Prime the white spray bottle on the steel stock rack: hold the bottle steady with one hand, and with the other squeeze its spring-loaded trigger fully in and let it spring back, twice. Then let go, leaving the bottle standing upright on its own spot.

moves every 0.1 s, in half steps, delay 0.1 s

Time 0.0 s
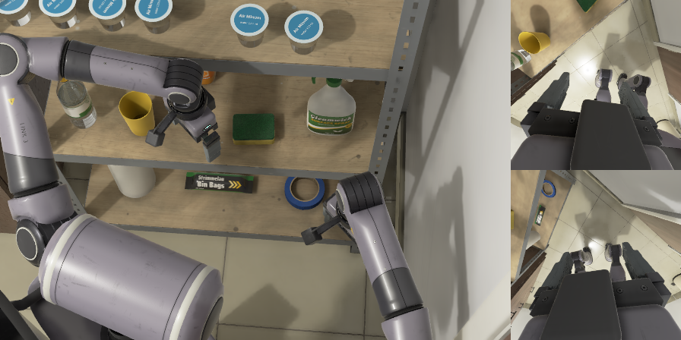C567 R532868373500600501564501424094e549824303 L461864423500600501564501423094e390801429

hold
R500506500 L500506500
R500518500e500518500 L500518500e500518500
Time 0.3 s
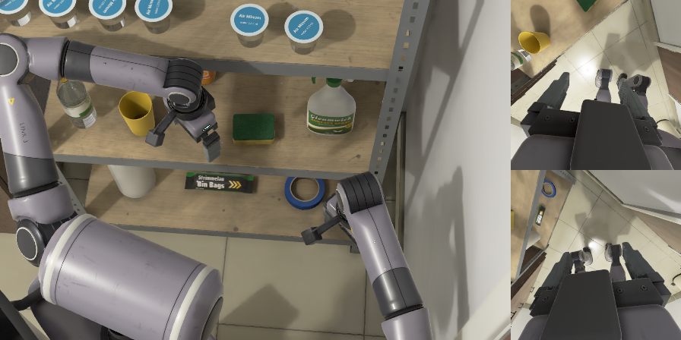C567 R532868373500600501564501424094e549824304 L461864423500600501564501423094e390801429

R500536500e500536500 L500536500e500536500
R500550500e500548500 L500550500e500546500
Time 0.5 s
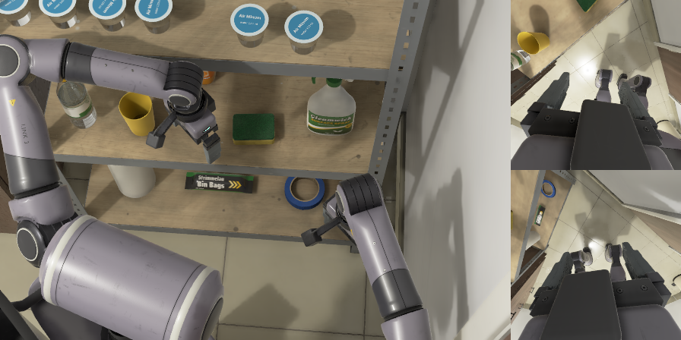C567 R532871373500600501564501424094e550825303 L461867423500600501564501423094e390802429

R500552500e500548500 L500552500e502546502
R500546500e500544500 L500546500e500544502
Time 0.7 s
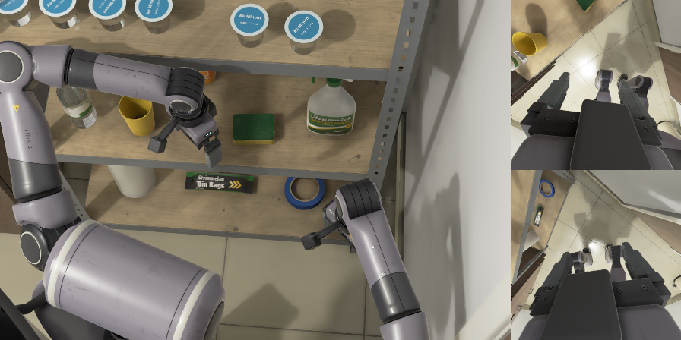C567 R532876373500600501564501424094e550830303 L461872423500600501564501423094e390807429

R500542500e500542500 L500542500e500542500
R500538500e500540500 L500536500e498540498
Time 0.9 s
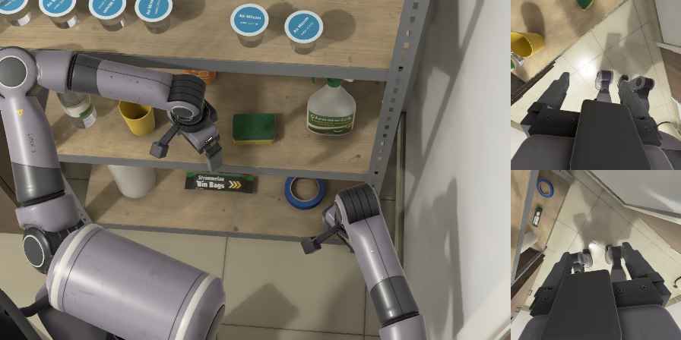C567 R532881373500600501564501424094e550835303 L461877423500600501564501423094e390811430

R500526500e498532500 L500526500e498536498
R500510500
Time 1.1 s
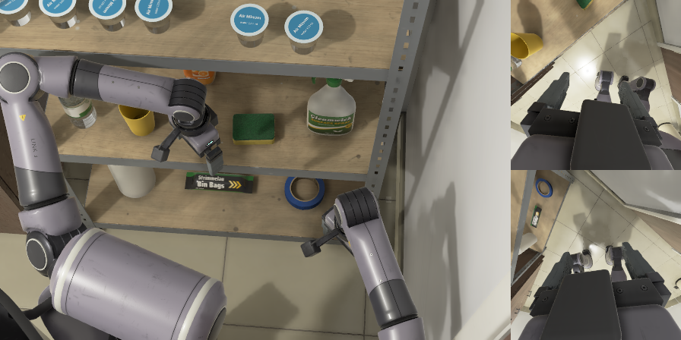C567 R532885373500600501564501424094e550839303 L461881423500600501564501423094e390816429

hold
hold
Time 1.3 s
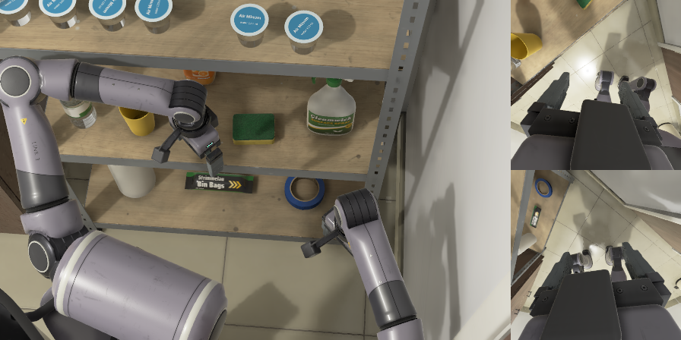C567 R532885373500600501564501424094e549841304 L461881423500600501564501423094e389818429

hold
hold
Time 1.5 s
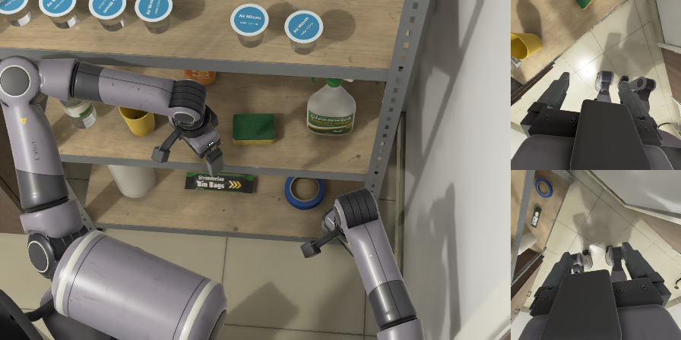C567 R532885373500600501564501424094e549841304 L461881423500600501564501423094e390818429

R498502524513492494500 L470510511504506486500
R496500548524484488500 L442518521510514473500
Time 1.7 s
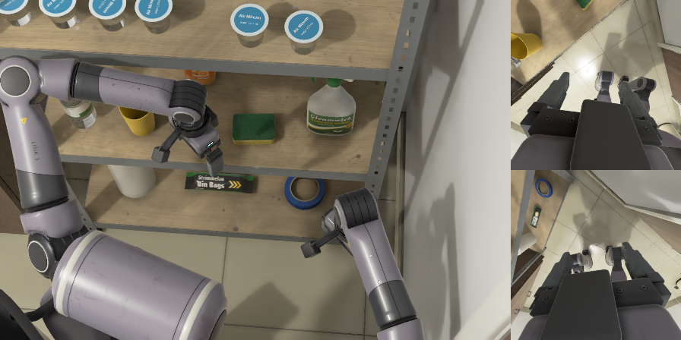C567 R532885374500600501565501424094e549841304 L460881424501600502564501423094e390818429

R491498559529482482500 L437522526512516465500
R495498558531482483488 L453522527512516465500
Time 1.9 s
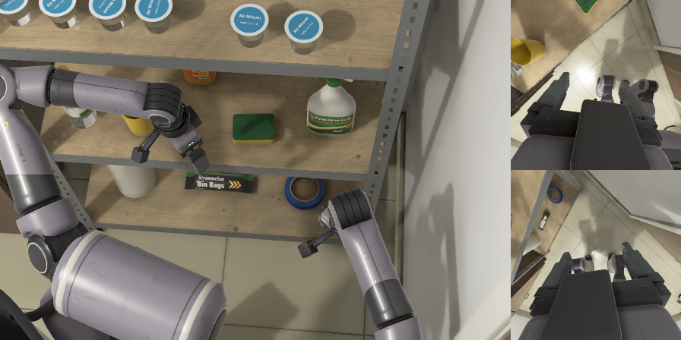C567 R531885380505599512570505429094e549841304 L453884426513599505559497419094e378825429

R495500556531480485500 L467522529512516465500
R493500558531480485500 L477520533514516466500
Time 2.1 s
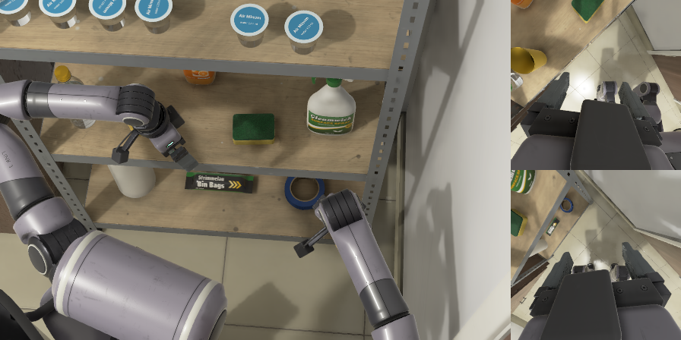C567 R530885386510597523575508434094e549841305 L449886429526596508554492416094e366840428

R493498560531482485500 L488520537514516466500
R493498558531482485500 L500520540513516468500
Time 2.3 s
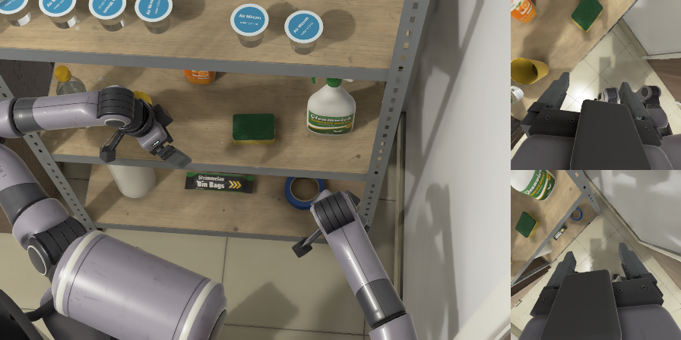C567 R530885392513593535580511441082e549842305 L447888432538592510547490412094e358856425

R493498558531480485500 L513518543513514468500e478590458
R493496558531480483500 L523518544514514466500e484564461
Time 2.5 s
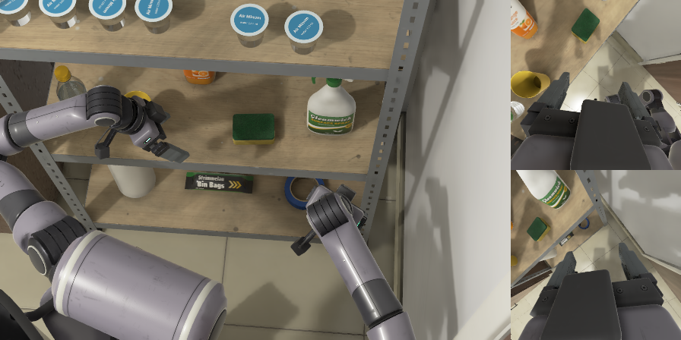C567 R529885398515588545584513448082e548843306 L447890437550586512540489409094e355870420

R491494557531482483500 L535518546514516466500e492548472
R489496557531482485500 L545518548512516465500
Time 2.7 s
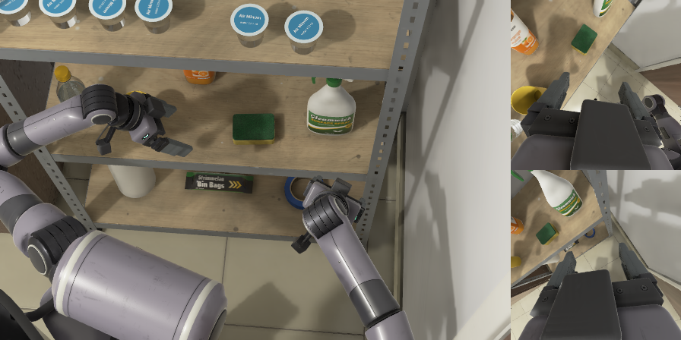C567 R528884404517581556589513455082e548844307 L450892441561578513534489407094e354877416

R491496555531482485500 L559514550512516465500
R491494555531482485500 L569514551512514465500
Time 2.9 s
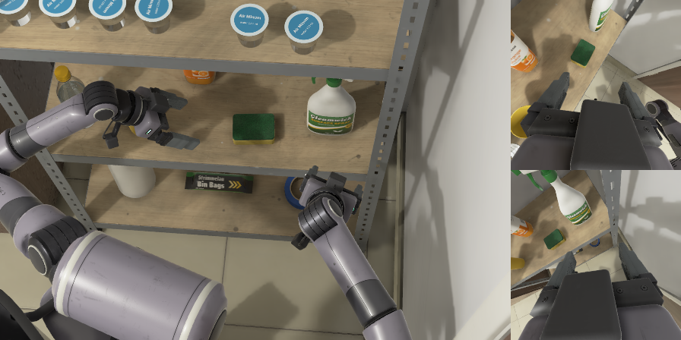C567 R527884410517573566592512462082e548846308 L455894446571570512527489404094e354881414

R489494555531480485500 L582514556514514466500
R491496555529480484500 L590514557514514466500e547512534
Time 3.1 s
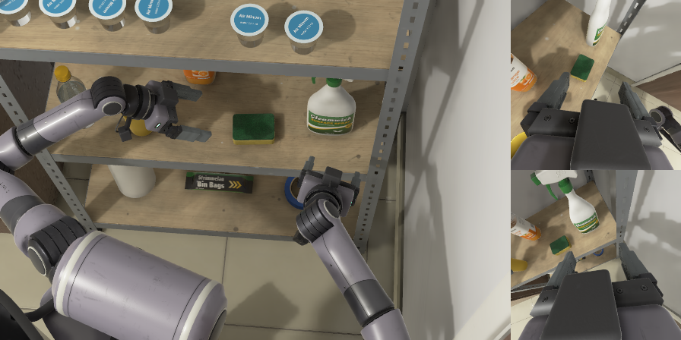C567 R526883416516564575595511470082e548849309 L463895452579560510520490402094e355882416

R490496553529482484500 L592512559514512466500e571546527
R490494553531482485500 L594512557511512467500
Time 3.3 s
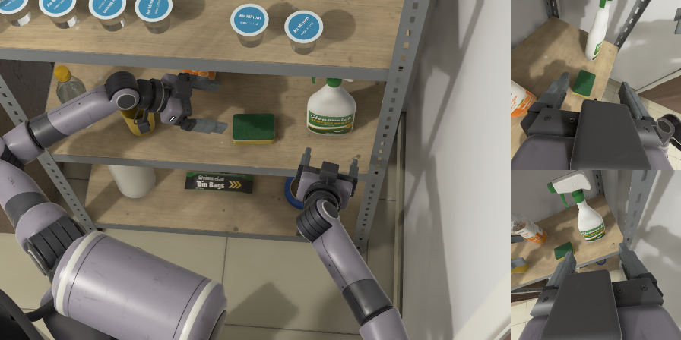C567 R525883421514556582597508478082e547851310 L473897458586550509514494401094e360882420

R488494553531482485500 L599512554511512469500
R490494549529482484500 L600512548510512473500
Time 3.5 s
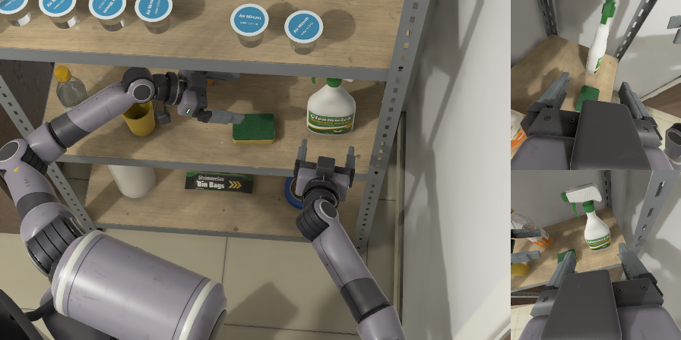C567 R523882427511545588599505485082e546854312 L483898464592539506508496400094e369890422

R491496533520488489500 L568508529507508483500
L529500511
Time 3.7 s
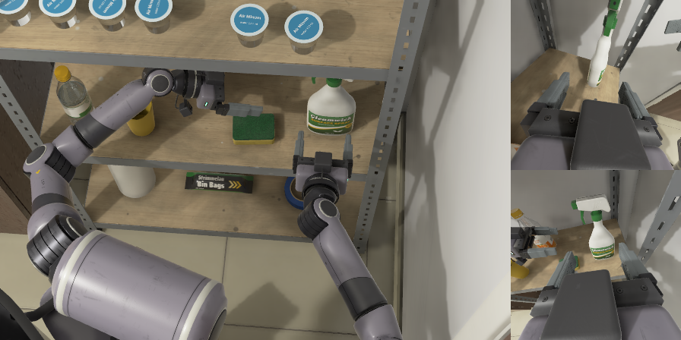C567 R522881432508536593600500491082e545858313 L493899469595530503504500400094e382897423

hold
hold
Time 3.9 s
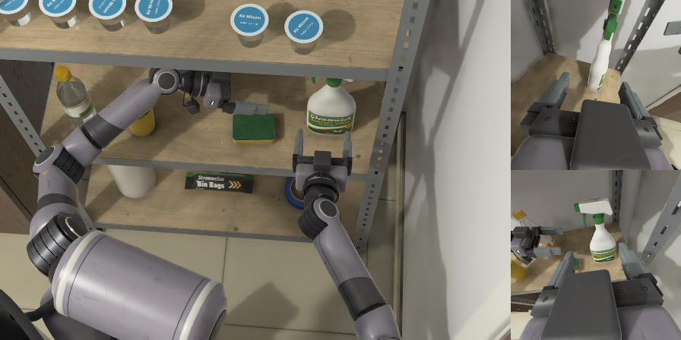C567 R522881433508534594600500492082e544860314 L494899469596529503503500400094e386899423

hold
hold
L537524498500506510500
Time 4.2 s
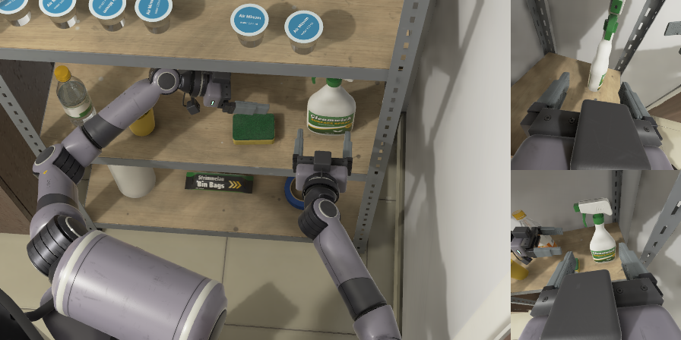C567 R522881433508534594600500492082e544860314 L494899469596529503503500400094e386899423

L576548494501510522500
L595558489502514529500
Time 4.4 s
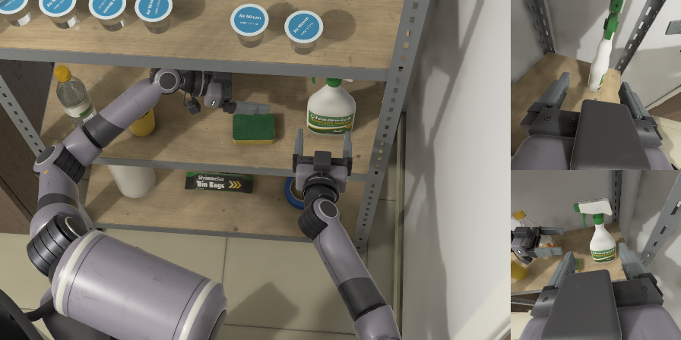C567 R522881432508534594600500492082e544860314 L497901469595532502502500400094e389899424

L589558490501514531500
L587558489500512528500
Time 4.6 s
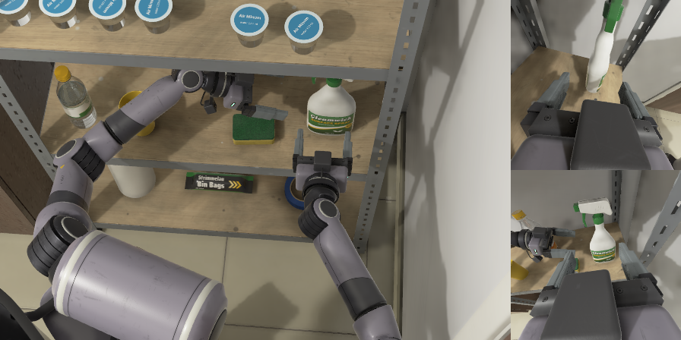C567 R522881433508534594600500492082e544860314 L507907468591541497497501400094e400898426

L582556491501508522500
L572552491502504512500
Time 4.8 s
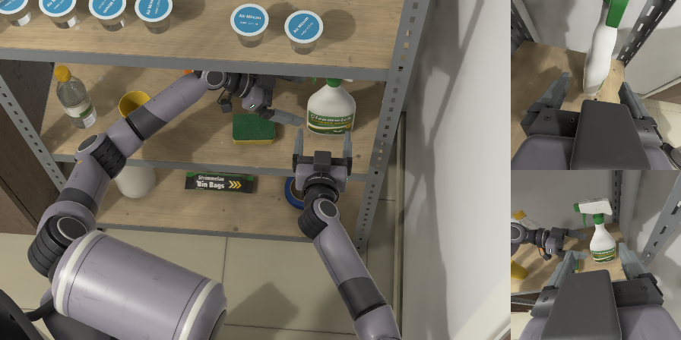C567 R522881433508534594600500492082e544860314 L516913468586550493492500400094e411895427

L562544494
L550534494500500502500
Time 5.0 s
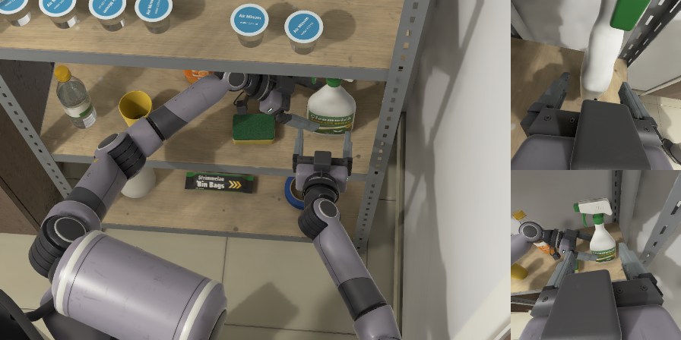C567 R522881433508534594600500492082e544860314 L524918467583555492490500401094e421894427

L535522495
L516510499
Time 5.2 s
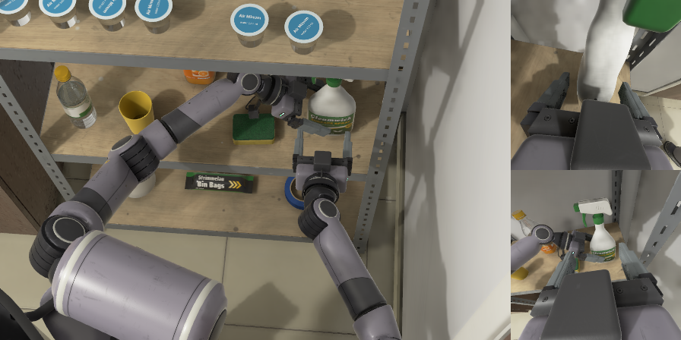C567 R522881433508534594600500492082e544860314 L529922466583555491490500401094e427893425

hold
L500500502
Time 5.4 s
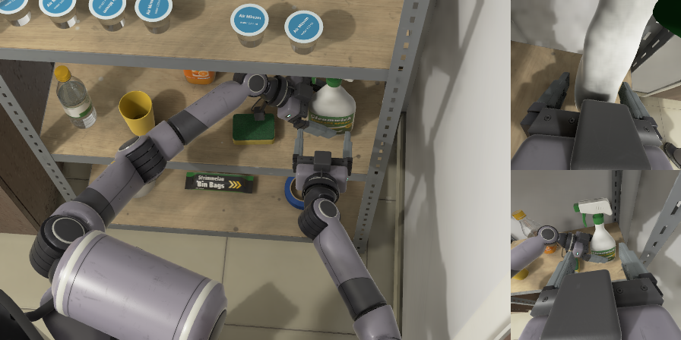C567 R522881433508534594600500492082e544860314 L531923466583555491490500401094e430892424

L500502500500500500460
L500500500500500500460
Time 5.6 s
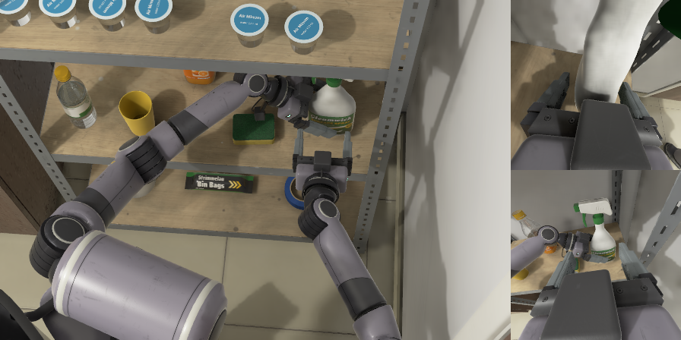C567 R522881433508534594600500492082e544860314 L531923466583555492490500401094e430892424

L500500500500500500460
L500500500500500500460
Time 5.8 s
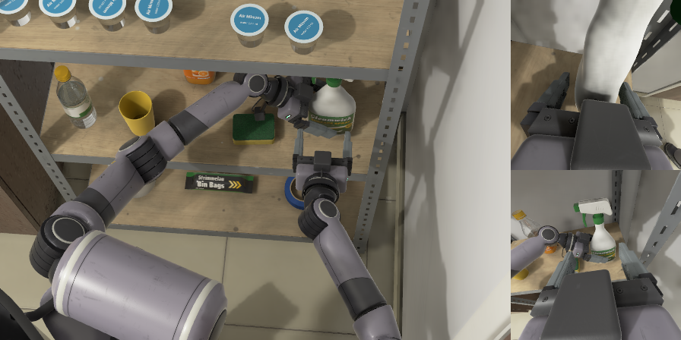C567 R522881433508534594600500492082e544860314 L531923466583555491490500401084e430892424

L500500498500500500460
L500500500500500500490
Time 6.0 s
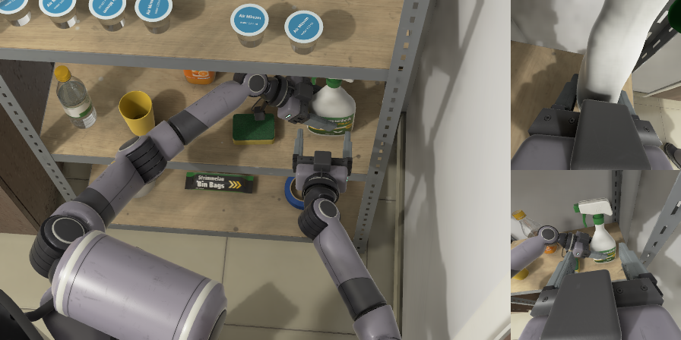C567 R522881433508534594600500492082e544860314 L531923466583555491490500401059e430892424

L500500500500500500490
L500500500500500500490
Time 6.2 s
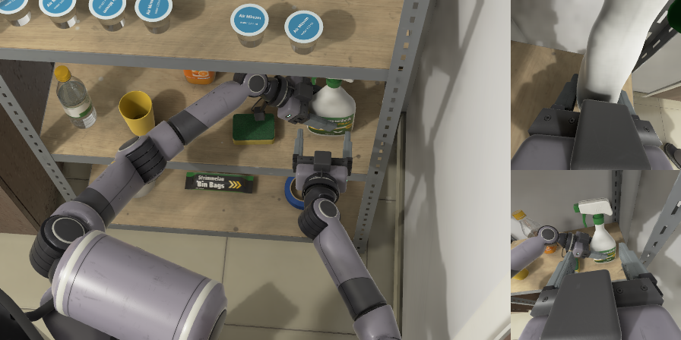C567 R522881433508534594600500492082e544860314 L531923466583555492490500401060e430892424

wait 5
L501484496
L498468489
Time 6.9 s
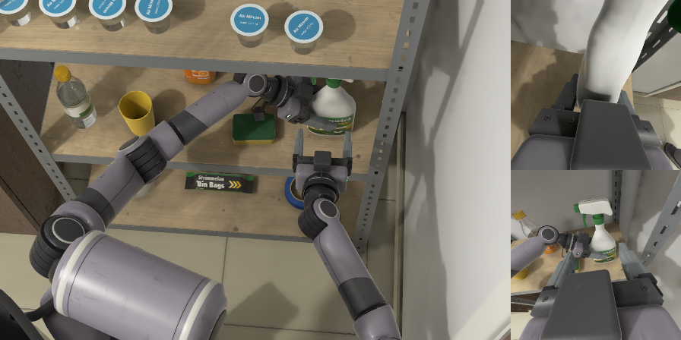C567 R522881433508534594600500492082e544860314 L531923466583555492490500401060e430892424

R500498500 L497456467
L493460442
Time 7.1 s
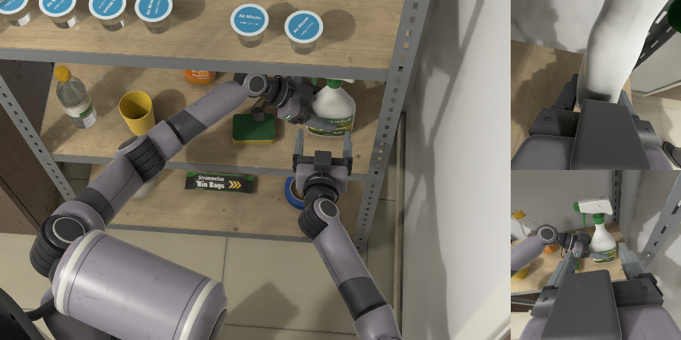C567 R522882433508534594600500492082e544860314 L531922465582556491490499401060e428893425

L489474419
L485484415
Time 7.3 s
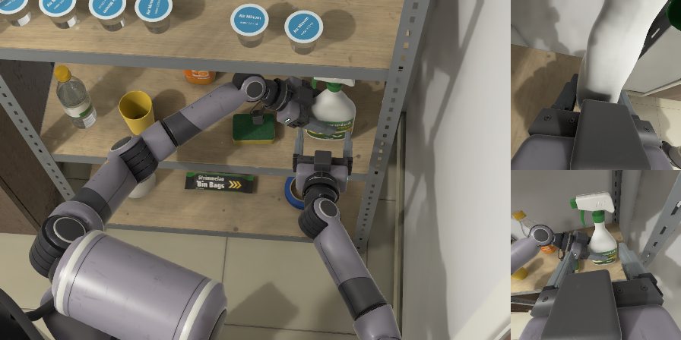C567 R522881433508534594600500492082e544860314 L530918459582556492490500400060e424895425

L488490421
L491492440
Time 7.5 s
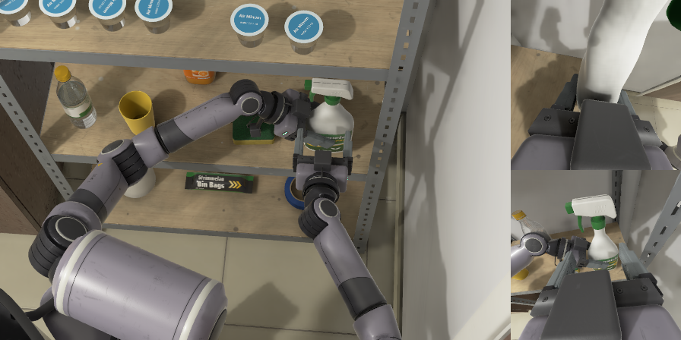C567 R522881433508534594600500492082e544860314 L529917450582556492490500400060e418898424

L495492467
hold
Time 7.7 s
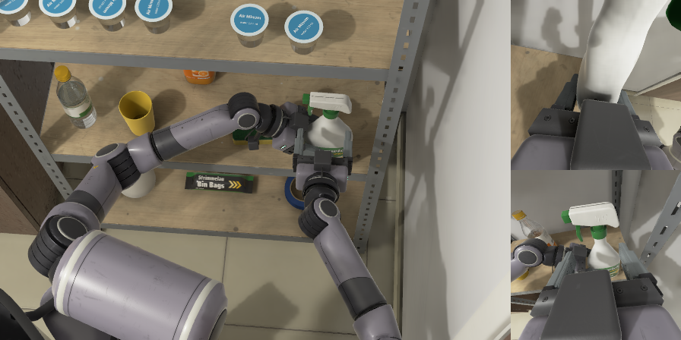C567 R522881433508534594600500492082e544860314 L528917443582556492490500400060e415900424

hold
hold
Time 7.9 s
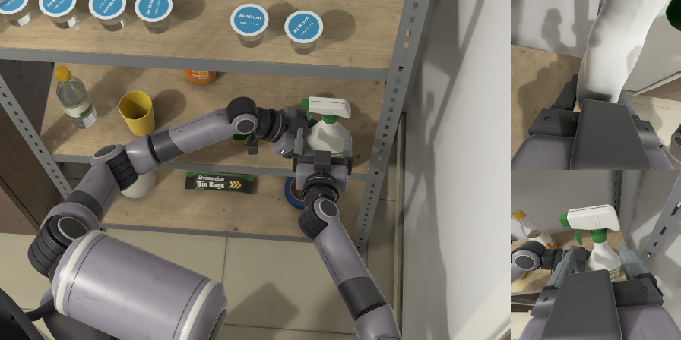C567 R522881433508534594600500492082e544860314 L528917442582556492490500400060e415900423

hold
L500494500500500498500
R500502514
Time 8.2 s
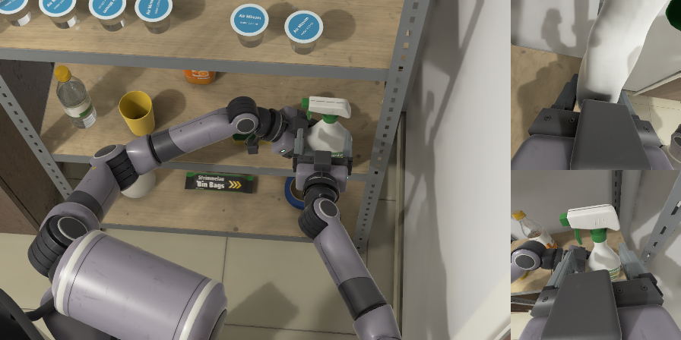C567 R522881433508534594600500492082e544860314 L528917442582556492490500400060e415900423

R501506543
R501510559500502500500 L498496500500500498500
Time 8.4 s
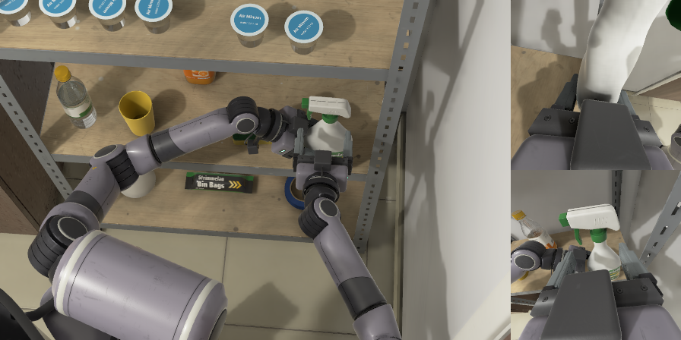C567 R522881434508534594600500492082e544860315 L528917442583556492490500400060e415900423

R502512553
R502512539
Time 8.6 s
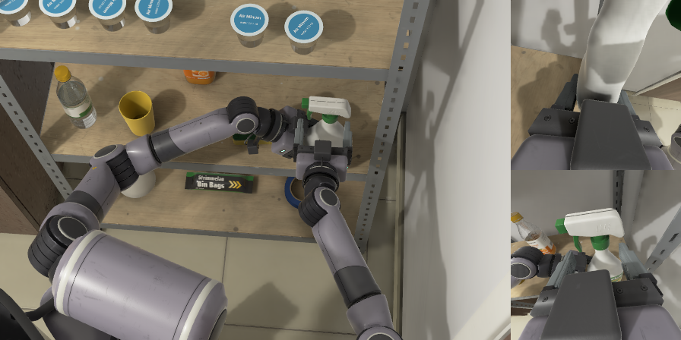C567 R522882440508534594600500491082e539860320 L528917442583556492490500400060e415900423

R504510527
R501504516
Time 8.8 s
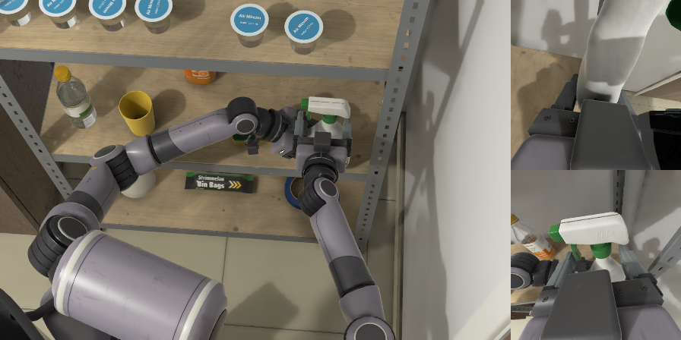C567 R523884445508534594600500491082e536860323 L528917442583555492490500400060e415900423

hold
hold
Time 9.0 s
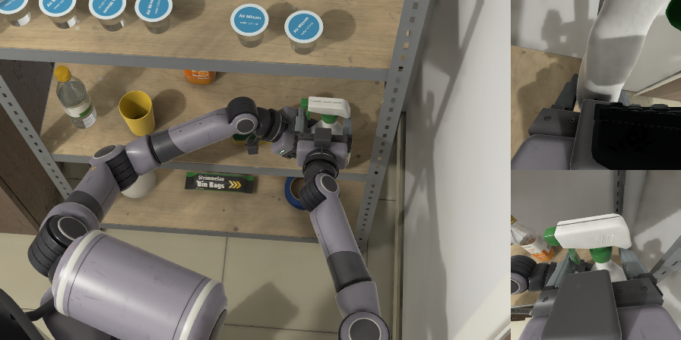C567 R523885447508534594600500491082e534860325 L528917442583555492490500400060e415900423

hold
R500500498500500500460
R500500498500500500460
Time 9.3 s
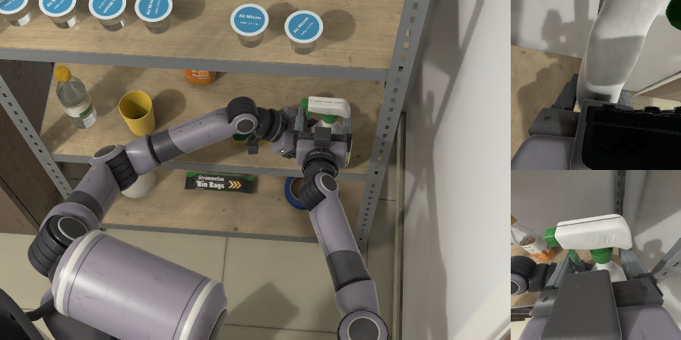C567 R523885447508534594600500491082e534860325 L528917442583555492490500400060e415900423

R500500500500500500460
hold
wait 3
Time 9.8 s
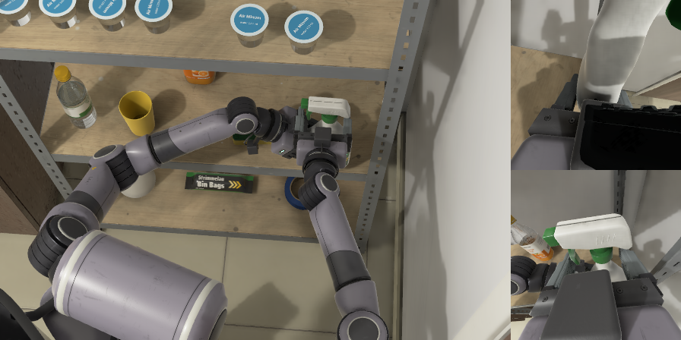C567 R523885447508534594600500491082e534860325 L528917442583555492490500400060e415900423

hold
R500498498500500500460
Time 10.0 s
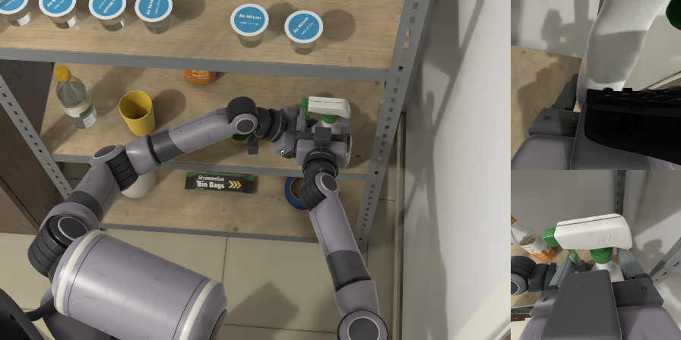C567 R523885447509534594600500491063e534860325 L528917442583555492490500400060e415900423

R494498499500498500490
R494498499500498500490
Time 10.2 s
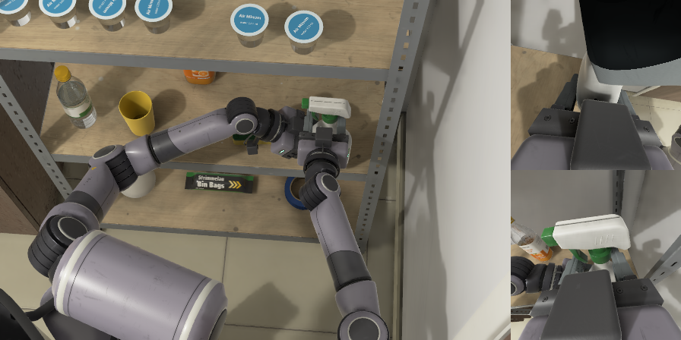C567 R524885447509534593600500490053e534860325 L528917442583555492491500400060e414900423

R494500501502498502490
hold
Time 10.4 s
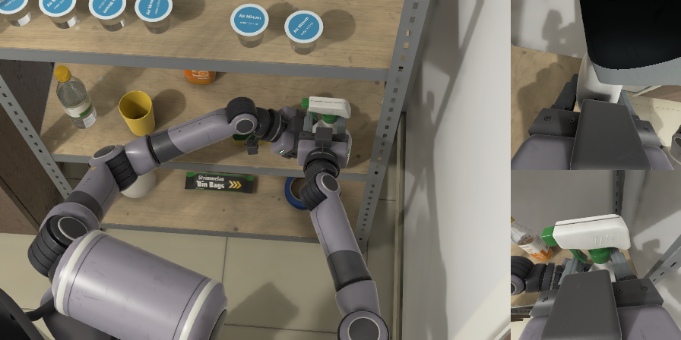C567 R524885447509535593600499491053e534860325 L528917442583555492490500400060e414900423

R494498499
hold
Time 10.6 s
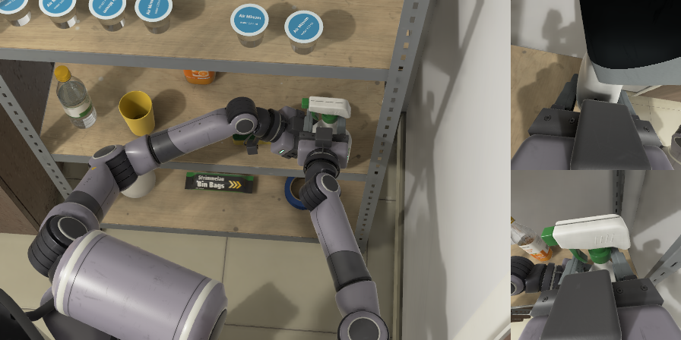C567 R524885447509534594600499491053e534860325 L528917442583555492491500400060e414900423

R494498499500500502500
hold
hold
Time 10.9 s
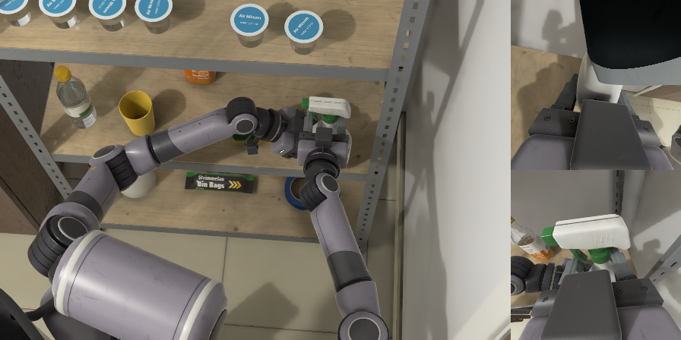C567 R524885447509534594600499490053e534860325 L528917442583555492490500400060e414900423

R494498499500498502529
hold
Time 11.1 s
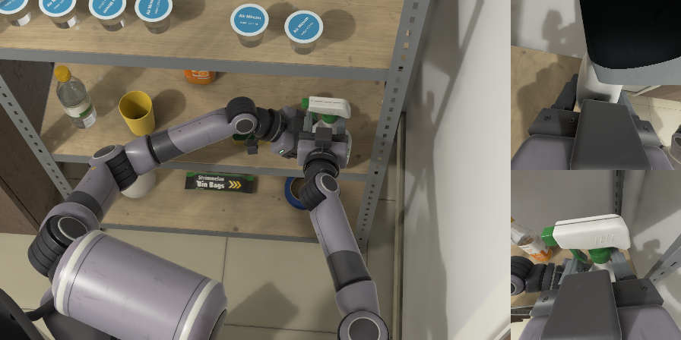C567 R524885447509534593600499490053e534860325 L528917442583555492490500400060e414900423

hold
hold
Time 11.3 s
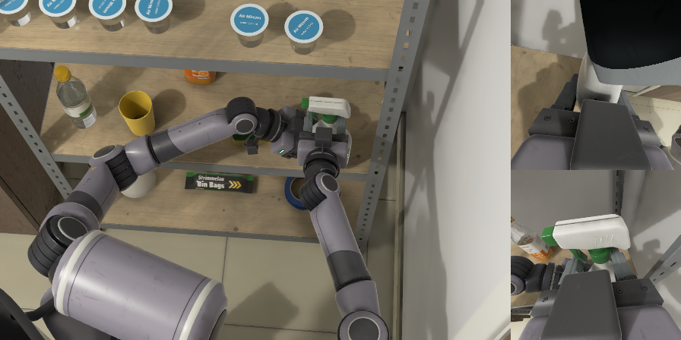C567 R523885447509535593600500491068e534860325 L528917442583555492490500400060e414900423

R500500500
hold
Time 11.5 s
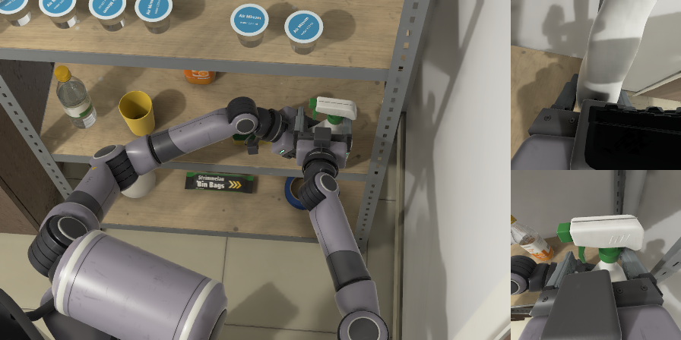C567 R523885447508535593600500491082e534860325 L528917442583555492490500400060e415900423

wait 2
R500498500500500500460
R500498500500500500460
R500498500500500500460
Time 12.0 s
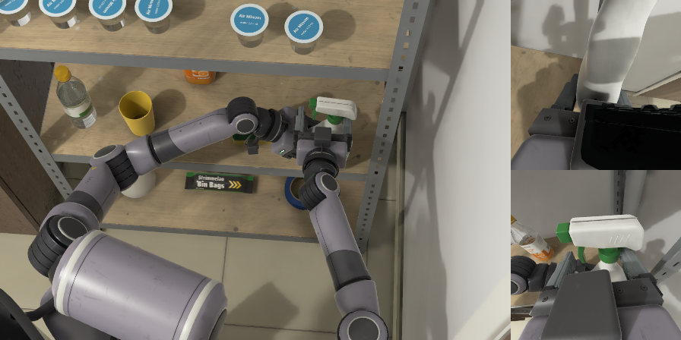C567 R523885447508535593600500491082e534860325 L528917442583555492490500400060e415900423

hold
R498500498502500500460
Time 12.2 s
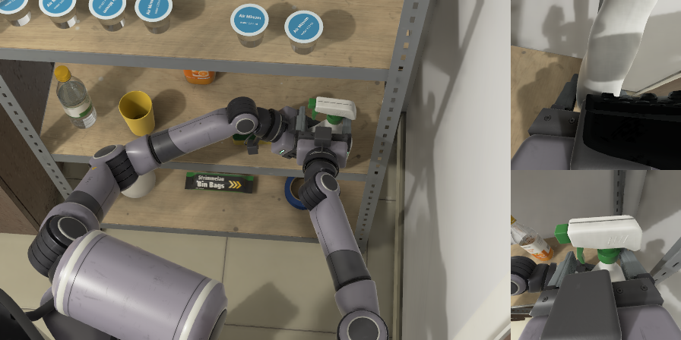C567 R523885447509535593600500491064e534860325 L528917442583555492490500400060e415900423

R492500499502498500460
R492500499500498502490
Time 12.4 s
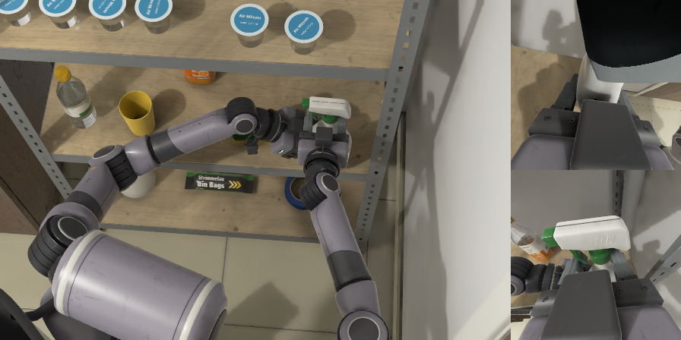C567 R524885447509534594600499490054e534860325 L527917442583555492490501400060e414901423

R494500501500498502490
R494498499502500502490
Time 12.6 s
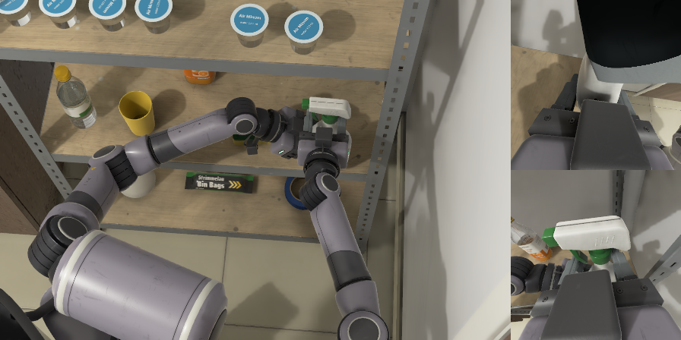C567 R524885447509535593600499491053e534860325 L527917442583555492490500400060e414901423

hold
hold
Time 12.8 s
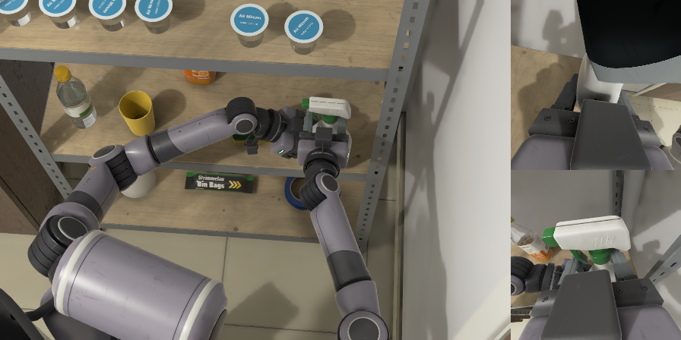C567 R524885447509534594600499490053e534860325 L527917442583555492490501401060e414901423

R494500501500498502500
hold
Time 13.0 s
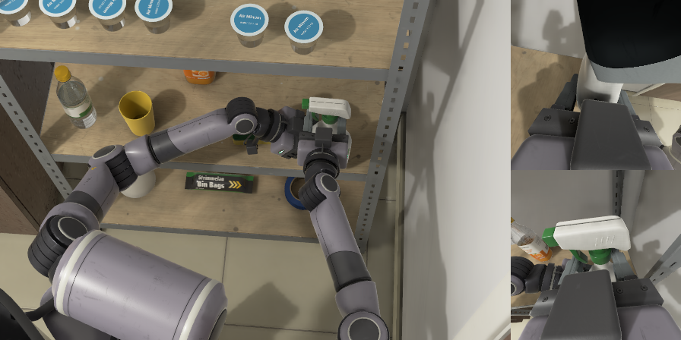C567 R524885447509534594600499490053e534860325 L527917442583555492490500401060e414901423

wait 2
R492498499500498502528
hold
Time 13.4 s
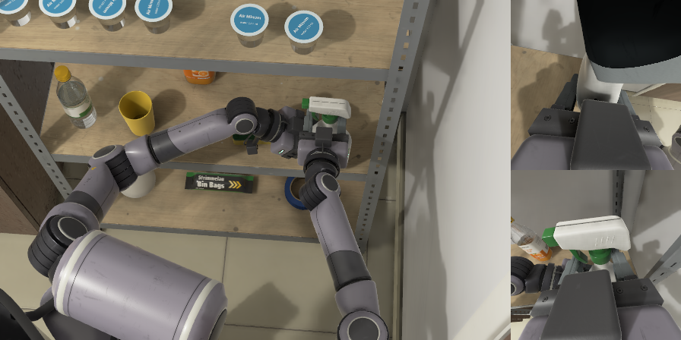C567 R524885447509534593600499491053e534860325 L527917442583555492490500400060e414901423

hold
R494500499
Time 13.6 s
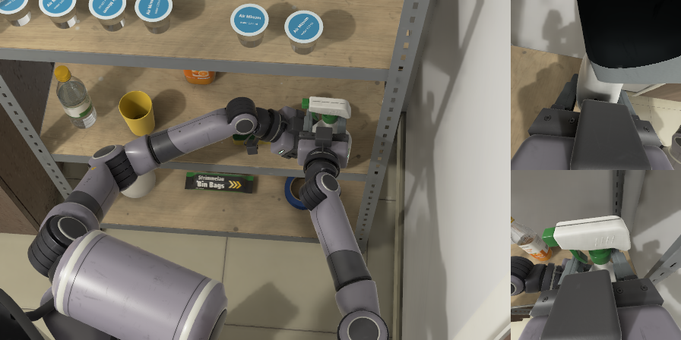C567 R524885447509534593600499491053e534860325 L527917442583555492490500400060e414901423

hold
hold
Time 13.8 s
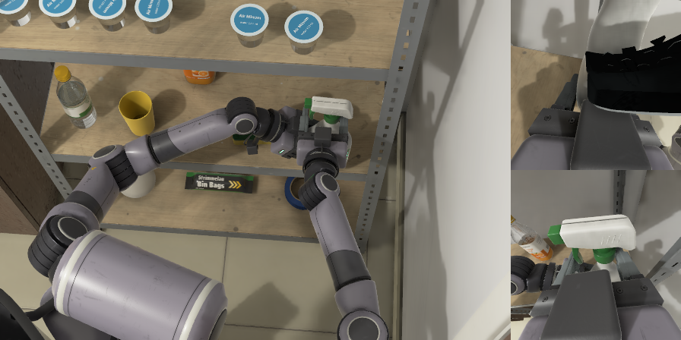C567 R523885447508534593600499491080e534860325 L528917442583555492490500400060e414900423

hold
hold
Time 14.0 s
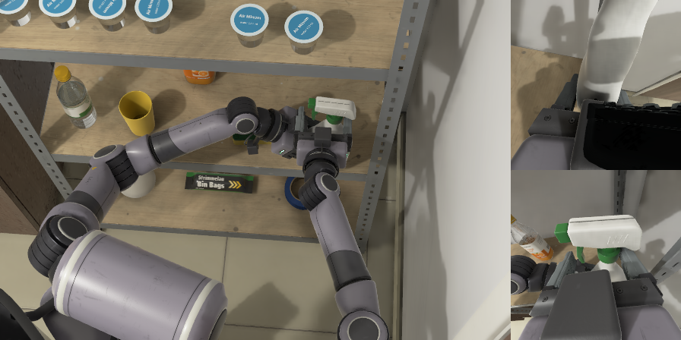C567 R523885447508535593600500491081e534860325 L528917442583555492490500400060e415900423

R498490477 L503496521
R493482452 L507496546
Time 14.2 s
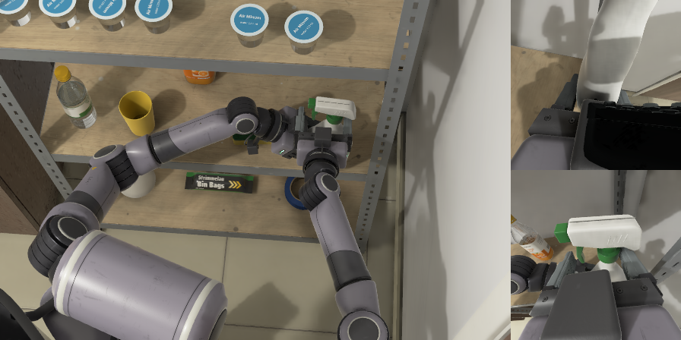C567 R523885446508535593600500491081e534860325 L528917442583555492490500401060e415900423

R494476434 L511496573
R491474430 L511498583
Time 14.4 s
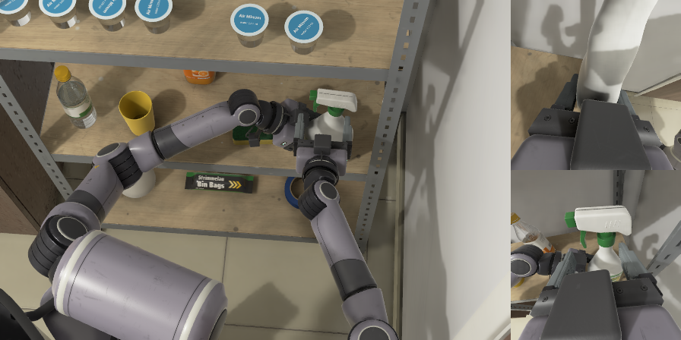C567 R522883440508535593600500491081e538860321 L529917448583555491490500401060e417899424

R494474436 L511504583
R494480450 L509512568
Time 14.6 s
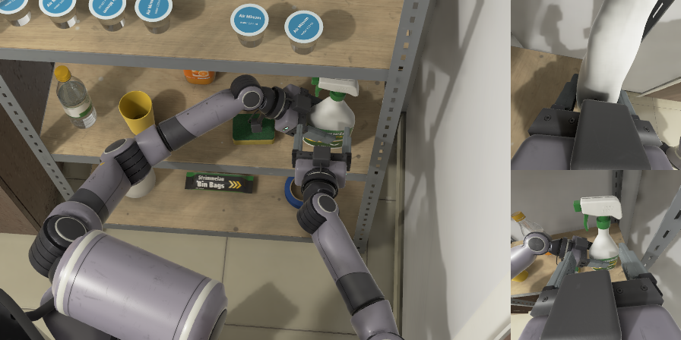C567 R522880433508534594600500491081e543859316 L530917457583555491490500401060e421896425

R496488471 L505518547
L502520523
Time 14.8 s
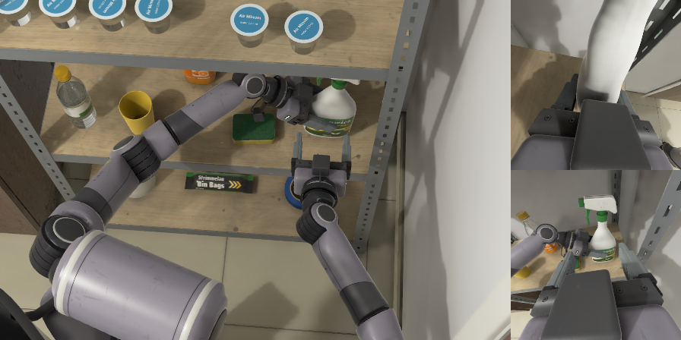C567 R521878428508534594600500492081e546858311 L531919464583555491490500401060e427893425

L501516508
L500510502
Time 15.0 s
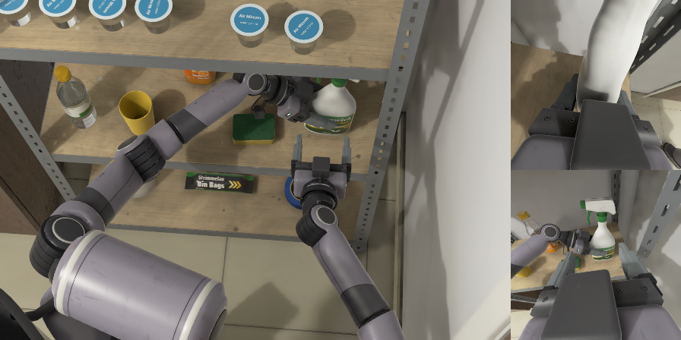C567 R521878428508535593600500491081e547858310 L531922466583555491490500401060e429892425

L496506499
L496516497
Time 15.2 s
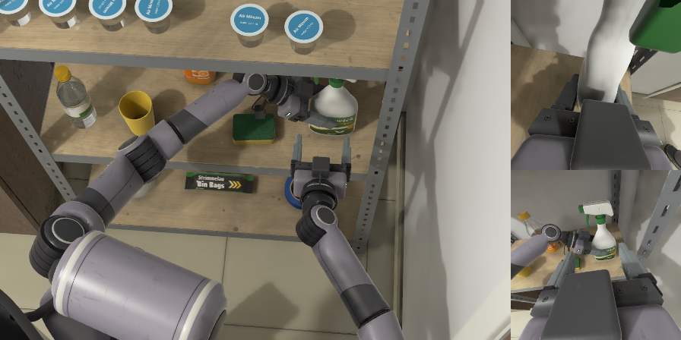C567 R521878428508534594600500491081e547858311 L531921466584554492490500400058e430892424

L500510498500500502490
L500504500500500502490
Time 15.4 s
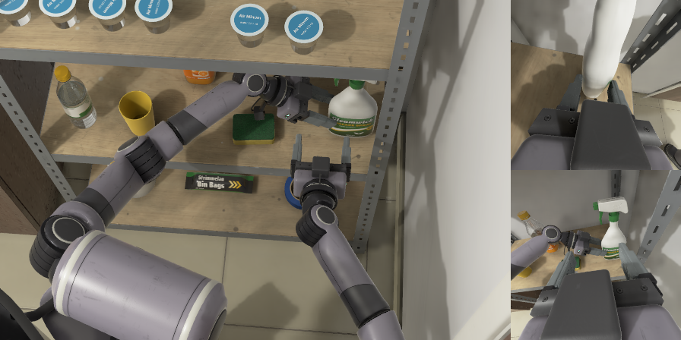C567 R521878428508534594600500491081e547858311 L531923466583555492490500401050e429893424

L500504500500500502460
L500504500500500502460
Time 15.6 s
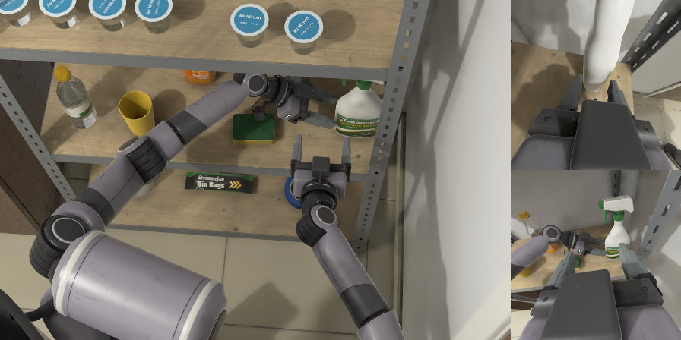C567 R521878428508534594600500492081e547858311 L531923466583555492490500401050e430892424

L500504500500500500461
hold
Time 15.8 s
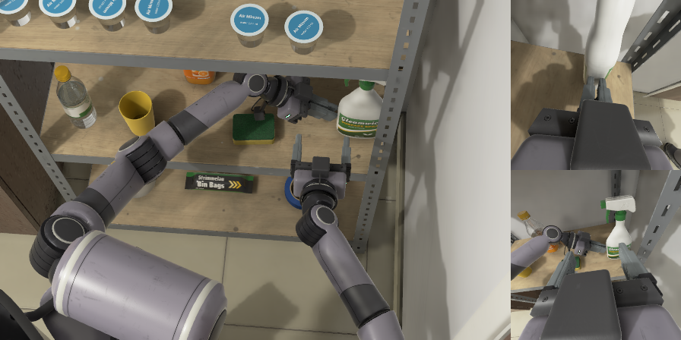C567 R521878428508535594600500492081e547858311 L531923466583555492490500401009e430892424

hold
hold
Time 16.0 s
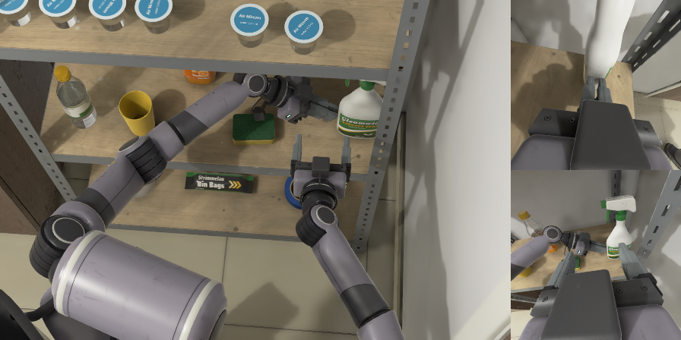C567 R521878428508535594600500492081e547858311 L531923466583555492490500401000e430892424

L500500500500500500540
L500500500500500500540
L500500500500500500540
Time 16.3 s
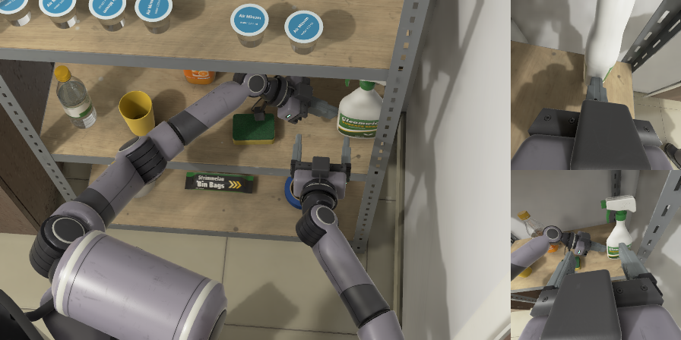C567 R521878428508534594600500492081e547858311 L531923466583555492490500401000e430892424

L500500500500500500540
L500500500500500500540
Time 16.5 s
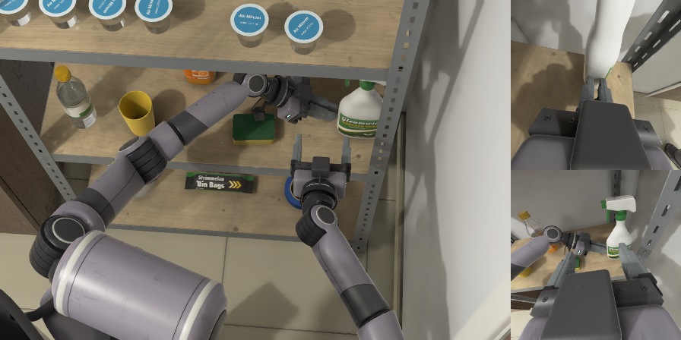C567 R521878428508534594600500492081e547858311 L531923466583555492490500401027e430892424

L500500500500500500540
L500500500500500500540
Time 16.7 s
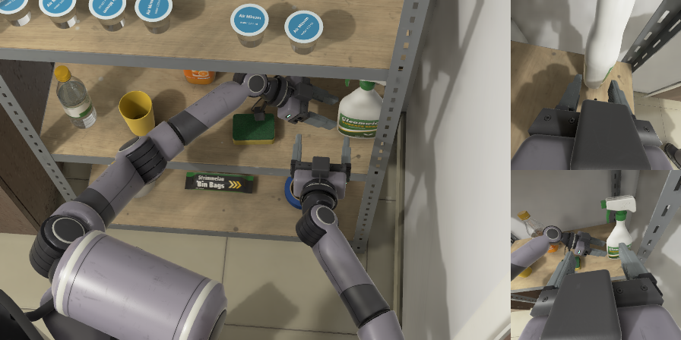C567 R521878428508534594600500492081e547858311 L531923466583555492490500401065e430893424

L500500500500500500514
hold
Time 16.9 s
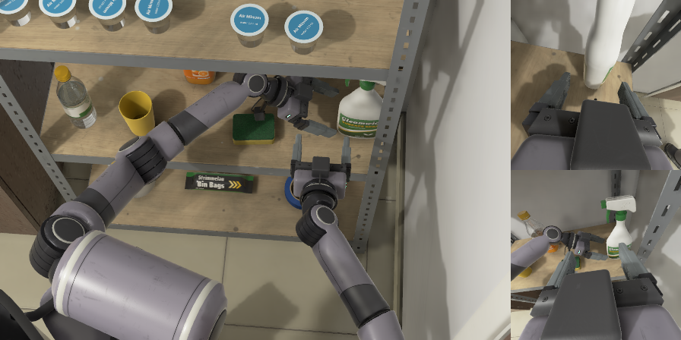C567 R521878428508534594600500492081e547858311 L531923466583555492490500401094e430893424

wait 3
L500498500
R500498500e500500500 Le498504502
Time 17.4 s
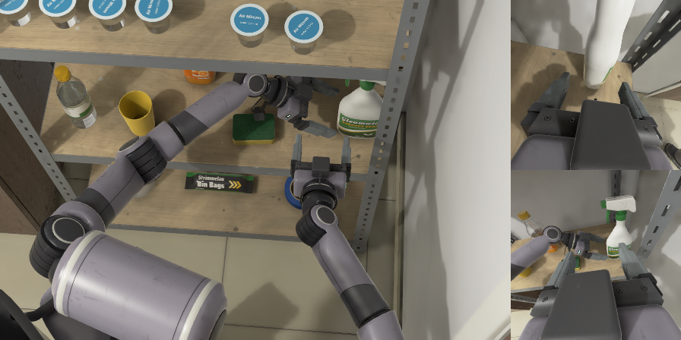C567 R521878428508534594600500492081e547858311 L531923466583555492490500401094e430893424

Re500504500 Le497512504
Re500506500 Le495520507
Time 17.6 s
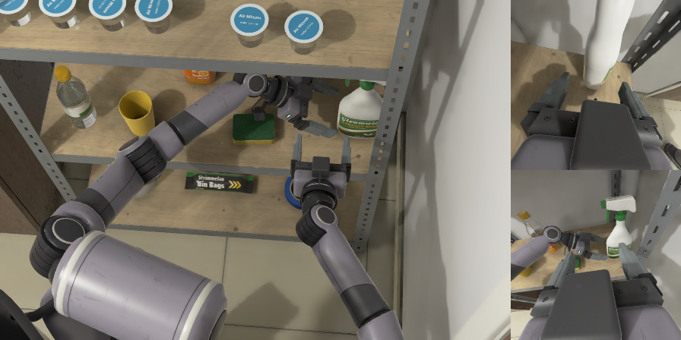C567 R521878428508534594600500492081e547858311 L531923466583555492490500401094e430893424

Re500508500 Le494524509
Re500510500 Le494526509
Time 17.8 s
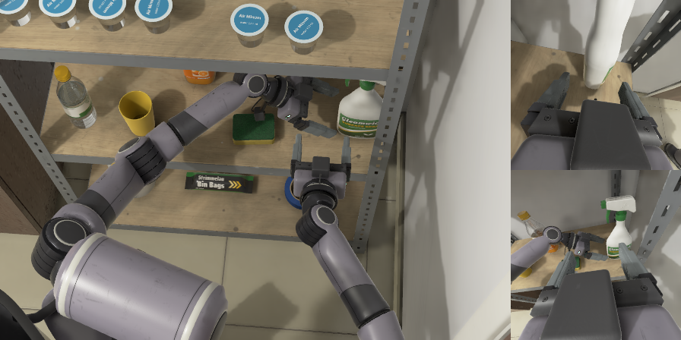C567 R521878428508534594600500492081e547859311 L531923466583555492490500401094e429895425

Re500510500 Le497526508
Re498510500 Le499526508
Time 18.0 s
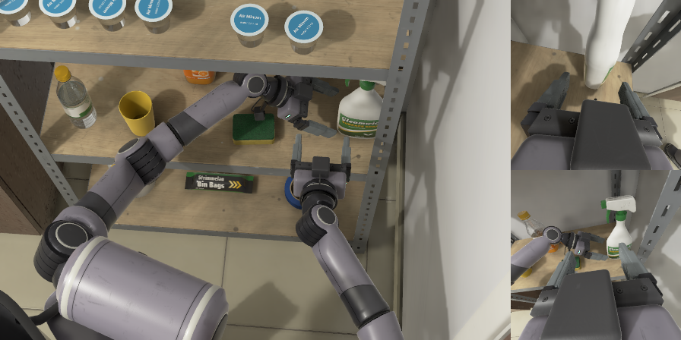C567 R521878428508535594600500492081e547860311 L531923466583555492490500400094e429898426

Re498510500 Le499524508
R500500500e498510500 Le499520508
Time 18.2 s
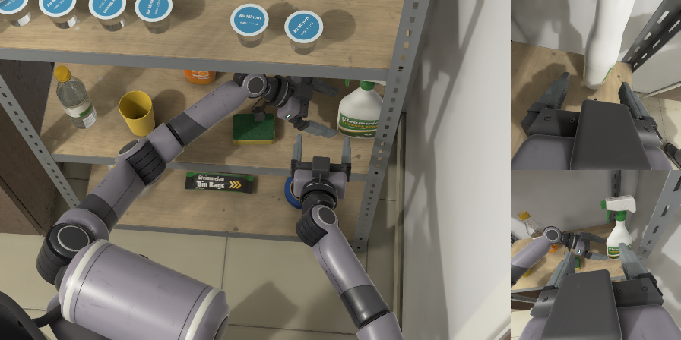C567 R521878428508535594600500492081e547861311 L531923466583555492490500400094e428900426

R500502500 L502500500
Re500504500 Le502506502
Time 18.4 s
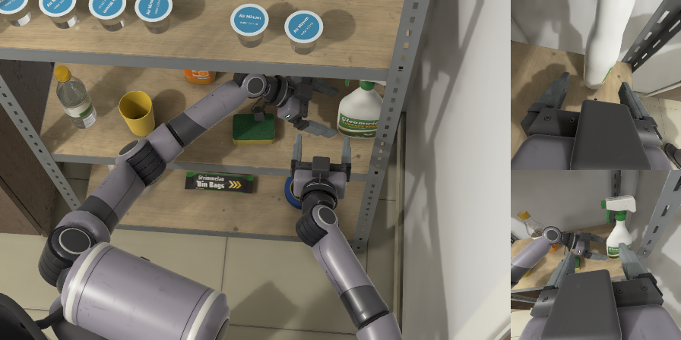C567 R521878428508535594600500492081e546862311 L531923466583555492490500400094e428903427

hold
hold
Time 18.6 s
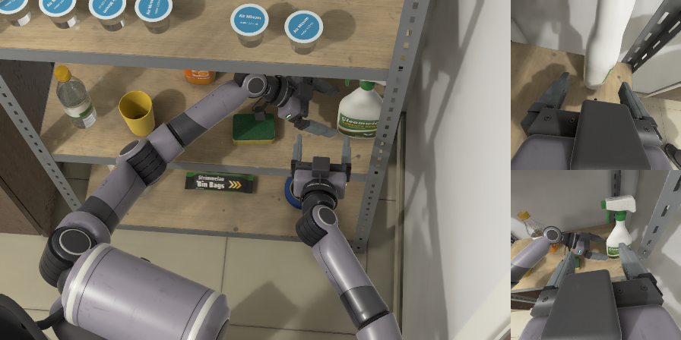C567 R521878428508534594600500492081e546862311 L531923466583555492490500400094e428903427

hold
R500500500 L535492493499498492500
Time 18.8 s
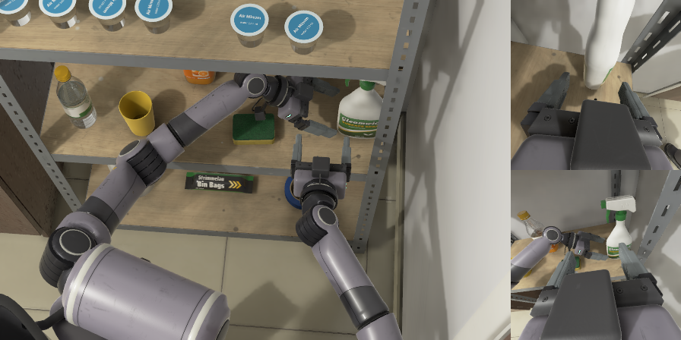C567 R521878428508534594600500492081e546862311 L531923466583555492490500400094e428903427

L569488489498496486500
L579490488498496488500
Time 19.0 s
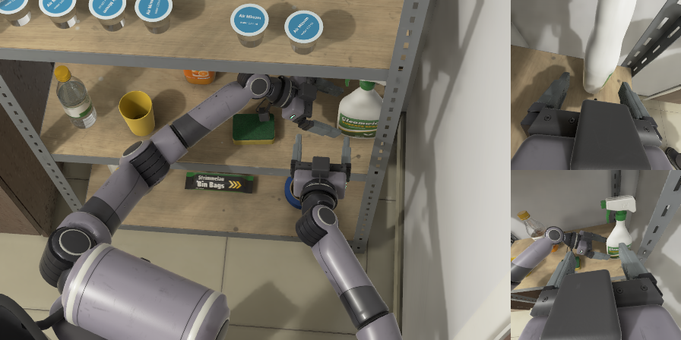C567 R521878428508535594600500492081e546862310 L536922465585552492491500400094e430903427

L566498494499496492500
L549502496
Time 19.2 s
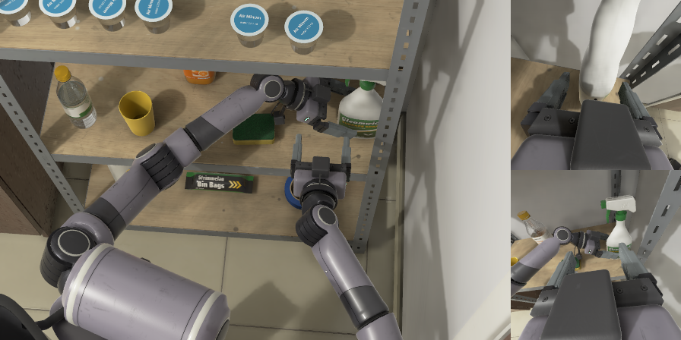C567 R521878428508535594600500492081e546862311 L544921464587548493492500400094e437901424

L537504498500498498500
L524502500
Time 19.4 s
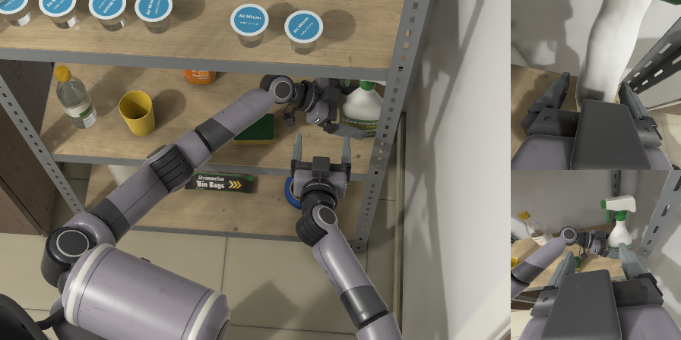C567 R521878428508535594600500492081e546862311 L549922464588547493493500400094e443898422

L516502499
hold
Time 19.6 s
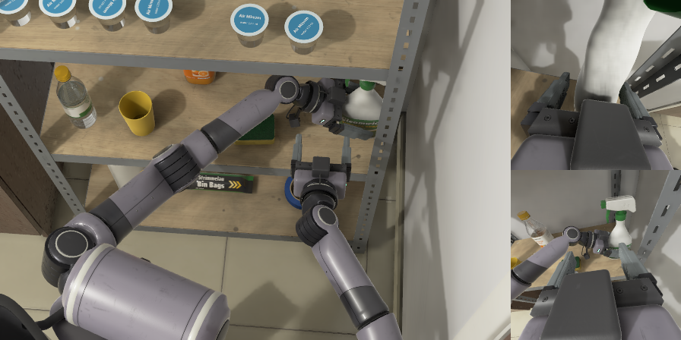C567 R521878428508534594600500492081e546862311 L551922464588547494493500400094e447895421

hold
hold
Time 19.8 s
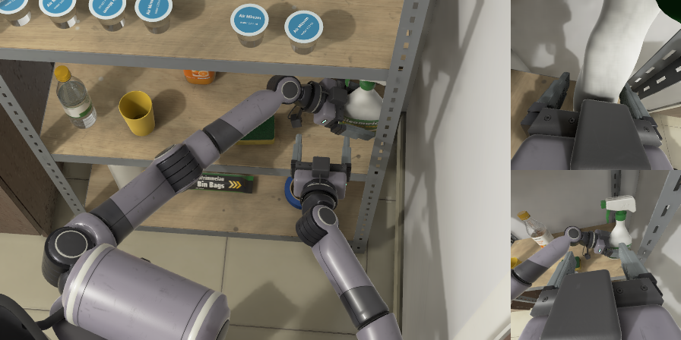C567 R521878428508534594600500492081e546862311 L552922464588547494493500400094e448894420

L500502500500500500460
L500500500500500500460
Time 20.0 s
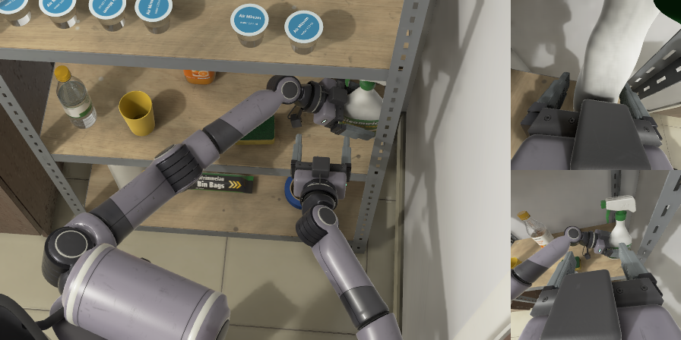C567 R521878428508534594600500492081e546862310 L552922464588547494493500400094e448894420

L500500500500500500460
hold
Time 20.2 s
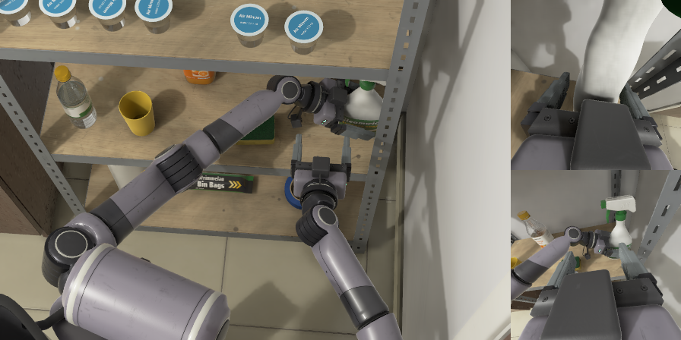C567 R521878428508535594600500492081e546862311 L552922464588547494493500400080e448894420

L500500500500500500460
L500500500500500500490
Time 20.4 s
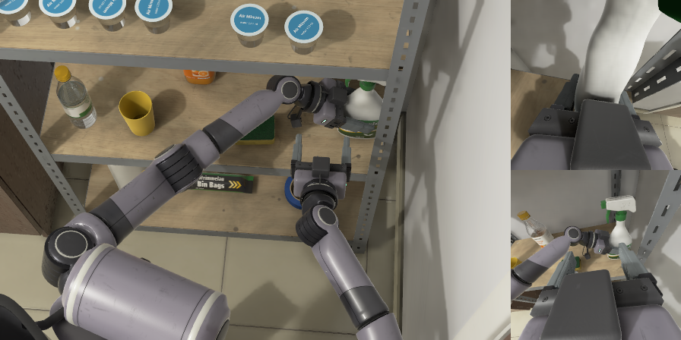C567 R521878428508535594600500492081e546862311 L552922464588547494493500400061e448894420

L500500500500500500490
L500500500500500500490
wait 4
L496490501
L488480502500498500500
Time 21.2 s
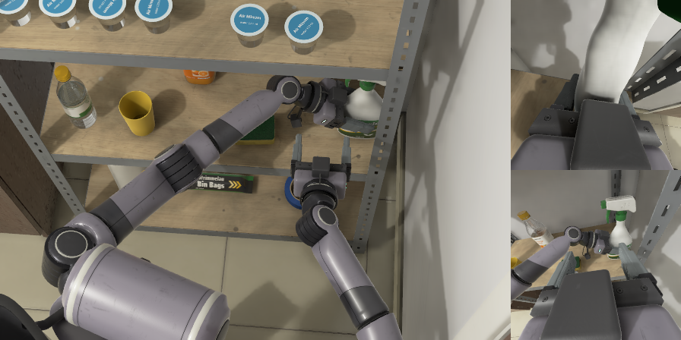C567 R521878428508535594600500492081e546862311 L552922464588547494493500400061e448894420

L464476509500496498500
L440476509500494498500
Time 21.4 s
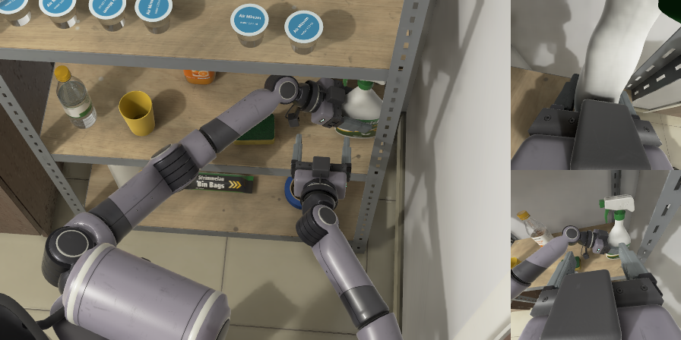C567 R521878428508535593600500492081e546862311 L550921464588548495494500400061e446896421

L425490510500494498500
L430492507500496498500
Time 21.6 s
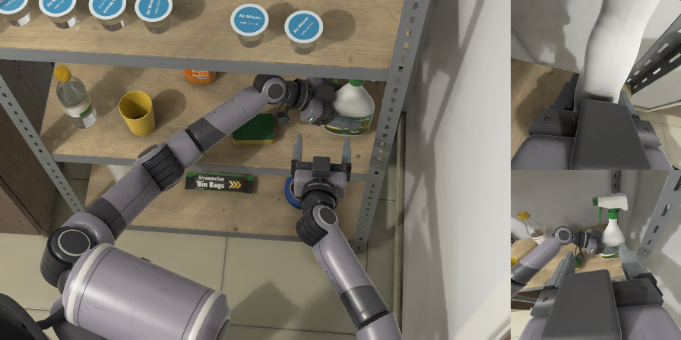C567 R521878428508535593600500492081e546862310 L542920465588548497497500400061e438901424

L452498507
L477502504
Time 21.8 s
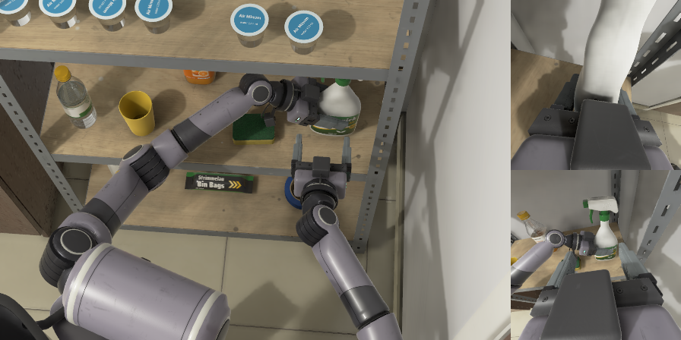C567 R521878428508535594600500492081e546862310 L535920466588548498498500400061e430906426

R500500500 L496504501500500498500
L500500502
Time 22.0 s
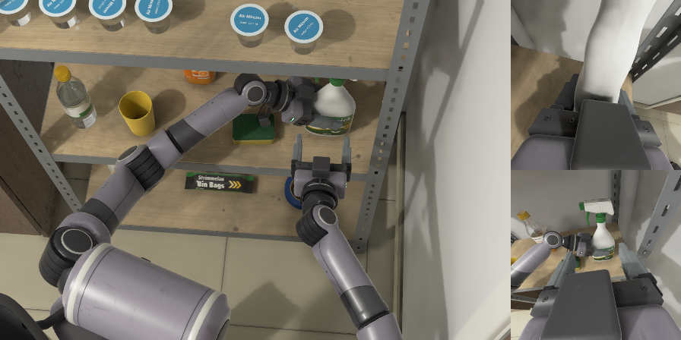C567 R521878428508535594600500492081e546862310 L534922466588547498498500400061e427907426

L500500500
hold
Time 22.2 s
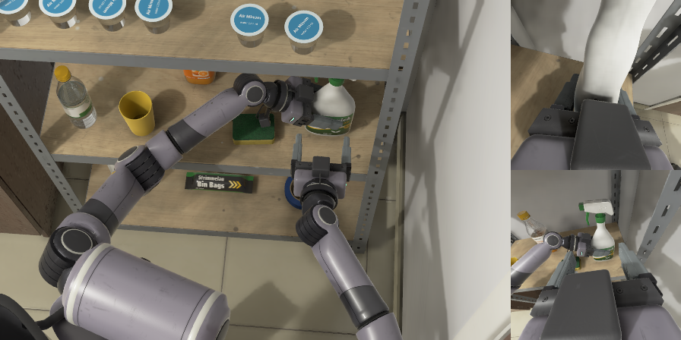C567 R521878428508535594600500492081e546862311 L534922466588547498498500400061e427907426

hold
L500504500500500500533
hold
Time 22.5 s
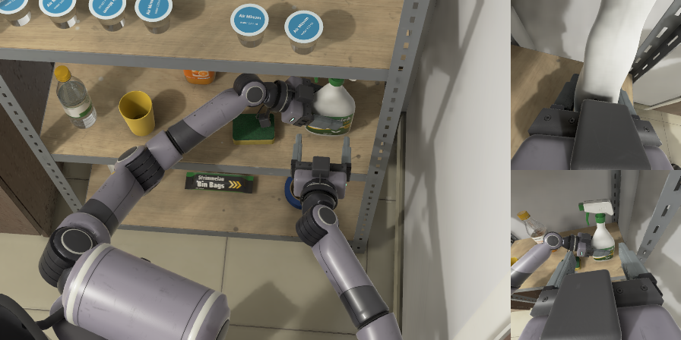C567 R521878428508535594600500492081e546862311 L534922466588547499498500400061e427907426

hold
hold
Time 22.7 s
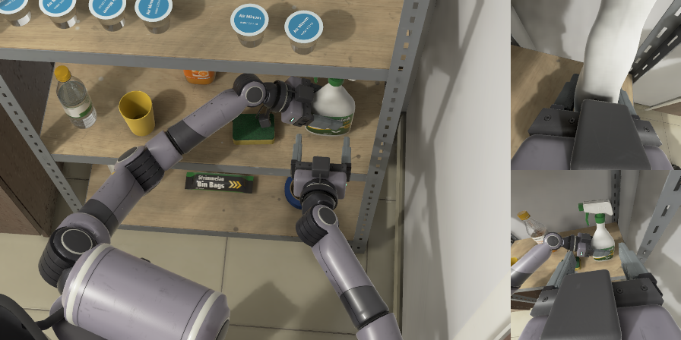C567 R521878428508534594600500492081e546862311 L534922466589546499498500400061e427908426

hold
hold
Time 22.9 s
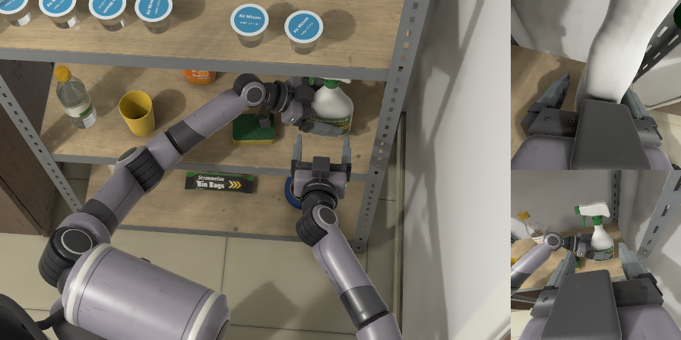C567 R521878428508535594600500492081e546862311 L534922466589546499498500400094e427908425

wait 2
L494496501
L482490501
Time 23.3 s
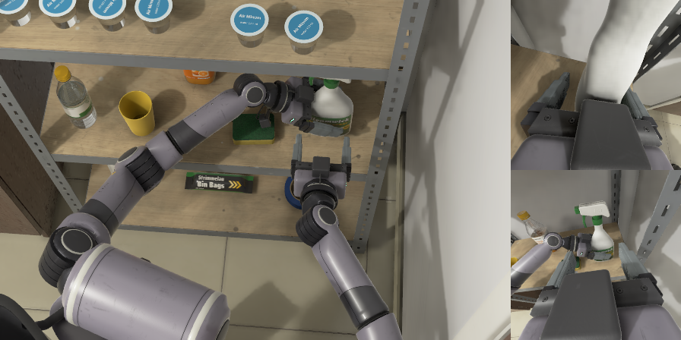C567 R521878428508535594600500492081e546862311 L534922466588547499498500400094e427907426

L459478502
L435466502
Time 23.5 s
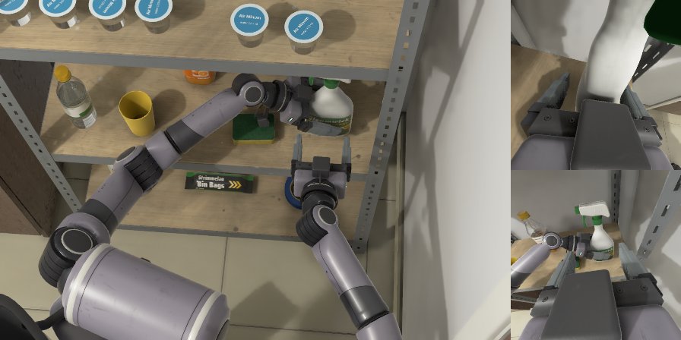C567 R521878428508534594600500492081e546862311 L532921466588547499498501400094e425908426

L417456501e416496521
L409450498
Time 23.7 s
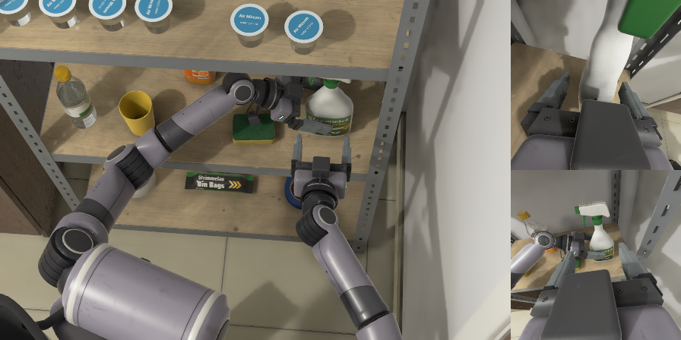C567 R521878428508534594600500492081e546862311 L526918466588547499499501400094e419908427

L412452492
L417456487
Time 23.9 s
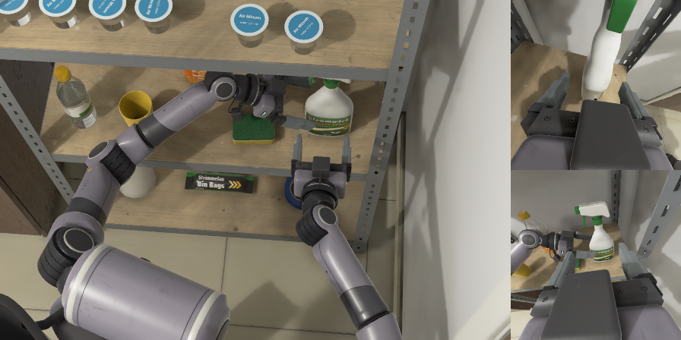C567 R521878428508534594600500492081e546862311 L517913466588547499499501400094e409907430

L440468484
L471482489
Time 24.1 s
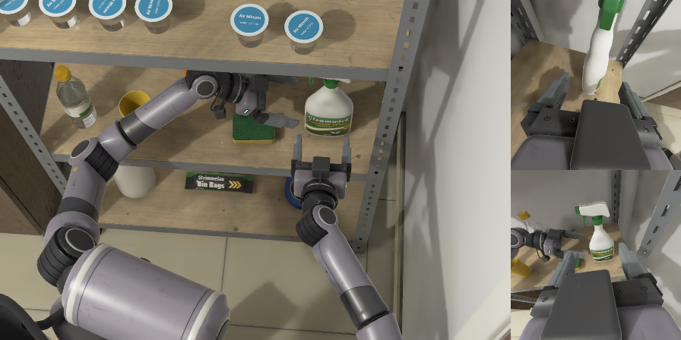C567 R521878428508534594600500492081e546862311 L508908465588547499499501400094e400906430

L494498497
L500500500
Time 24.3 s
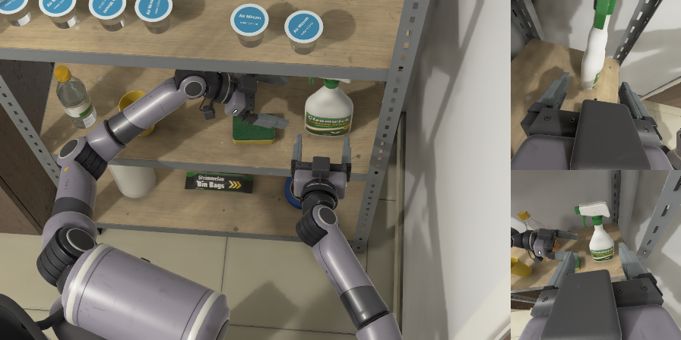C567 R521878428508534594600500492081e546862311 L504906464588547499499500400094e396906430

hold
hold
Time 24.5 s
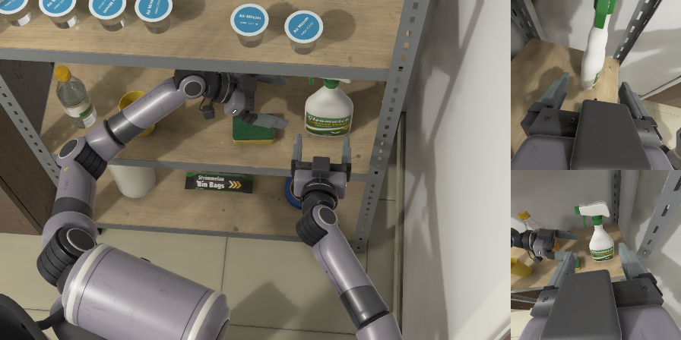C567 R521878428508535594600500492081e546862311 L504906464588547499499500400094e396906430

L500500500
hold
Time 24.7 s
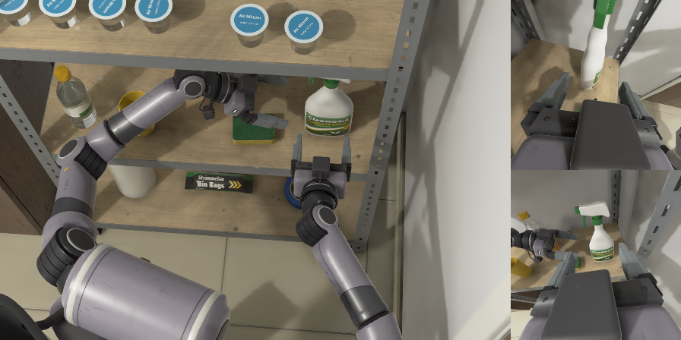C567 R521878428508535594600500492081e546862311 L504906464588547499498500400094e396906430

hold
hold
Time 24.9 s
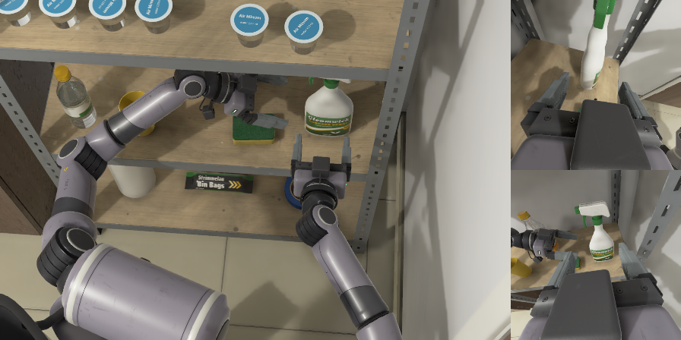C567 R521878428508534594600500492081e546862311 L504906464588547499498500400094e396906430

hold
hold
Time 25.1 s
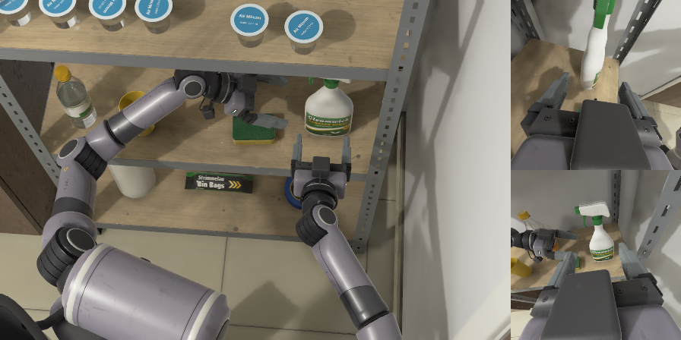C567 R521878428508534594600500492081e546862311 L504906464588547499498500400094e396906430

done
